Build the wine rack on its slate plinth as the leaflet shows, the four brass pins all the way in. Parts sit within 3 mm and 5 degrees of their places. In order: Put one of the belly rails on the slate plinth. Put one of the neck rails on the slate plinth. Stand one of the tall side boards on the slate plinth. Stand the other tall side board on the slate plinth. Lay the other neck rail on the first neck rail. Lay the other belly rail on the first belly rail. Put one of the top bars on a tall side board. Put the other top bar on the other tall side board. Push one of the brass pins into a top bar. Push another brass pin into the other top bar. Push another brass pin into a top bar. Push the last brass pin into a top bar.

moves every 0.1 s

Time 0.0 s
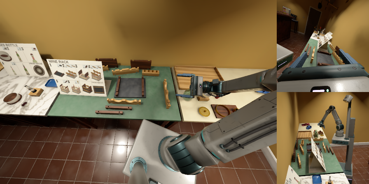C557 R557609333402508516511457589110e594533277

hold
R500497500
R500490500e499490500
R500482500e500482500
R500478500e501478500
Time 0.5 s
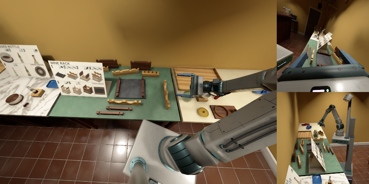C557 R557608333402508516511456589110e594534277

R500480500e502480501
R500486500e502485501
hold
hold
hold
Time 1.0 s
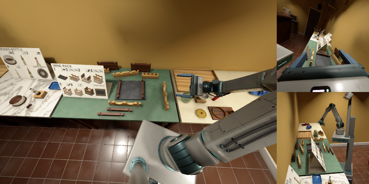C557 R557609333402508516511457589110e594533277

hold
hold
B500500502
B499500507
B497500514
B496500522
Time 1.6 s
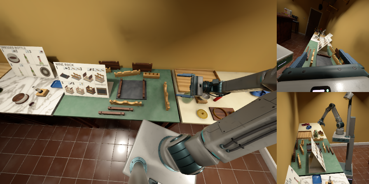C557 R557609333402508516511457589110e595533277

B495500529
R499500500 B494500535
B493500541
B492500546
B491500552
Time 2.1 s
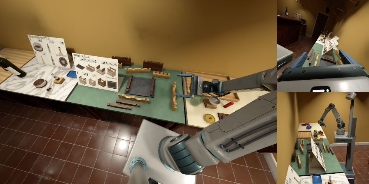C557 R557609333402508516511456589110e594533277

B490499557
B489499562
B488499566
B487499570
R499500500 B486499575
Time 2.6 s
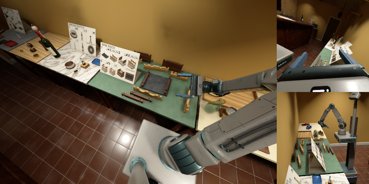C557 R557609333402508516511457589110e596533276

B486499579
B486499581
B486499583
B485499585
B484499587
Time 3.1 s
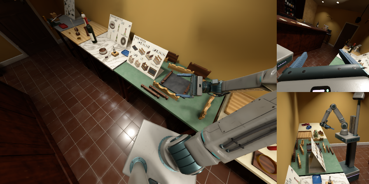C557 R556609333402508516511457589110e596533276

B484499588
B485498588
B485498587
B485498586
B485498584
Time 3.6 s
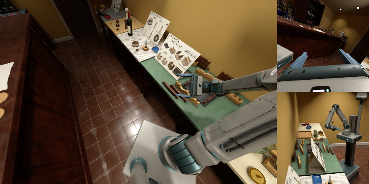C557 R557609333402508516511456589110e596533276

B485498582
B485499579
B486499576
B487499573
B488499570
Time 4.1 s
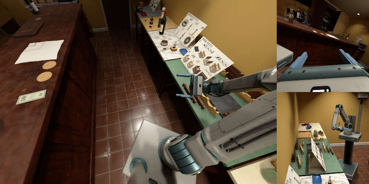C557 R557609333402508516511456589110e594533277

B489499565
B489499561
B490499556
B491499550
R501499500 B492499544
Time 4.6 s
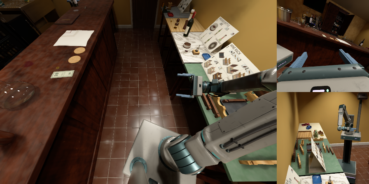C557 R557609333402508516511456589110e595533276

B493499538
B495499533
B496499526
R501501500 B497499520
B498499513
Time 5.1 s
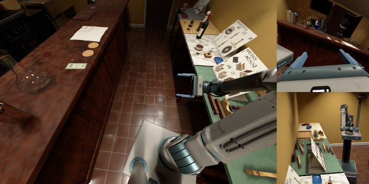C557 R557609333402508516511456589110e594533277

R501500500 B499499507
B504499507
B516499518
R500500501 B531500537
B544502558
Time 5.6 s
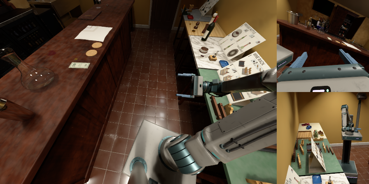C557 R557608333402508516511456589110e594533274

B553503571
R498500501 B559504576
B561505578
B560505576
B554505567
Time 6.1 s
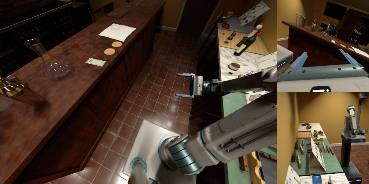C557 R556609333402508516511457589110e594533277

B545504555
B533503540
R500500498 B520502521
B507502504
R501499498 B501502493
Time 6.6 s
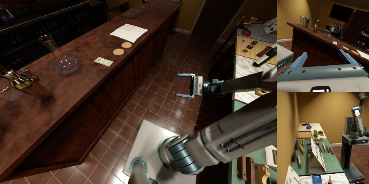C557 R557609333402508516511457589110e594533276

B502502487
B505501481
B507501474
R501500499 B509501468
R501500499 B510501463
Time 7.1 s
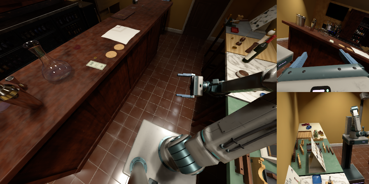C557 R557609333402508516511456589110e593533277

B512501457
B513501450
B515501444
B516500438
R501500500 B518500433
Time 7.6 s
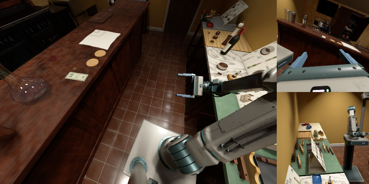C557 R557609333402508516511456589110e593533277

B519500427
B520500423
B521499418
B523499414
B523499410
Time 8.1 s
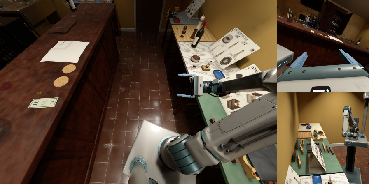C557 R557609333402508516511456589110e593533277

B524499408
B524498405
B525498404
R501500500 B525498403
B526498404
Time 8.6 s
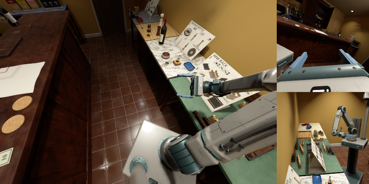C557 R557609333402508516511456589110e593533277

B526497403
B526497403
B525497405
B524497409
B524497412
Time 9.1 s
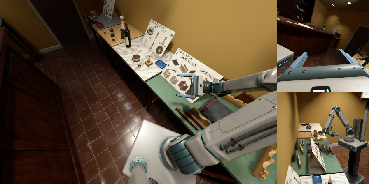C557 R558609333402508516511457589110e594533277

B524497415
B523497418
B522497422
B520498427
B519498433
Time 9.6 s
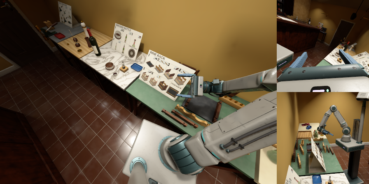C557 R557609333402508516511457589110e593533277

B518498437
R499500500 B517498441
B516498447
B514498453
B512498459
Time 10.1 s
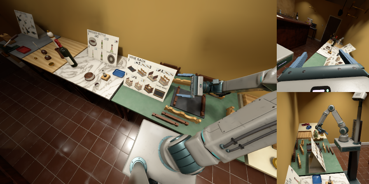C557 R557609333402508516511457589110e593533277

B510498464
B509499470
B507499476
B505499482
R499499500 B504499487
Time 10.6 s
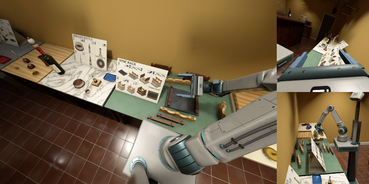C557 R557609333402508516511456589110e594533277

B502499493
R499500500
hold
hold
hold
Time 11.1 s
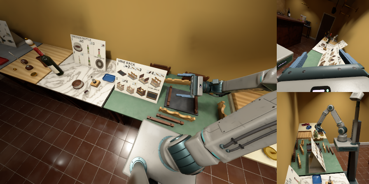C557 R557609333402508516511456589110e594533277

R502502510499501497460 B500500500
R504506521497502492460
R505516527494505484460
R506525528491507478460
R507528526490508475467
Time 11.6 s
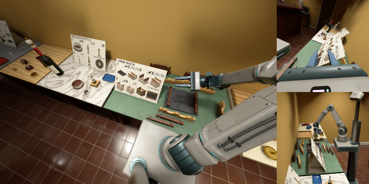C557 R559616345408534521508463593031e590531279

R507529525490508474500
R508530522490509473500
R507532518490509473500
R506534509490508474500
R504536499490508474500
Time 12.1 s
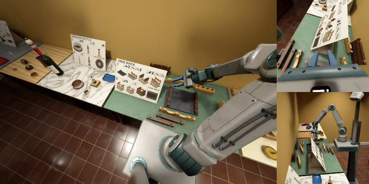C557 R563633354438575522508478597031e578527282

R503534488489508473500
R502530479489508473500
R501525474490508474500
R501522471490508474500
R501519470490508474500
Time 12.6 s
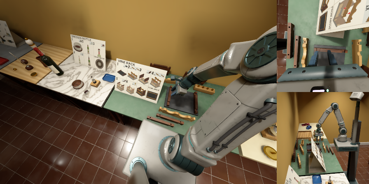C557 R564647344479597513514490598031e562523281

R500517470489508474500
R500516469489508475500
R501515469490507475500
R502514468490507474500
R502514467489508473500
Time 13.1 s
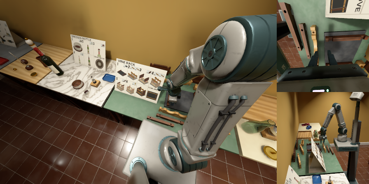C557 R564656326528596494527498596031e543523285

R502514469491507477500
R503515473493505483500
R505515479496503490500
R507515487
R505510494
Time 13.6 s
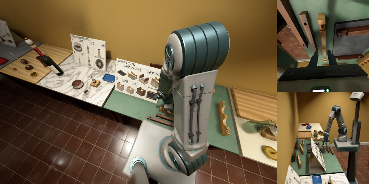C557 R566663316547587484533499594031e529530295

hold
hold
hold
R505505502e503504508
R511512503e501510516
R519524499e495520527
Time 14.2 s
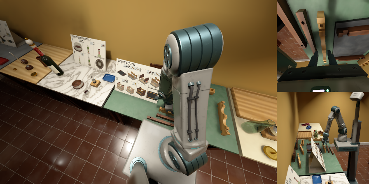C557 R568667316547587484533500594031e528533299

R523533493e485531535
R522533491500501500500e477535535
R518526493e477533528
R510514497e486520515
R504505499e494507505
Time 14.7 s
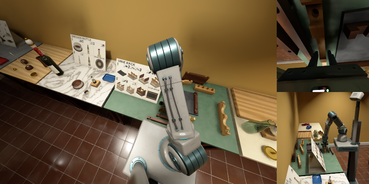C557 R578681313547587483534500594031e520548314

Re498501500
hold
R500499500500500500469
hold
hold
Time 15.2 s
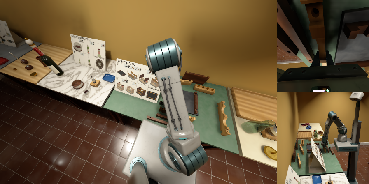C557 R578681313547587483534500594018e520548314

R500500500
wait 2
R500487500
R500472500e516470474
R500459499e524458460
R500451500500499500500e527456450
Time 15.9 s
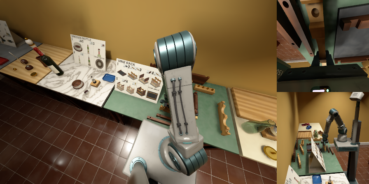C557 R578671313547587484534500594018e525537305

R500447502e529458443
R501445503e529465441
R504446509e527474445
R506448516499499499500
R509455528
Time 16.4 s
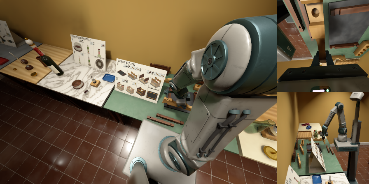C557 R579642317547587484532500595018e540520275

R511463538
R515475546
R517485550
R518495553500499500500
R518501553
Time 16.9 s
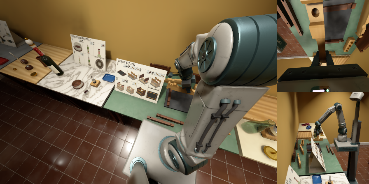C557 R586630337547586483532501595018e540523285

R518505553
R518506554501499500500
R518508553
R516511550
R507522533
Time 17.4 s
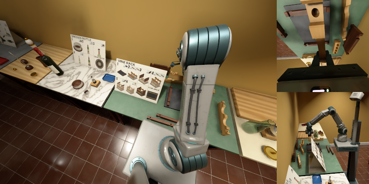C557 R596633368547587484531501595018e541537308

R499534515501499500500
R495541502
R495543497
R497539496
R499533498
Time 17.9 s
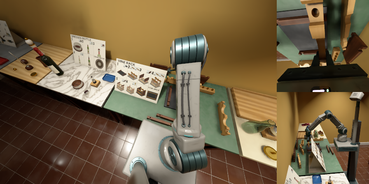C557 R595654371548587485530500595018e539547318

R500526499
R500519499
R500510499
hold
hold
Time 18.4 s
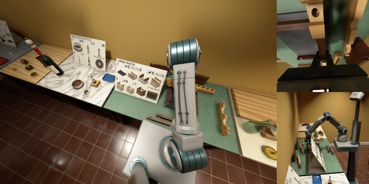C557 R595663371548587485530500595018e539552323

hold
R508500498
R516502495
R521503493500499499500
R520503493
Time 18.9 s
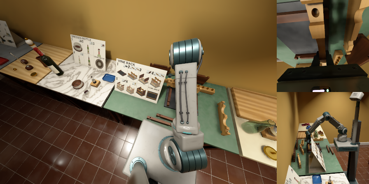C557 R602664369548586485529500596018e541552323

R516505494
R512507496
R507509498
R502510499
R500510500501500500500
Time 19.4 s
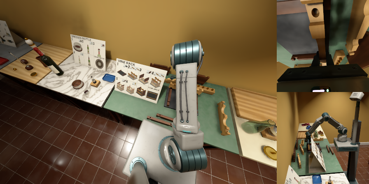C557 R606668367549586485529500596018e543554325

R500510500
R500510499
R500511499
R500510500
R500509500
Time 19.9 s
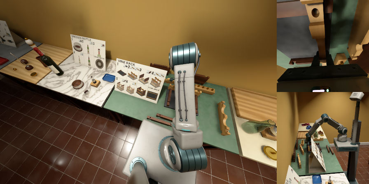C557 R606674367548586486529499596018e543558328

hold
R499501500
hold
hold
R500500500500500500532
hold
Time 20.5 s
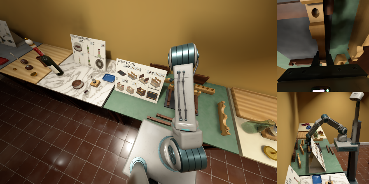C557 R606675367549586486529499596027e543559328

hold
hold
hold
hold
R500488500
R500475500e504482488
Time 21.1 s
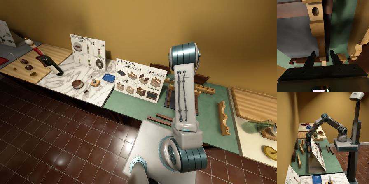C557 R606672367549586486529499596050e543558327

R499463502500499501500
R496459507500497502500
R487467521500496503500
R478480535500495503500
R474495543500494504500
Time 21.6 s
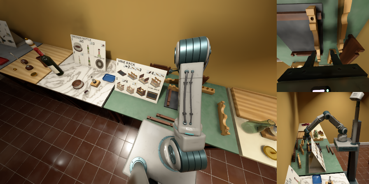C557 R600656378546588489523500597050e545549321

R473505543501493504500
R476511539501494504500
R479514536501495503500
R486516529500496503500
R493518522500497502500
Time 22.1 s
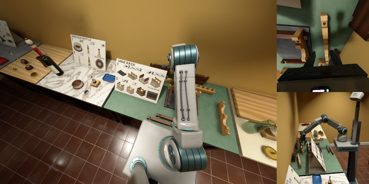C557 R589662396541591494514501599050e544560329

R502517512
R506515504
R505508500
hold
hold
R500500500
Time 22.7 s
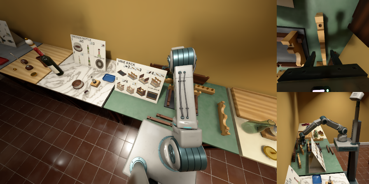C557 R590668399541591494513501599050e546565332

R501501500
R506508500501499500500
R511515499
R516521498501500500500
R517524498501500500500
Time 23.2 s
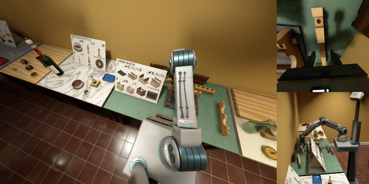C557 R596675398541591496512499599050e548568334

R516522498
R513517499
R507510499
hold
hold
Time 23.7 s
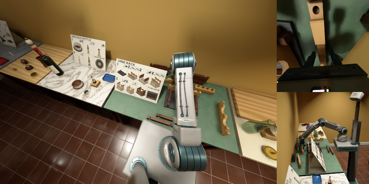C557 R600681398541591496512499599050e551573336

R500499500
hold
hold
R500500500500500500460
R500500500500500500460
R500500500500500500460
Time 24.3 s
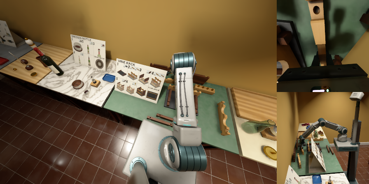C557 R600681398541591496512499599017e551573336

hold
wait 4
R500486500
R500471500
R500456500
R500449499500501500500
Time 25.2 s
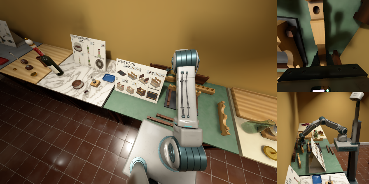C557 R600670398541591496512499599018e550566333

R500444500
R500443500500502500500e504474483
R500442500
R501442500499502500500
R501442501499502500500
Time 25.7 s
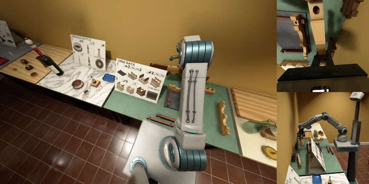C557 R600643398540591495514499599018e551552324

R500443500500503500500
R500443497
R498444493500502500500
R495448484499502500500
R492456473499502500500
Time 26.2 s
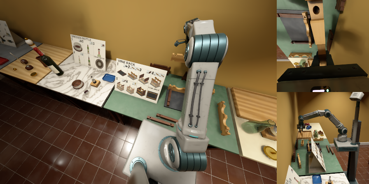C557 R599613396540591494518499598018e551543315

R489473459500502500500
R486491450500502500500
R485507447499502500500
R485518449499502500500
R486524450500502500500
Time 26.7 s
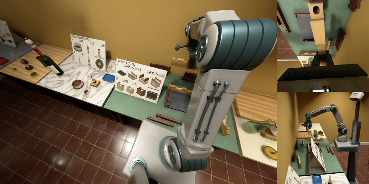C557 R592607370540591492522499598018e546527294

R486526451500503500500
R487529452
R488532455499502501500
R490536458499502500500
R492540462500502500500
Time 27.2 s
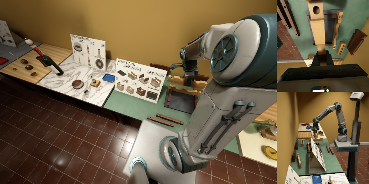C557 R586624345539591490526500597018e545521280

R494545469500502500500
R496549476499502501500
R497549484499502501500
R498545489500502500500
R499538493
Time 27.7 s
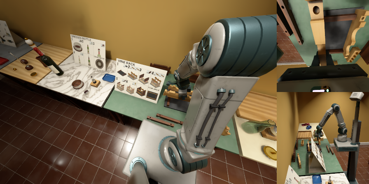C557 R583650333539591488529500596018e542526291

R499532496
R500526499
R500519500
R500510500
hold
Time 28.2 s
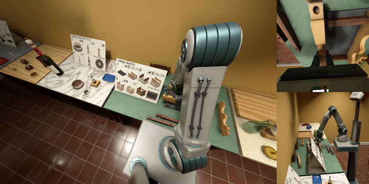C557 R583663333539591488529500596018e540532302

hold
hold
R508500497
R516502495
R520504494501500500500
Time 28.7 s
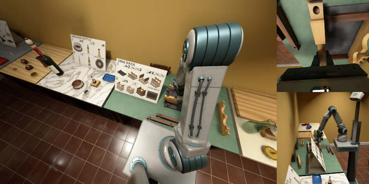C557 R588663331539591488529500596018e541533302

R520505494
R515506495
R511508496
R506510498
R502511499
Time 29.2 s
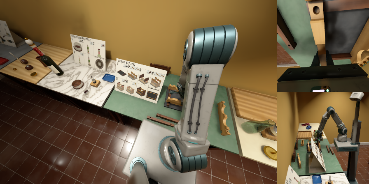C557 R594667329539592489529499596018e544535306

R500511500
R500510500
R500510500
R500510500
R499510500
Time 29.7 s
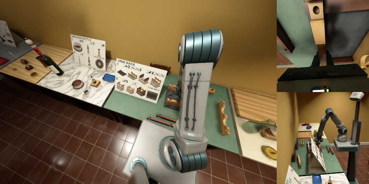C557 R594674329539591489529499596018e543540312

R499508500
R500505500
hold
hold
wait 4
R500500500500500500532
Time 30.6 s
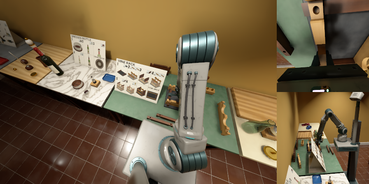C557 R594676330539591489529499596018e542542314

hold
hold
hold
hold
hold
R500488500500500500486
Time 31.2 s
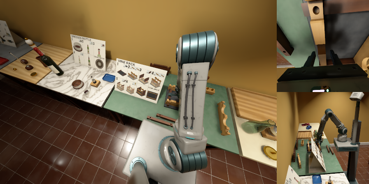C557 R594676330539591489529499596050e542542314

R501474500
R502463503
R506459508501501499500
R513463522502501498500
R520471534502501497500
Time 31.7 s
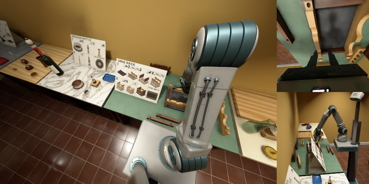C557 R598656336540591491530496595036e545531300

R525480542501501496500
R527486545502501495500
R528491545502501495500
R528494546502501496500
R528495546503501496500e513519523
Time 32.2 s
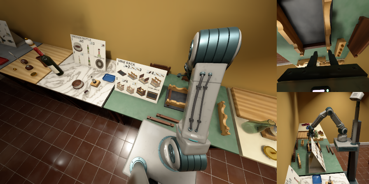C557 R612650360547588492532491594036e549537309

R528496546503501495500
R528496546503501495500
R528496547503500496500
R528496546503500496500
R527497544502501496500
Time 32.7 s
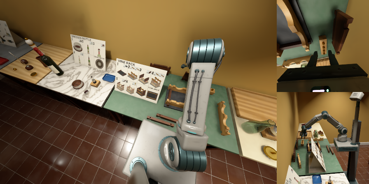C557 R627647384554584495533485593036e556550322

R525499541502501496500
R523501537502500496500
R520506529502500497500
R517510522
R512514514
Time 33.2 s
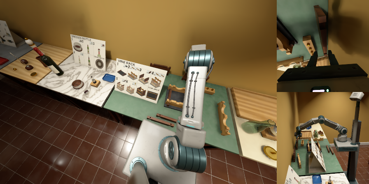C557 R638650400557582496533481593036e564567332

R508514506
R503509502
hold
hold
hold
R502508500501500499500
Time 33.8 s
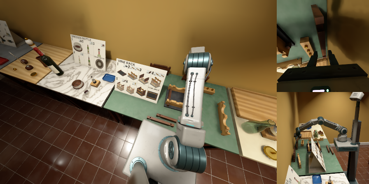C557 R639653401558582496533481593036e566570333

R504516500501499498500
R506523501
R507525502
R508524502
R506519502
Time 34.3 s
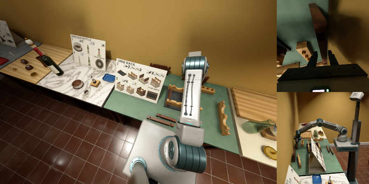C557 R642665402559581498531480593036e567578336

R503510501
R501503501
hold
hold
R500500499500500500464
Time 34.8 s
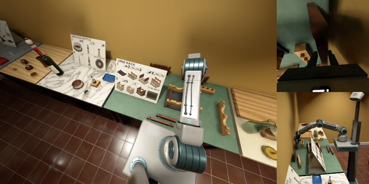C557 R643667403559581498531480593034e568580337

hold
hold
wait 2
R500500500
hold
hold
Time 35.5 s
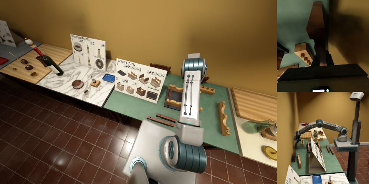C557 R643667403560580498531480593018e567580337

R500487499
R500474498500498501500
R498464492500492501500e500463484
R495465484499487501500
R494470479498483500500
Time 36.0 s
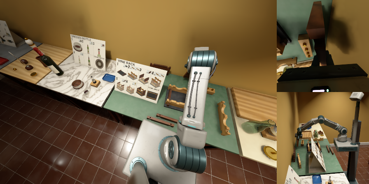C557 R642653398558581505518481596018e567567331

R493478478498482500500
R492483476497482501500
R493484475497482501500
R492485474498481500500
R492487473498481500500
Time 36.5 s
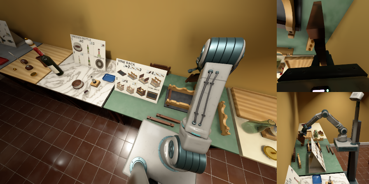C557 R638646386554582519487485598018e565546317

R492488472498482500500
R492489473498482500500
R492490473498482500500
R492490472498482499500
R492490472498482499500
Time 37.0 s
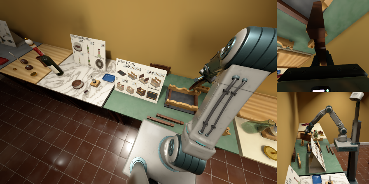C557 R634640372546582534455489588018e568533300

R491490472498481499500
R491491472498481499500
R491491472498482499500
R492492474498483499500
R493493476499484499500
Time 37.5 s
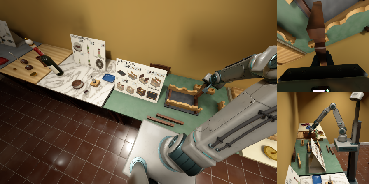C557 R629636357535583544427494568018e575525279

R494494477499485499500
R493494478499486499500e516496464
R493495478499487499500e515498464
R493497478499486499500e516501463
R493498476499485499500e516503461
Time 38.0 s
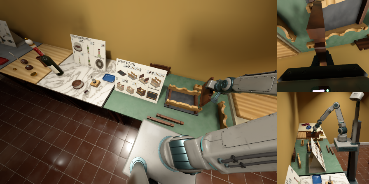C557 R625634343523583551410498544018e583523259

R493500475500486499500e515504463
R493506475500489499500e514506468
R494512479500492500500e513506479
R496516487500496500500e510505494
R498515495e507504504
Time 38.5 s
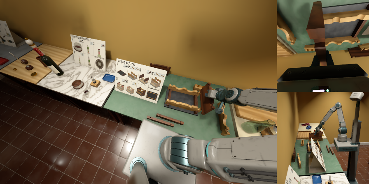C557 R622639333516583554405499530018e590526246

Re503502505
R500501499
hold
hold
R502501509
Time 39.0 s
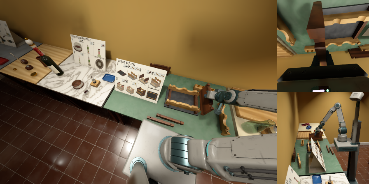C557 R623641333516583553405499530018e591526247

R505502516
R506504521501499499500
R506505519
R505506515501500499500
R504508510
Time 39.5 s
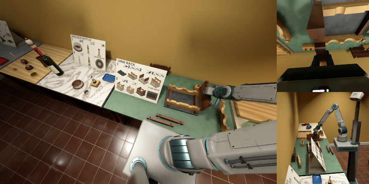C557 R626644343517582555405500530018e594528257

R502509505
R500510501
R499510500
R499510500
R500510500
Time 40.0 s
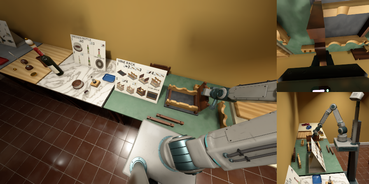C557 R626649344517582555405500530018e595530264

R500511499
R500510499
R499508499
R499505500
hold
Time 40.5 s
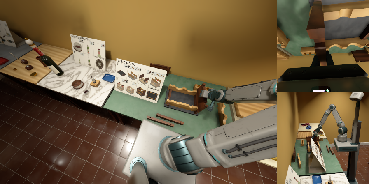C557 R626654344517582555405500530018e597532268

hold
R500500500500500500532
hold
hold
hold
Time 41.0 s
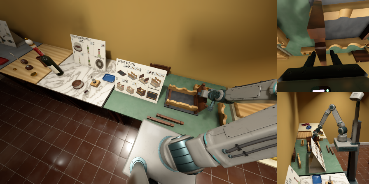C557 R626654344517582555405500530050e596532268

hold
hold
R500487500500500500486
R499473501
R497462503499498499500
R492460510499494499500
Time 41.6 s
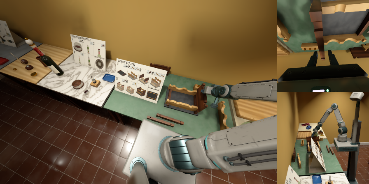C557 R625644344517582554404501529036e594528260

R482468524499488498500
R473480535498482497500
R467492543498478497500
R466499544498476497500
R466504543499476496500
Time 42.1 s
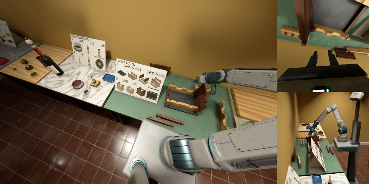C557 R611635362504584555400507496036e600532261

R465506543499477495500
R465507543499477495500
R466507542500476496500e523530533
R467508541500476496500e522533534
R466507542501477495500e517534537
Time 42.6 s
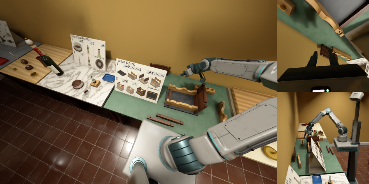C557 R591639387486585550414515450036e611546279

R465507543501477495500e512534540
R466507542502477496500e507536541
R467507541502477496500e503537541
R466507541503477496500e498539542
R467507542503477496500e493539542
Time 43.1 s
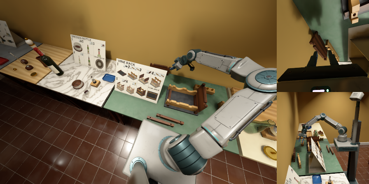C557 R573643410472585544445523420036e614566301

R468508541503478496500e487539542
R471509537503481496500
R474510533503484497500
R479512527502489499500
R485515522502494500500
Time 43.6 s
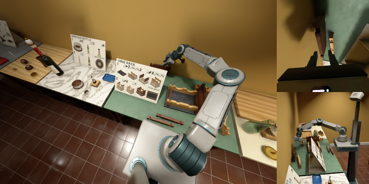C557 R560648426464586537471528409036e605584321

R491515515
R495514509
R498509504
R500503501
hold
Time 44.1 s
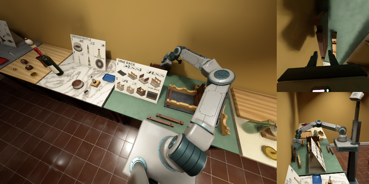C557 R557654431464585538472529408036e601589325

hold
R499508503500501499500
R498516507500501498500
R496524510
R495529510
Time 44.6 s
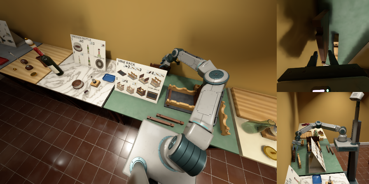C557 R556660433465586538472530409036e599592328

R496528509
R496521508e494520507
R498512505e496511504
Re499503500
hold
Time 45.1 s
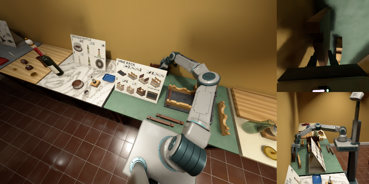C557 R555669437466586538472530409036e596600331

hold
R500499500500500500464
hold
hold
R500500500
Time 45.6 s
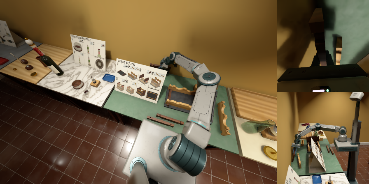C557 R555669437465586538472530409018e596600331

hold
hold
R500485500500501500500
R500471500500502500500
R501457498499506500500
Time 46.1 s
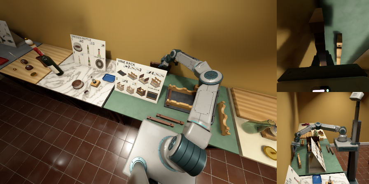C557 R555664437466586539471529409018e596596330

R502453494498512500500
R503453490497516501500
R503457486497518502500e502460484
R504462480497519502500
R505466474497519502500
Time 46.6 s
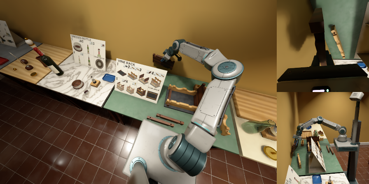C557 R556641431476587543445524420018e596575322

R505472468497519502500
R506478464497519503500
R507485460497519503500
R507489458497519503500
R507494457497519503500e491463467
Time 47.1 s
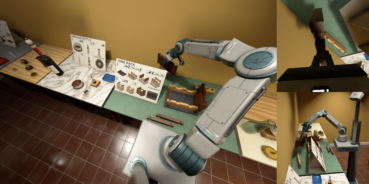C557 R560630409488588546417517447018e594550306

R507498457498519503500e488466468
R507500456498519503500
R507499456498519503500
R506499457498519503500
R507500457499519503500
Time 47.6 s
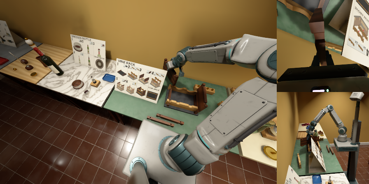C557 R563630386500589546403510479018e584533288

R507500457499519503500
R507500456499519504500
R507501457500519504500
R507503457500519503500
R506506457500518503500
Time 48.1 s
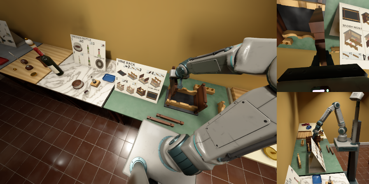C557 R567630365509589545401504511018e567521272

R506510459500516503500
R506515465500512502500
R504518473500507501500
R502519484500504501500
R501517493
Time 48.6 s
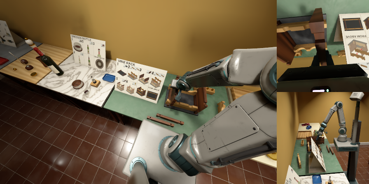C557 R569639349514589544405500530018e558518267

R500511498
hold
R500500499
hold
hold
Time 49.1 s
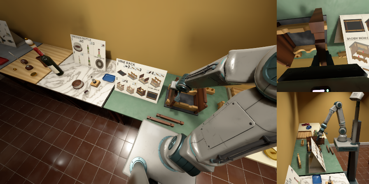C557 R569641348514589544405500530018e558519270

R502501509
R504502517
R505503522e516507518
R504504521e515507517
R504505516
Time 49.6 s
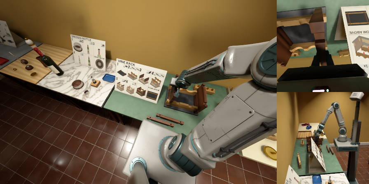C557 R571643357514589543405500531018e564522277

R502507512500499499500
R501509506
R500510502500500500500
R500510499
R500510499
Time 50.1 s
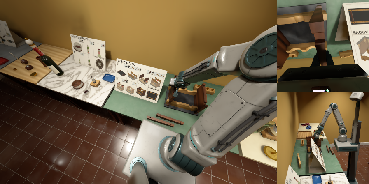C557 R572648360514589544405500530018e565524284

R500511499
R500511499
R500510499
R500508499
R500504500
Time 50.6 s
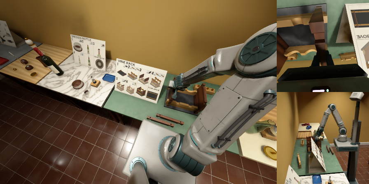C557 R572654360514589544405501530018e567527288

hold
hold
R500501500500500500532
hold
hold
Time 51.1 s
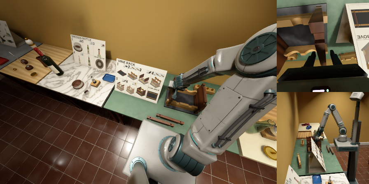C557 R572654360514589544405501530050e568527289

hold
hold
hold
R501488499500500500481
R500476500e484488480
R498467504501498500500e496489474
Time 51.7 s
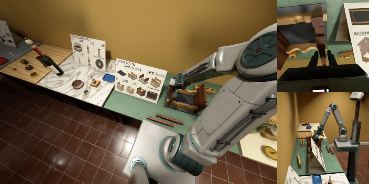C557 R572647360514589544405501530031e564524285

R499467508500497500500
R499467515500494500500
R494471529501486500500
R490477544502479500500
R490485553503476500500
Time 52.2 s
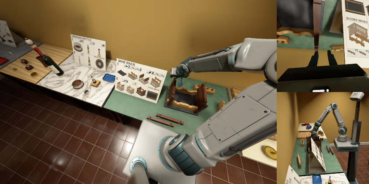C557 R569633375504588548400501507031e574525278

R489491556503475501500
R488495555504475501500e555541532
R489497555504475501500e551549535
R489498555504474501500
R486498555503474501500
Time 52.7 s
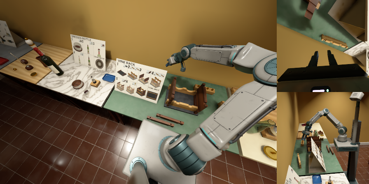C557 R562630405479585548408500461031e600547296

R486498554503475501500
R484498553504475502500
R478498549504475502500
R470501540503475502500
R462512520503475502500
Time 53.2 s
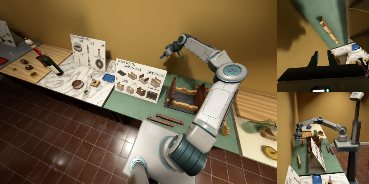C557 R550631429456582536436499424031e601577321

R461524502503475502500
R471537495503475502500e493541518
R481546496502476503500
R488549498501479503500
R492544498501483502500
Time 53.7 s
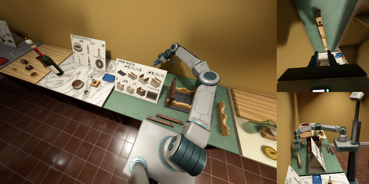C557 R537653427441579516473500404031e594599331

R495537498501489501500
R496532500500494500500
R497525501500498500500
R497518500
R499509500
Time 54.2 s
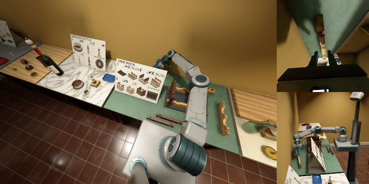C557 R536667427439579511481500402031e590610335

hold
hold
hold
R496507500500499499500
R490515500
R486520501e492512503
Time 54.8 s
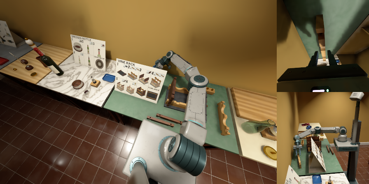C557 R534669427440579511482500402031e588611336

R487520502e492513502
R490517502e491512504
R492513502e493509502
R495508500
R498502500
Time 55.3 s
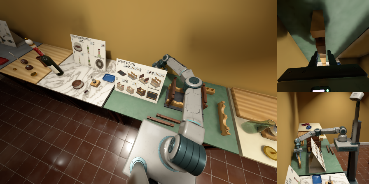C557 R528678428440579511482500402031e584617337

hold
hold
R500500500500500499469
hold
hold
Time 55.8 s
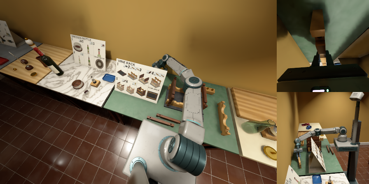C557 R528678428441580511482500402018e584616337

hold
hold
R500499500500500500500
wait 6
R501485500
R501471499
R501458499
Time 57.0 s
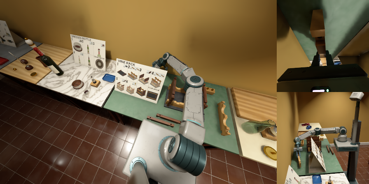C557 R528674428441580511482500402018e585613337

R501452499
R500447499
R501446498500501501500e503474497
R505445496e506474494
R510447493e508472491
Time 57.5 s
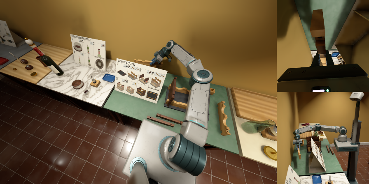C557 R529645427440579512481500402018e587598335

R516449488500501500500e513472489
R520452484
R527457479500501501500
R532464475500501501500
R537472471
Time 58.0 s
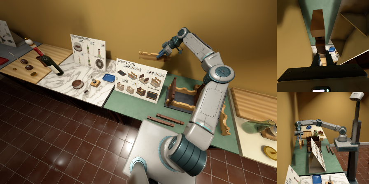C557 R542621418441579513479500402018e598584325

R539478469500501500500e535487468
R540483467
R540485465500501501500
R538486463
R537487461
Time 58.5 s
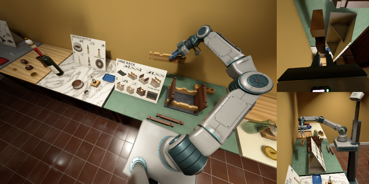C557 R562612400440579515477501403018e616577306

R535487460500501500500e526493459
R534487459
R532488457499501501500
R531489456499501501500
R529489455
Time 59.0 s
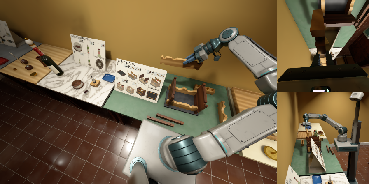C557 R578606380440579515475500403018e628572282

R528489454500501500500e515498453
R526489453
R526490453500501501500
R526491453
R526494452
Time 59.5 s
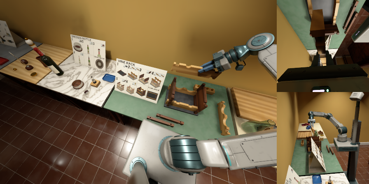C557 R594600353441579517473500404018e634571256

R525500453500501500500
R525509454e503512454
R522521459500501501500e504520458
R519532467500501501500e504523464
R513538477e504522474
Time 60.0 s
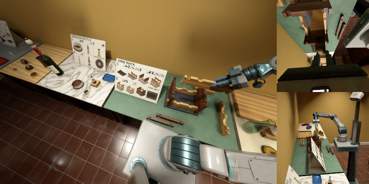C557 R606608330441578518471500404018e636578233

R508538486e504521483
R504535493e504519490
R502531497
R501524498
R501518499
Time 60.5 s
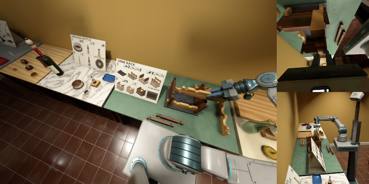C557 R609626326441578518471500404018e638587228

R500509499
hold
R500499500
hold
R498500501
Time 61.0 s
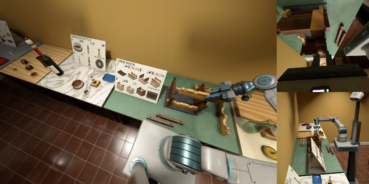C557 R609628325441579518471500404018e638588227

R490501502500501500500
R482502504
R477504504
R478506504500500500500
R483508503500501500500
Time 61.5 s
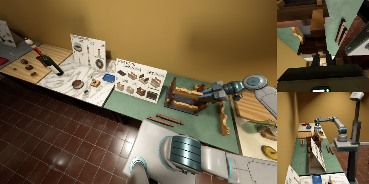C557 R599631327441579518470500405018e638587228

R488510502
R493511501e502506502
R498511501500500500500e502507502
R500511500e502508501
R500510500
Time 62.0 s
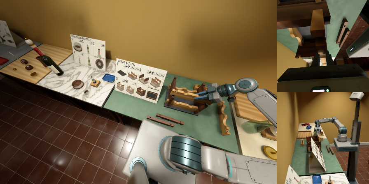C557 R597637328442579519469500405018e639589229

R500510500
R500511500
R500510500
R500508500
R500505500
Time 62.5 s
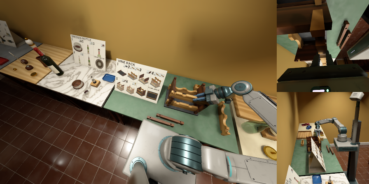C557 R597642328442579519469500405018e639592229

hold
hold
R500500500
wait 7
R500500500500500500532
hold
hold
hold
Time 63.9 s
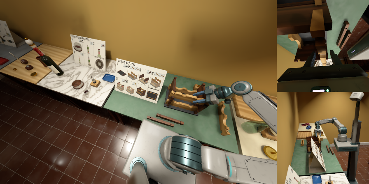C557 R597642328442579519469500405050e639592230

hold
hold
R500487500
R501474499
R505465497500504500500
R512463495500509500500
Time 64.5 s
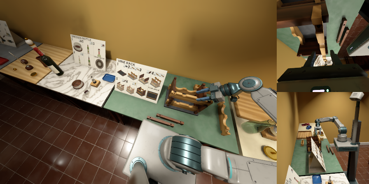C557 R598631327443579521465500406050e638587228

R527476488499517499500e487486469
R539495483499524499500
R545509480499528500500
R545515481499529499500
R544519481499529499500
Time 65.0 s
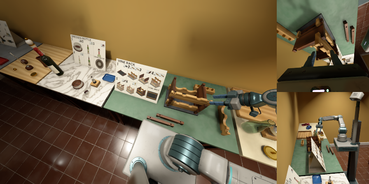C557 R620631318459581543427500432050e629581208

R544521481499529499500
R544521481499529499500e481495473
R544521481499529499500
R543523481499529499500
R543524481499529499500
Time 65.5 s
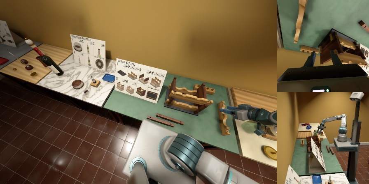C557 R643643308488582556402500479050e619577195

R542526482499529500500
R541529483499529500500e494482505
R537531486498527500500e499479514
R531531490498524500500e504478523
R523530496499517500500e508483526
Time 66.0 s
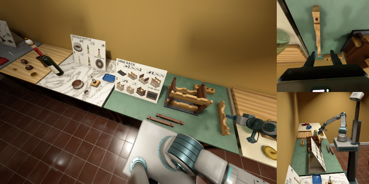C557 R661657300512583555403499523050e617568199

R515528500499510499500e510490525
R509523502499505499500e510496520
R504518503e509499515
R501510502
R500504501500500500500
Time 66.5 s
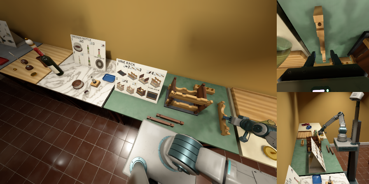C557 R666669301518583553405500533050e622567208

hold
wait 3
R499500501
hold
hold
hold
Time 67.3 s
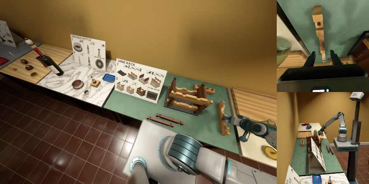C557 R666669301518583553405500533050e622567209

R503508505
R505516510
R506522514499501500500
R506522515
R504520514
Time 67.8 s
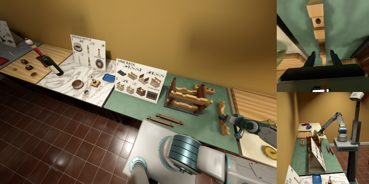C557 R668677307519583552406500533050e627568219

R504517510
R502509505
R501503502
hold
hold
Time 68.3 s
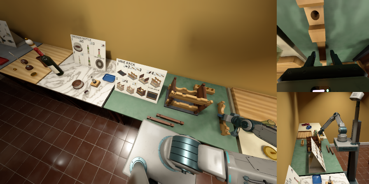C557 R669682310519583552406501533050e630569225

hold
R499499500500500500460
R499499500500500500460
R500500500500500500465
hold
hold
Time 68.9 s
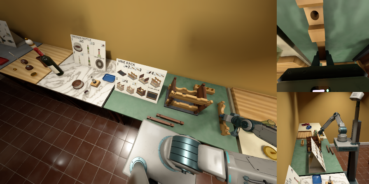C557 R669681310519583552406501533018e630569225

hold
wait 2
R500487500
R500473500500501500500
R500460499500503500500e484481485
R501453499500507500500e479471493
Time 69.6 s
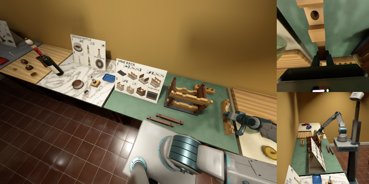C557 R669669309521583551407501537018e626565221

R501449500500512500500e473458506
R499448501500516500500e467450518
R496449504500518500500e462448526
R493450507500518500500
R487454512500518500500
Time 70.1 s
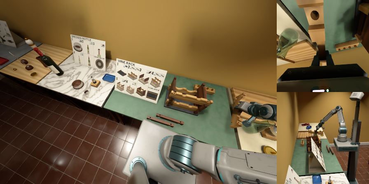C557 R667642311535583543423500563018e608540230

R480458516500518500500
R474465522500519500500
R469473526500519500500
R466481529499518500500e459482541
R464487530499518500500e469490532
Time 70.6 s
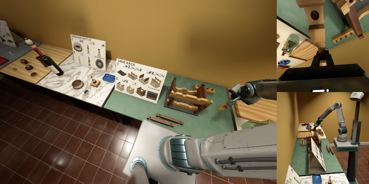C557 R652626324548583528448501586018e582522253

R463492530500519500500e479495527
R462495531501519500500e489499523
R461497531500519500500
R461498531500518500500
R461497532500518500500
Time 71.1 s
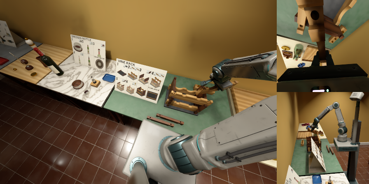C557 R631624341555583511481500598018e576522267

R461497532500518500500
R461497531500519500500
R461498531500518500500
R460499532500518500500e508518538
R461501531500518500500
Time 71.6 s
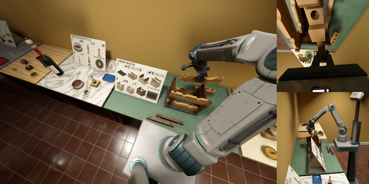C557 R612623357556583493512500599018e579529285

R465505528500515500500
R468509525500511500500
R474513520500507500500
R482517515
R490518509501501500500
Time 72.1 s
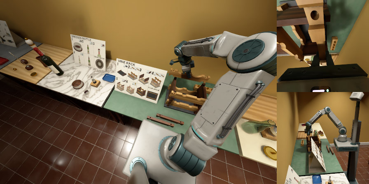C557 R596628369553583483530500595018e578538302

R495516504e504509510
R498509501
hold
hold
hold
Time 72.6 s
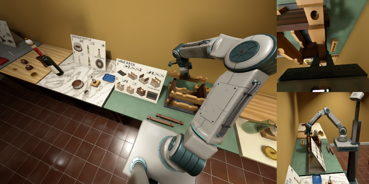C557 R595633370553583484531499595018e579541305

R509501498
R518502495
R522502494
R521502494
R517504495
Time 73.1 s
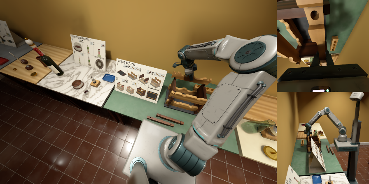C557 R604634368553583484530499595018e582540303

R513506496
R508508498
R503510499
R500511500
R499510500e505507505
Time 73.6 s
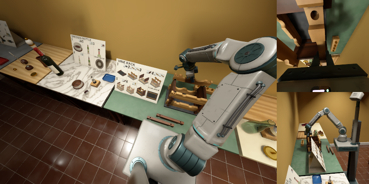C557 R607639367554583484530499595018e584542303

R499510500
R500511500
R500510500
R500509500
hold
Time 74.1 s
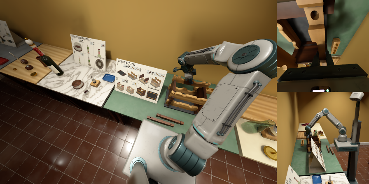C557 R607644367553583483531499595018e586545306

hold
hold
R500501500500500500532
hold
hold
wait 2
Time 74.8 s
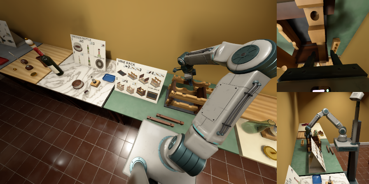C557 R607645367554583484530499595050e586545306

hold
R500486500
R500471499
R498459498
R495453495e491481480
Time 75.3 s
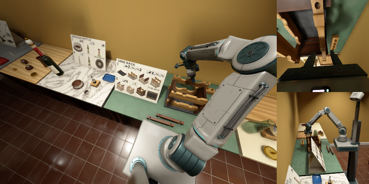C557 R606632366554583484530499595050e583540302

R486455487
R475463477499501501500
R465477469
R463491467
R476499478
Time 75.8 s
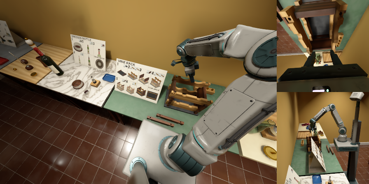C557 R591618353553583483531500595050e573528288

R491501492
R500501500
hold
hold
hold
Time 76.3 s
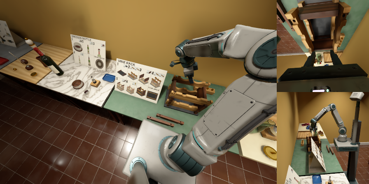C557 R591618352553583483531500595050e571527287

B496500500
B484500500
B470500500
B463500500
R499499498 B468500500
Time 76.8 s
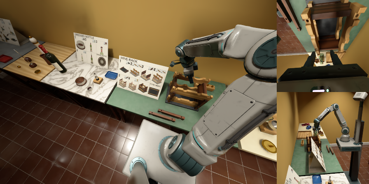C557 R591618353553583483531500595050e572527289

B482500500
hold
hold
hold
hold
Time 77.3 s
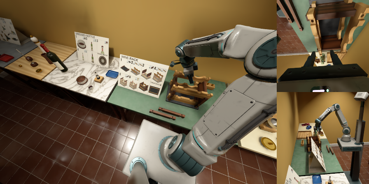C557 R591619352553583483531500595050e571527287

hold
hold
R496493496500500500481
R490489490
R482502483
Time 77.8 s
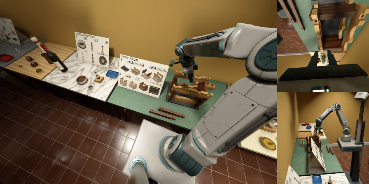C557 R588616350553583483531500595031e569525284

R477521478
R476534477500501500500
R476538477
R476540478500501500500e503507516
R477541478
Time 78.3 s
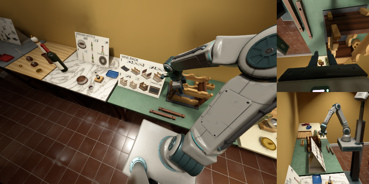C557 R575635338553583482532500595031e567526287

R478542478
R478542478500501500500
R477541479
R479540480
R483535482499501501500e490516527
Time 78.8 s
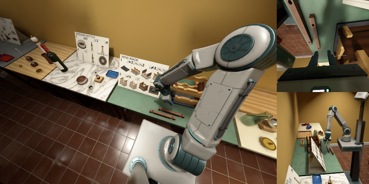C557 R563657326553583482533500594031e566534302

R487530484e469509519
R491527487e451504513
R495526489e447505511
R501523491e457507510
R506518494501501500500e471508508
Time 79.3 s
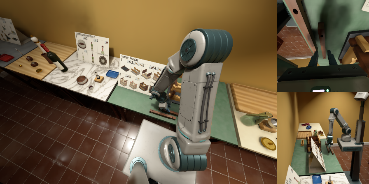C557 R561672320552583481534500594031e545538310

R506511497e484506505
R503505498500500500500
hold
hold
hold
R506507500e491505504
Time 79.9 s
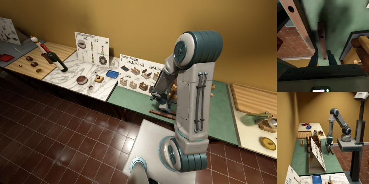C557 R562673320552583481534500594031e541540311

R513515499500499500500e481511509
R514519497e476515512
R513518495e477516512
R512516496501500499500e480516511
R510513497e484514508
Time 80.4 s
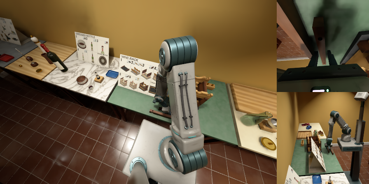C557 R569682318553583481534500594031e530547317

R506507498e490508504
Re496502501
hold
hold
R500500500500500500469
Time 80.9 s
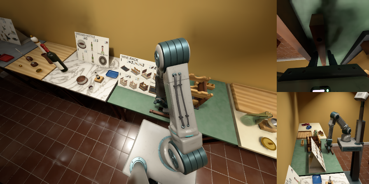C557 R570684318553583482533499594031e527549318

R500500500
hold
hold
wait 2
R500487500e499488489
R500473500e498476476
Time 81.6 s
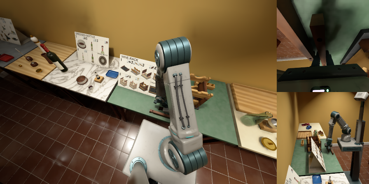C557 R570682318553583482533499594017e527547316

R500460500e499467465
R500454500e506464458
R500449501e516462453
R501447501
R502446504
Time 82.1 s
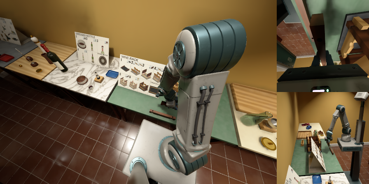C557 R570655319553583482533499594017e533528294

R502447508499499500500
R503451513499496500500
R504458516500492500500
R503469516500488499500
R503480514500484499500
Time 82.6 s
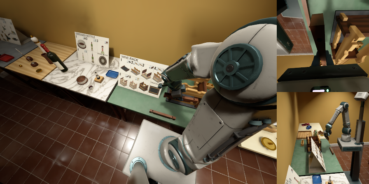C557 R571634325554583488523500597017e541519273

R503486514500481500500
R502487514500481500500
R502487514500481500500
R502489515500481500500
R502490516501481500500
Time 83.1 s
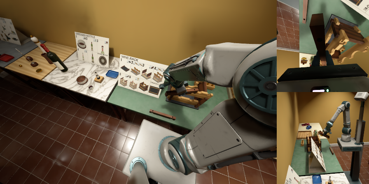C557 R573627332555583507488500599017e545517265

R502490516501481500500
R501491516500481500500
R502492516500482500500
R502493518500482500500
R501494518500481500500
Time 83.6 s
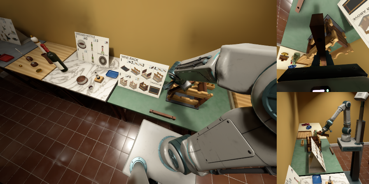C557 R574622342549583527452500588017e547517259

R501494518501481500500
R501494517501481501500
R501495517500481501500
R501496518500481500500
R501497519500482500500
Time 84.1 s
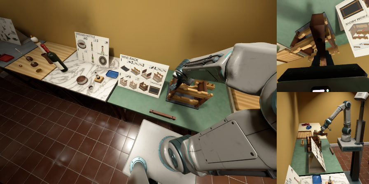C557 R574620352536583543424500565017e549516257

R501498518500482500500
R500499517500481500500
R499501517500481501500
R500506516500482501500
R501511515501483500500
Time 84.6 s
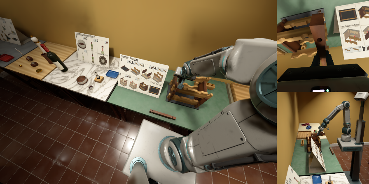C557 R574620360521583551408499540017e549517262

R501514511501489499500
R501516505
R499511502500498500500
R500504500
hold
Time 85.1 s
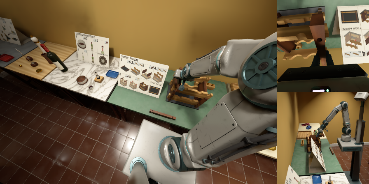C557 R575626363516583554405499530017e549518269

hold
R501501508
R504502516
R506503521501500499500
R506504519
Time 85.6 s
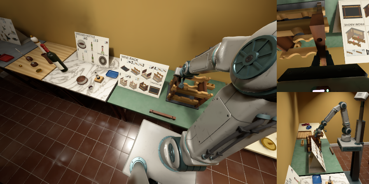C557 R576627369517582554405500530017e550519274

R504505515
R504506512
R503509506
R500510502
R499511500
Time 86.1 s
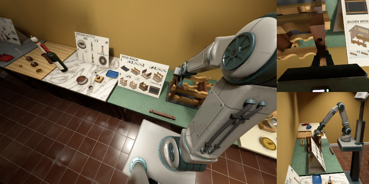C557 R578632374517582554405500530017e551522281

R500510500
R501510500
R500511499
R500511499
R500509499
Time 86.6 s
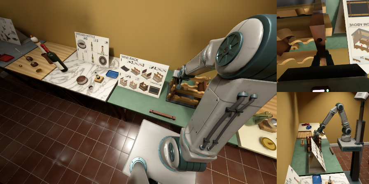C557 R578637374517582554405500530017e551523285

R500505500
hold
hold
R500500499500501500531
hold
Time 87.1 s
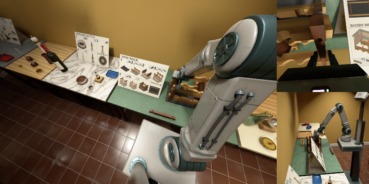C557 R578639374518582555405500531047e551524287

hold
hold
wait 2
R500486501
R500471501
R500458499500503500500
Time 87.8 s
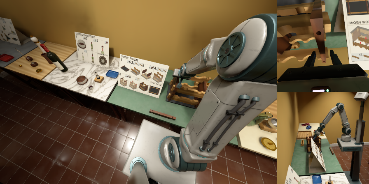C557 R578633374518582555405500531048e550522282

R500452498500507500500
R496450495499513500500e489491467
R495453490499518500500
R490469481500522499500
R482491471500523499500
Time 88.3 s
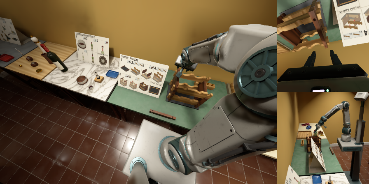C557 R575610369530582548416500554048e546517265

R477511465500524499500
R477526464500525500500
R477537465499526500500
R477542466499527500500
R477543466500527500500
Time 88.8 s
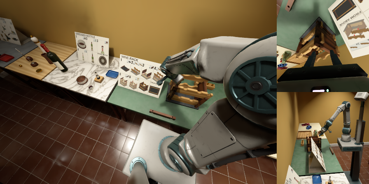C557 R563623350549582529449500586048e541518267

R478542466500526500500
R478542466500526500500
R477542466499526500500
R476542466499526501500
R476542466500526501500
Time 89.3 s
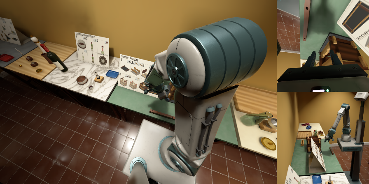C557 R552644334557582506489500599048e524525282

R477541467500525501500
R480539470500522500500
R485535475500517500500
R492531480500511501500
R499527485500507501500
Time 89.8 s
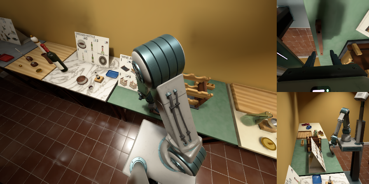C557 R541666318554582484529500596048e510537294

R505521490
R506514495
hold
R501501500
hold
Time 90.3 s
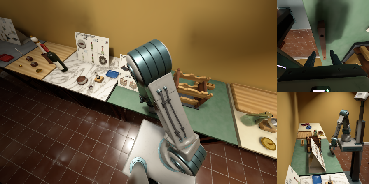C557 R543673315553583482532500595048e506541298

hold
R506508500
R511516499500499501500
R514520498
R513520496e486519512
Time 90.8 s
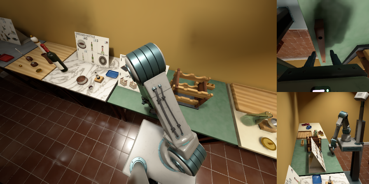C557 R546678315553583482531500595048e504545302

R512517496501501500500e486518510
R509514497
R506508498
hold
hold
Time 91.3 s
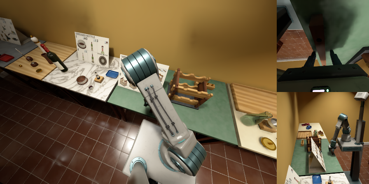C557 R551685313553583483532500595048e500552306

hold
R500500500500500500460
R500500500500500500460
R500500500500500500460
R500500500500500500483
hold
R500500500
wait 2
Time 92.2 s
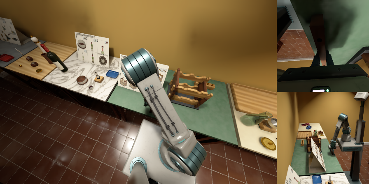C557 R550685314553583483532499595017e500552306

R500487500
R500472500500499500500
R501459500500497500500
R501452501500495500500
R501448503500491500500
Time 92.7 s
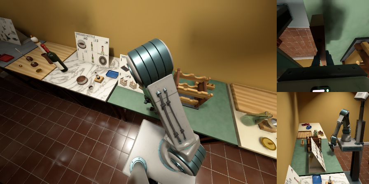C557 R550672314553583484529499596017e508537294

R503446503499488500500
R506446506499486499500
R510447510500485499500
R515449516500484499500
R521452520500484500500
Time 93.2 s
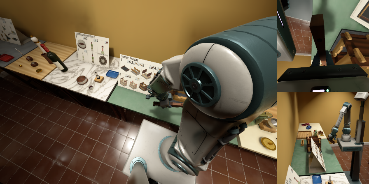C557 R553643317555584497506500600017e532520269

R526457525500484500500
R530462529500484499500
R533467532500485499500
R535472534500485499500
R537477535501484500500
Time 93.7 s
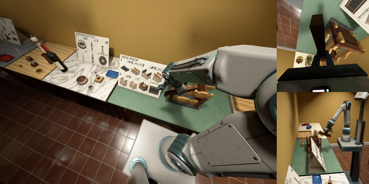C557 R571621333553584514474500597017e548516257

R538480535501484500500
R539481535501484500500
R539481535500485500500
R540479533500485500500
R541476530501484500500
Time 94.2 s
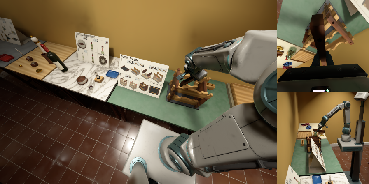C557 R592610351547584528448500585017e548517260

R542473523501484500500
R542471517501484499500
R541468507501484499500
R540466497501484500500
R538466485500484500500
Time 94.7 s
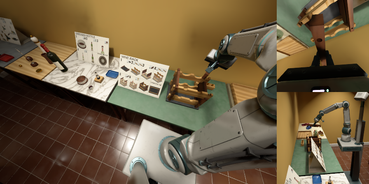C557 R612596358538583540427500569017e551517260

R535474477500484500500
R528500477500484500500
R522527480500484500500
R514545489500485499500
R507550495500486499500
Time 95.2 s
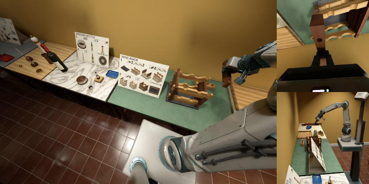C557 R628598347523583550410499543017e554517262

R501549498500489499500e504507534
R500545499500492500500
R499538499500495500500
R500532499
R499524499501499500500
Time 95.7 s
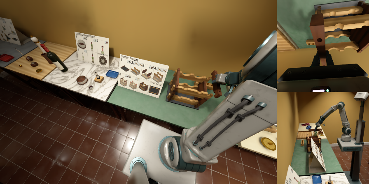C557 R628621347517583553405500531017e558521277

R499518499
R500510500
hold
hold
hold
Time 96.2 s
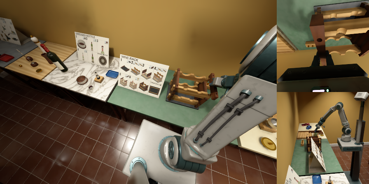C557 R628626347517583553405500530017e560522280

hold
R504502511
R507504521500499499500
R508508524
R507509518
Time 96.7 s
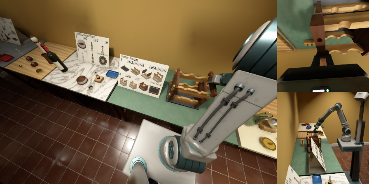C557 R630628353517583553404501529017e561525286

R504510509
R501511503
R500511500e501504508
R500510499
R499510500
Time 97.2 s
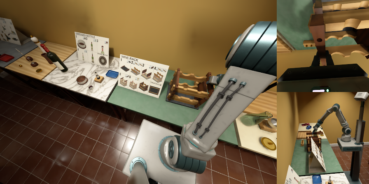C557 R631633356517583553404501529017e563528292

R500511499
R500511500
R500509500
R500505500
hold
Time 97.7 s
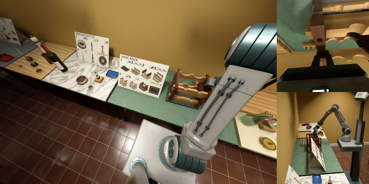C557 R631639356517583553404501529017e565530295

R500500499
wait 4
R500500499
hold
hold
hold
R500500500500500500531
hold
hold
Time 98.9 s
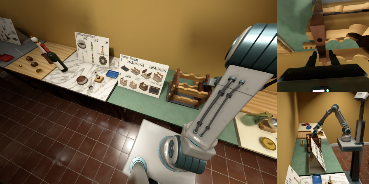C557 R631639356517583554404501530048e565529295

R500500500
hold
hold
R500487500500500500486
R501474502
R506467508500497500500
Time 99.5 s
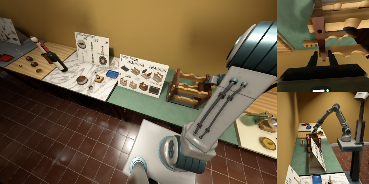C557 R632632357517583554404501529034e564528292

R512471517500492500500
R518483526500487500500
R521495531500483500500
R522501533500481500500
R522502532501481500500e528528529
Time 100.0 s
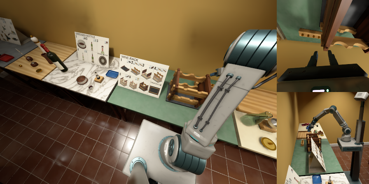C557 R641626371501583555400501501034e571534300

R521502531501482500500
R521502531501482500500
R522503531501481501500
R521505530501481501500
R518511528501481500500
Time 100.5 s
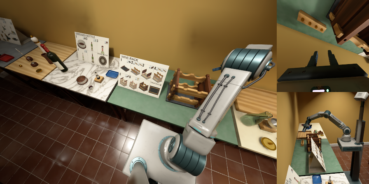C557 R652628388481583552406500467034e589553312

R513519523501481500500
R506528514501482500500
R500535507501482500500
R495538503501481500500
R495539501500481500500
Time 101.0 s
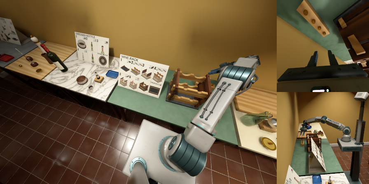C557 R653645393464583543423500436034e604575317

R495539500500482500500
R495538500501483500500
R496535500501487500500
R497532500500491500500
R498526501
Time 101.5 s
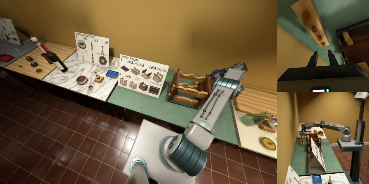C557 R651664393455583533441500419034e611596319

R499520501
R499510500500500500500
hold
R500500500
hold
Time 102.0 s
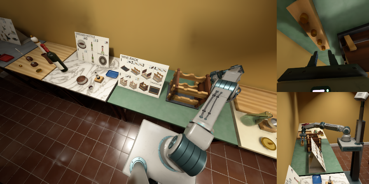C557 R651668393455583532441500419034e612600319

hold
R494507502501499499500e493498507
R489515504
R488517506500499499500
R491513505
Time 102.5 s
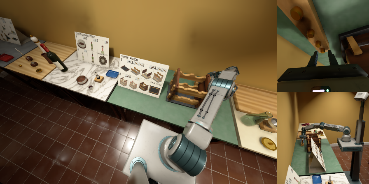C557 R648672395455583532442501418034e609600321

R495507503
R498503502
hold
hold
hold
hold
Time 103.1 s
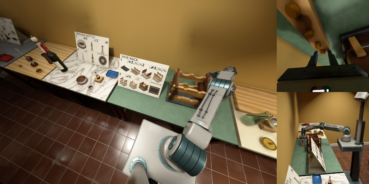C557 R646675396455583532442501418034e608601322

R500499500500500500466
hold
hold
hold
hold
hold
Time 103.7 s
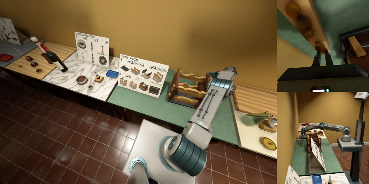C557 R646674396455584532442501418014e608601322

R500490499
R500479499
R500473500
R501472501
R508463503500502500500
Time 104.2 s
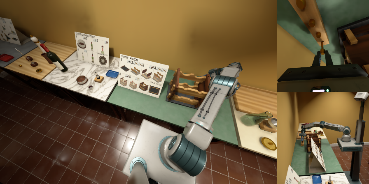C557 R647663396456584532442501418014e607595321

R516453505500505500500
R518447507500510501500
R516446507500515501500
R510444505500518500500
R505443502500518500500
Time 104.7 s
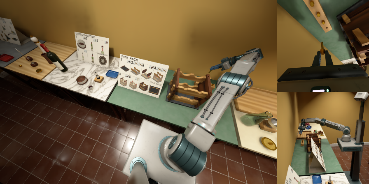C557 R654634399464583542424500435014e609586317

R499444497500518500500e474444496
R494448491500518500500e466439494
R485460482500517500500e458435489
R478473473500515500500e455438484
R474486467499514500500e454445479
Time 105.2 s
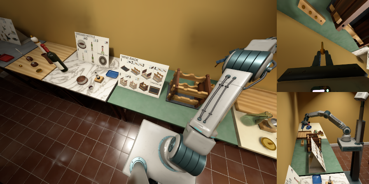C557 R648613390479582553408501461014e591554312

R472496464499514500500e457453476
R474505467499512500500
R479511472499509501500
R486516481499505501500
R492518490499502500500
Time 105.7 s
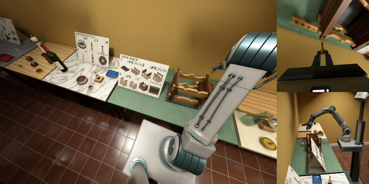C557 R637617376488583555403500478014e575536301

R496514496
hold
hold
hold
hold
R500502500
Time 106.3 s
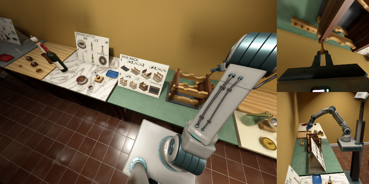C557 R637620375488583555403500478014e575536301

R499504500
R498505499
R497505499
R498505500
R500505500
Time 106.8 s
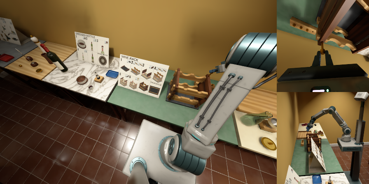C557 R636622375488583555403500478014e575537302

R501506500
R500506500
R500505500
R500505500
R500505499
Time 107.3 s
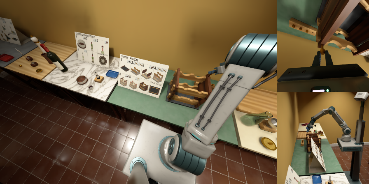C557 R636625375488583555403500478014e576538303

R500506499
R500506500
R500506500
R500505500
R500505500
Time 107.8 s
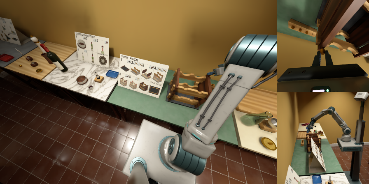C557 R636628375488583555403500478014e576538303

R500506500
R500506500
R500505500
R499504500
R499503500
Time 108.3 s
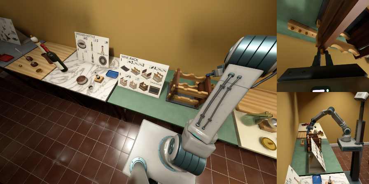C557 R636631375488583555402501478014e577539304

hold
hold
R500500500500500500500
hold
hold
hold
R500500500500500500520
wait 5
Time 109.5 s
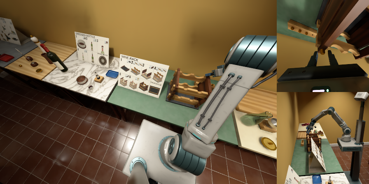C557 R636631375488583555402501478034e577539304

R500489500
R503479501
R517483507500498500500
R532495515500496500500
R542510520501496501500
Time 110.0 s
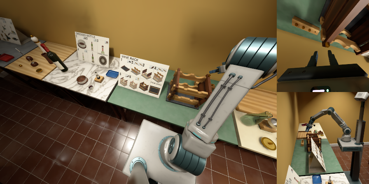C557 R643625379487583554403501475034e581542306

R541519520501495501500
R533530516501494501500
R525540514502495500500
R516547512502495500500e524539513
R509548509502495500500e519537512
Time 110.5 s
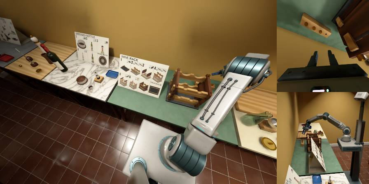C557 R658642387480582554406500465034e599564314

R504546506501495500500e516533510
R502542504501496500500
R500536503501497500500
R499531502501498500500
R499524502
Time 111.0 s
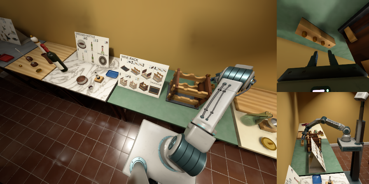C557 R659664389476581553409500459034e605578317

R499518501
R499509501500500500500
hold
R500500500
hold
R499501501
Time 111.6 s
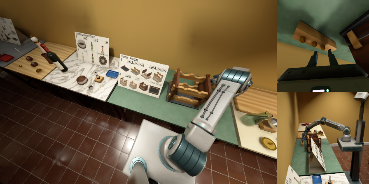C557 R659668390476581553409500458034e606581318

R497508504
R494514507500500499500
R494515508
R496511506
hold
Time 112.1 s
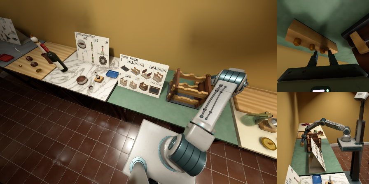C557 R657674393476581553409501458034e606584320

R500501501
hold
hold
R500500500500500500466
hold
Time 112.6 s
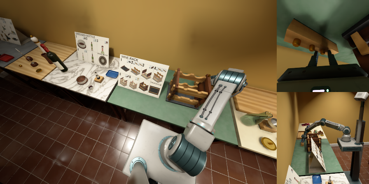C557 R657675393476581553409501458017e606585320

hold
hold
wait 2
R500489500
R500479500
R500473500
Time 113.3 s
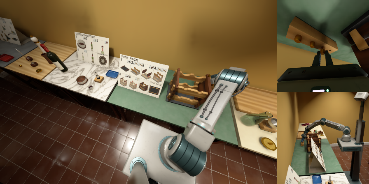C557 R657672393476581554409501459014e605582319

R500472499e493486500
R500462500
R500451500500501500500
R500445500500502500500
R498446500500503501500
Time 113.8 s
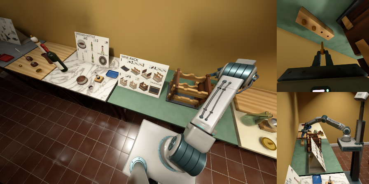C557 R657648393478581554408501460014e601570317

R493447500500503501500
R488447500500503500500e480470493
R478451500500503500500e473467494
R468458500500503500500e468465492
R459467499500503500500
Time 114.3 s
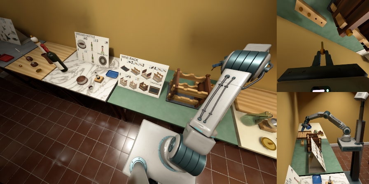C557 R648622393480581556406501466014e589553312

R453476499499503500500
R448487499499503501500
R446495499499503501500
R445499499500503500500
R445501499500503500500e465479485
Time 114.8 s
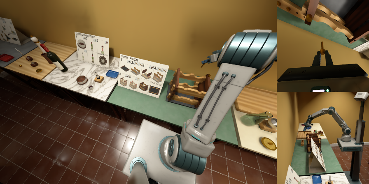C557 R621615392484581557404500472014e569537304

R446502499499503500500e467482485
R447502499499503500500e471484484
R451502499500503500500e475487484
R456502498500503500500
R462502499
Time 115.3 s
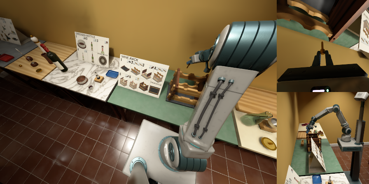C557 R594616392487581557403500478014e554529296

R468503499
R478507499
R487509500
R494507500
hold
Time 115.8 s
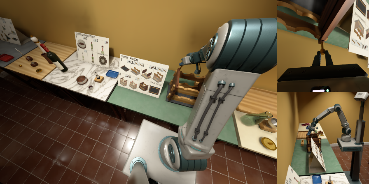C557 R583619392487581557402500478014e551527294

R500500500
hold
hold
hold
R499501500
R499503501
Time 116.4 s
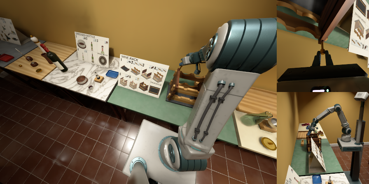C557 R583620392487581557402500478014e551527294

R498505502
R499505502
R500505500
R500505500
R500505500
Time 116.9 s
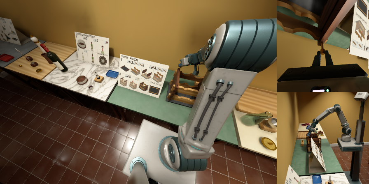C557 R582622393487581557403500478014e551528295

R500506500
R501506499
R500506499
R500506500
R500506500
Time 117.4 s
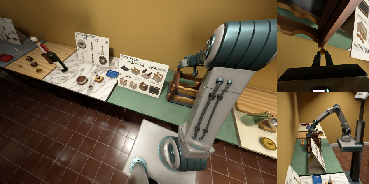C557 R582626392487581557402500478014e552529297

R500505500
R500505500
R500505500
R500506500
R500506499
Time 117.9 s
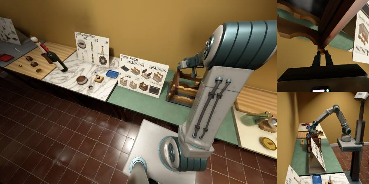C557 R582629392487581557403500478014e553530298

R500505499
R500505500
R500505500
hold
hold
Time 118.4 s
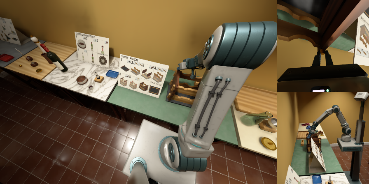C557 R582631393487581558402500478014e553530299

R500501500500500500519
hold
hold
hold
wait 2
R501488500
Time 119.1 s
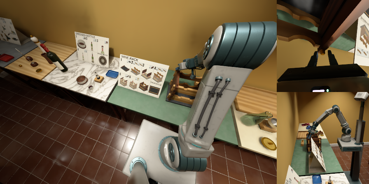C557 R582631393487581558402500478033e553530299

R505477501
R520480503500501500500
R537491508500503500500e507508512
R549502511499504500500
R551508511499504500500
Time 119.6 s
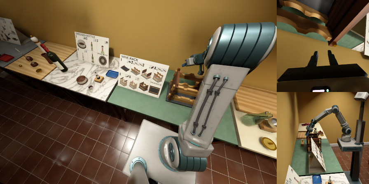C557 R596625395489581557402500481033e556532302

R553510509500505500500
R554510509500506500500
R553511507500505500500
R553511503500505500500
R553512498500506500500e525521514
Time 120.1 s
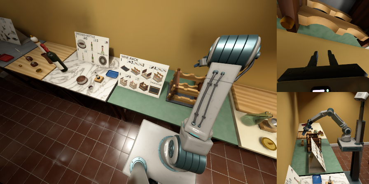C557 R624630399494582557400500490033e570543312

R552512494500506500500e525521512
R550512489500505500500e526518507
R550513483499505499500
R548516478499505499500
R544520477500505500500
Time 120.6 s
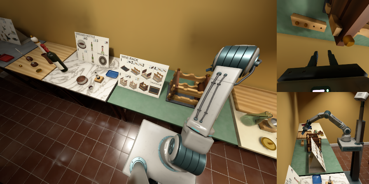C557 R651638392500583556400500500033e584553316

R538527480500505500500
R532535484500505500500
R522540491500505500500e518524507
R515540496499504500500
R508535500
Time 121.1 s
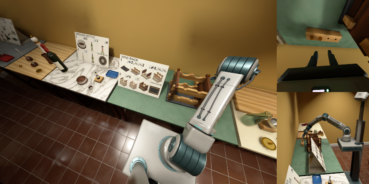C557 R666656385504583556400499508033e595565318

R504530501500502499500
R501524501
R500518502
R500510502
hold
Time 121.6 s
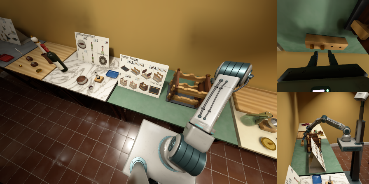C557 R667668386505583555400500509033e598572319

hold
hold
hold
R501508504
R502515508
R502517509
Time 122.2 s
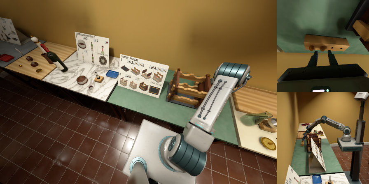C557 R668671388505583555400500509033e599575320

R501513507501500499500
R500507503
hold
hold
hold
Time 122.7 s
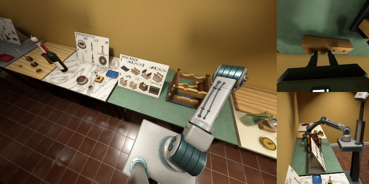C557 R668675390506583556400501509033e600577321

R500500500500500500466
hold
hold
hold
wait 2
R500489500
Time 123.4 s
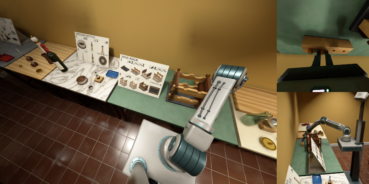C557 R668674390506583556400501509014e600577321

R500479500
R500473500e492488500
R499472500
R497463498
R495453493500502500500
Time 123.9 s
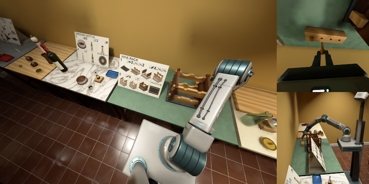C557 R667660389506583556400501510014e596569319

R489450485500503500500
R482454479499504501500
R477460473499504501500e471459483
R474466469499504501500e469460480
R471471466500504500500e470461475
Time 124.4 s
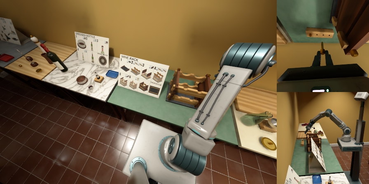C557 R656635376510583555402500518014e583547310

R470475463500504500500
R468479461499504501500
R468481461499504501500
R467482461499504500500
R468482461499504500500
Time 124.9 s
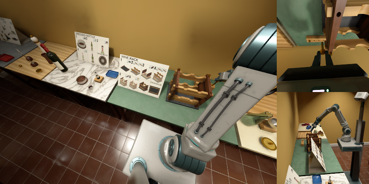C557 R639624355515583554403500525014e568528291

R470483464499504501500
R474486468499503501500
R477489472499502500500
R481491477
R486498483
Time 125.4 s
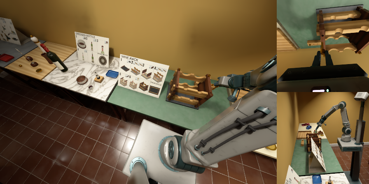C557 R627618340517583554404500530014e558519270

R491505489
R496505495
hold
hold
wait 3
R500501500
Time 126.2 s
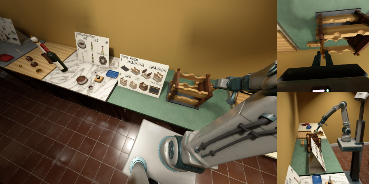C557 R625619338516583553404500529014e558518267

R500503499
R500505498
R500505497501500500500
R501505498
R501506499
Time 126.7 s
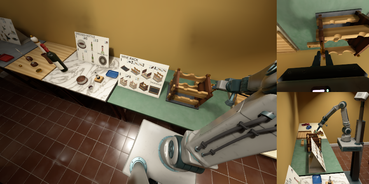C557 R625621337516583554404499530014e558518268

R500506500
R500506500
R500505499
R500505499
R500506500
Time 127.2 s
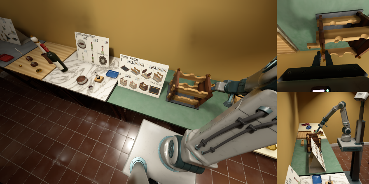C557 R625625337516583554404500530014e559519270

R500506500
R500506500
R500506500
R500505500
R500505500
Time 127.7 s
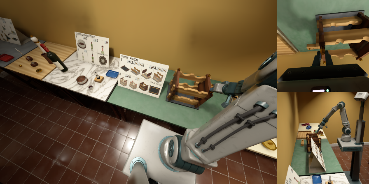C557 R625628337516583554404500530014e560520272

R500506500
R500506500e500502507
R500506500e500501507
R500505500e501501505
R500504500e501501503
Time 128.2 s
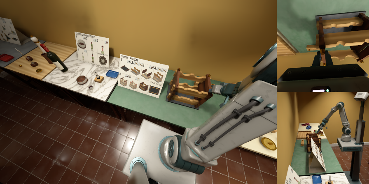C557 R626631337516583554404500530014e561521275

Re500500502
hold
hold
R500502500500500500520
hold
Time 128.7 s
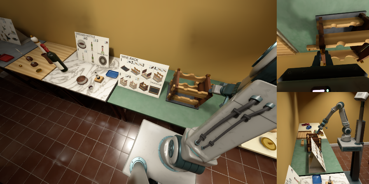C557 R626631337517582554404500529016e561521276

hold
hold
hold
hold
R500497500
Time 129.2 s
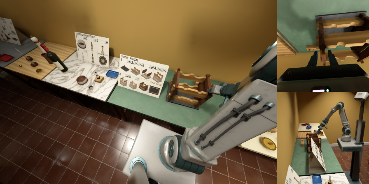C557 R625632337516582554404500529034e561521276

R500487500
R502476502500501500500
R512475511500502500500
R525482522499503500500
R533499531499505500500
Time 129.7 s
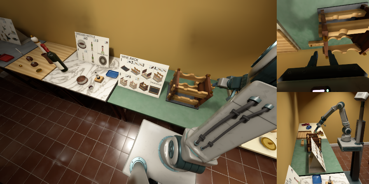C557 R632622344518583553405500533034e560521275

R537513533499506500500
R537522532499507500500
R538526532500507500500
R537528532500506500500e522532545
R536529531500506500500e521535543
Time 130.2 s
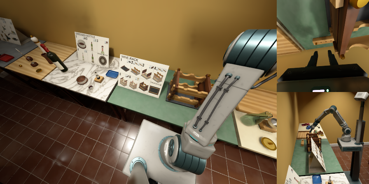C557 R652634361524584549410500543034e570534300

R535529531500507500500
R535530530500507500500
R534532528500507500500
R531535527500507500500
R527535524500506500500
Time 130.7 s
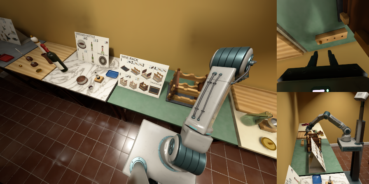C557 R668649375528585545415500553034e582555318

R523534521500505500500
R517531515500504500500
R511528510e510528512
R507523507e507521508
R504519504
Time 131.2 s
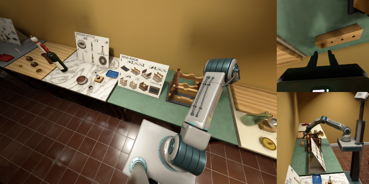C557 R676666383530585543418500557034e589572326

R502511501500501500500
R501503500
hold
hold
R502508504501499499500
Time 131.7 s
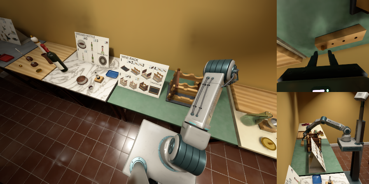C557 R677668383531585543419500558034e589574326

R504515507501499498500
R505516507
R504512506
R502507503
hold
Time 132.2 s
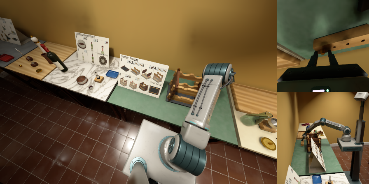C557 R678675386532584544418501557034e592580327

hold
hold
R500500500501500500466
hold
R500499499500500500500
R500500500
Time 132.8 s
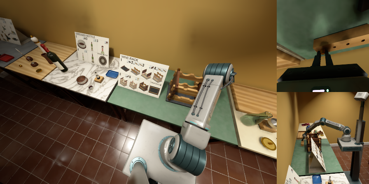C557 R678675386532584544418501557014e592579327

hold
hold
hold
R500489500
R500479500
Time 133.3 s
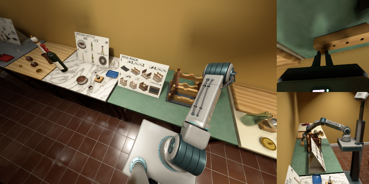C557 R678673386532584544418501557014e592579327

R500473500
R499471501
R493463504
R486454507500501500500e476478500
R476453511500502500500
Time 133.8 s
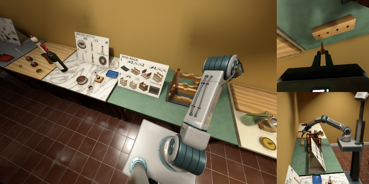C557 R674652388532584544419501558014e585569326

R468459516499502500500
R462465518499503500500
R458469517499503500500
R454471512500503500500e456482500
R452473505500503500500
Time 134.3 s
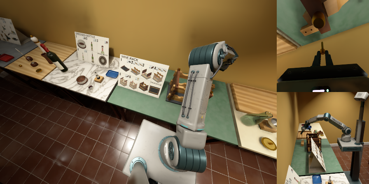C557 R652634396534584542422501562014e564558326

R450476497500503501500
R450478490499503501500
R451481483499503500500
R451483478499503500500e455476477
R452484474499503500500e456478473
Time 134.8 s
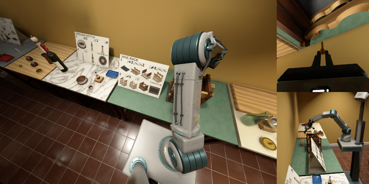C557 R626623388536584540425500567014e541545317

R454485472499503500500e459479470
R455486471e460481467
R455486470499503500500
R454487469499503500500
R454487470499503500500
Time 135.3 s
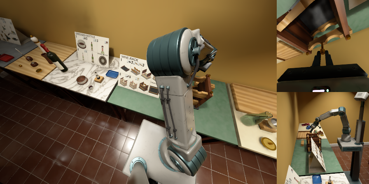C557 R604617374538585538428500570014e520535298

R455488470499503500500e458497462
R456490470500503500500e457502463
R458494472500503500500
R462498475
R469506480499501500500
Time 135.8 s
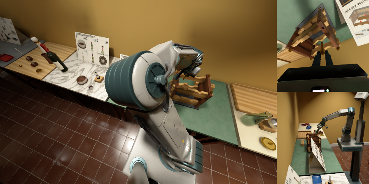C557 R579613358539585536432500573014e499535278

R476512484
R486516490
R494516495
R499511499
hold
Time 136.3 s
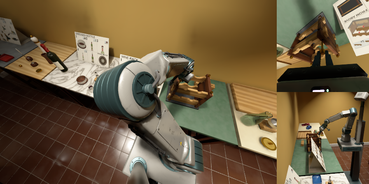C557 R574620354539585536432500574014e494537274

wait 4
R500499501
hold
hold
hold
R499501500
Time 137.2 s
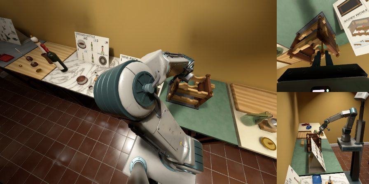C557 R574619354539585536432500573014e494537274

R498503499
R498505498
R498505498
R499505499
R499505500
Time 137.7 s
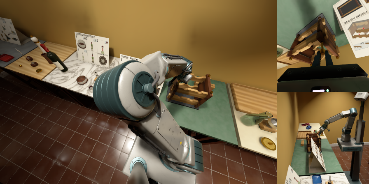C557 R573622354539585536432500573014e494537274

R500506500
R500506500500500499500
R501506499
R500505499
R500505500
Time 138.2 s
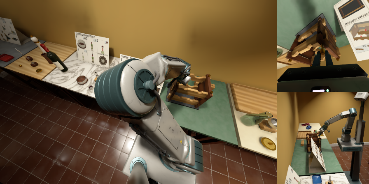C557 R573625354540584536432501573014e494537275

R500506500
R500506500
R500505499
R500505499
R500506499
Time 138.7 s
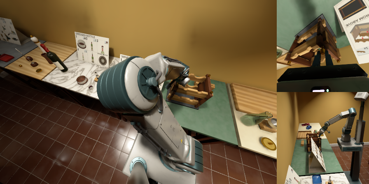C557 R572628354540584536432501573014e496537277

R500506500
R500506500
R500506499
R500506499
R500504499
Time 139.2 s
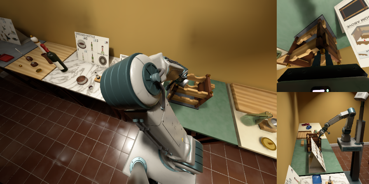C557 R572631354540584536432501573014e497536278

hold
hold
R500500500500500500500
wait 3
R500500500500500500520
hold
hold
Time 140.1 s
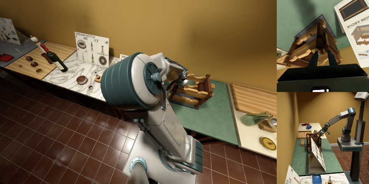C557 R572631354540584536432500574034e497536278

hold
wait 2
R501488500
R500475499
R497463497
R494458495
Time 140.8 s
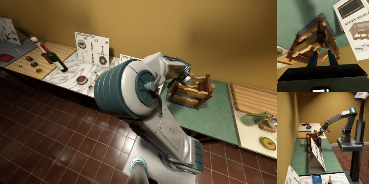C557 R572622353540584536432500573034e494537273

R490457492
R487461488
R486467487
R486475487
R487482489
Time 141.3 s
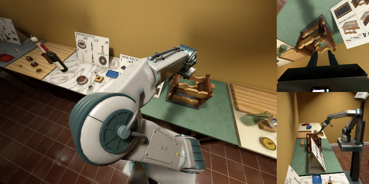C557 R565603347540584536432500573034e486540260

R489487491e489508489
R494492495e493506496
R499498498
hold
hold
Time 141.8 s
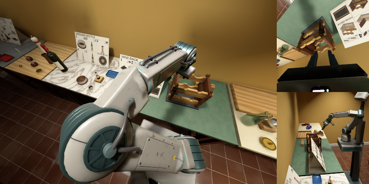C557 R563599345540584536432501574034e483542256

hold
hold
hold
hold
hold
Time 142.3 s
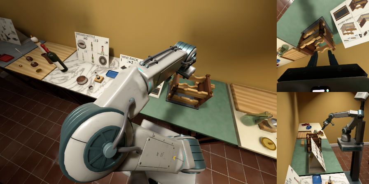C557 R563599345540584536432501574034e483542256

hold
hold
hold
hold
hold
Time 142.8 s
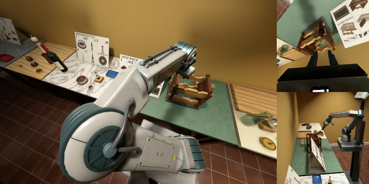C557 R563599345540584536432501574034e483542256

done
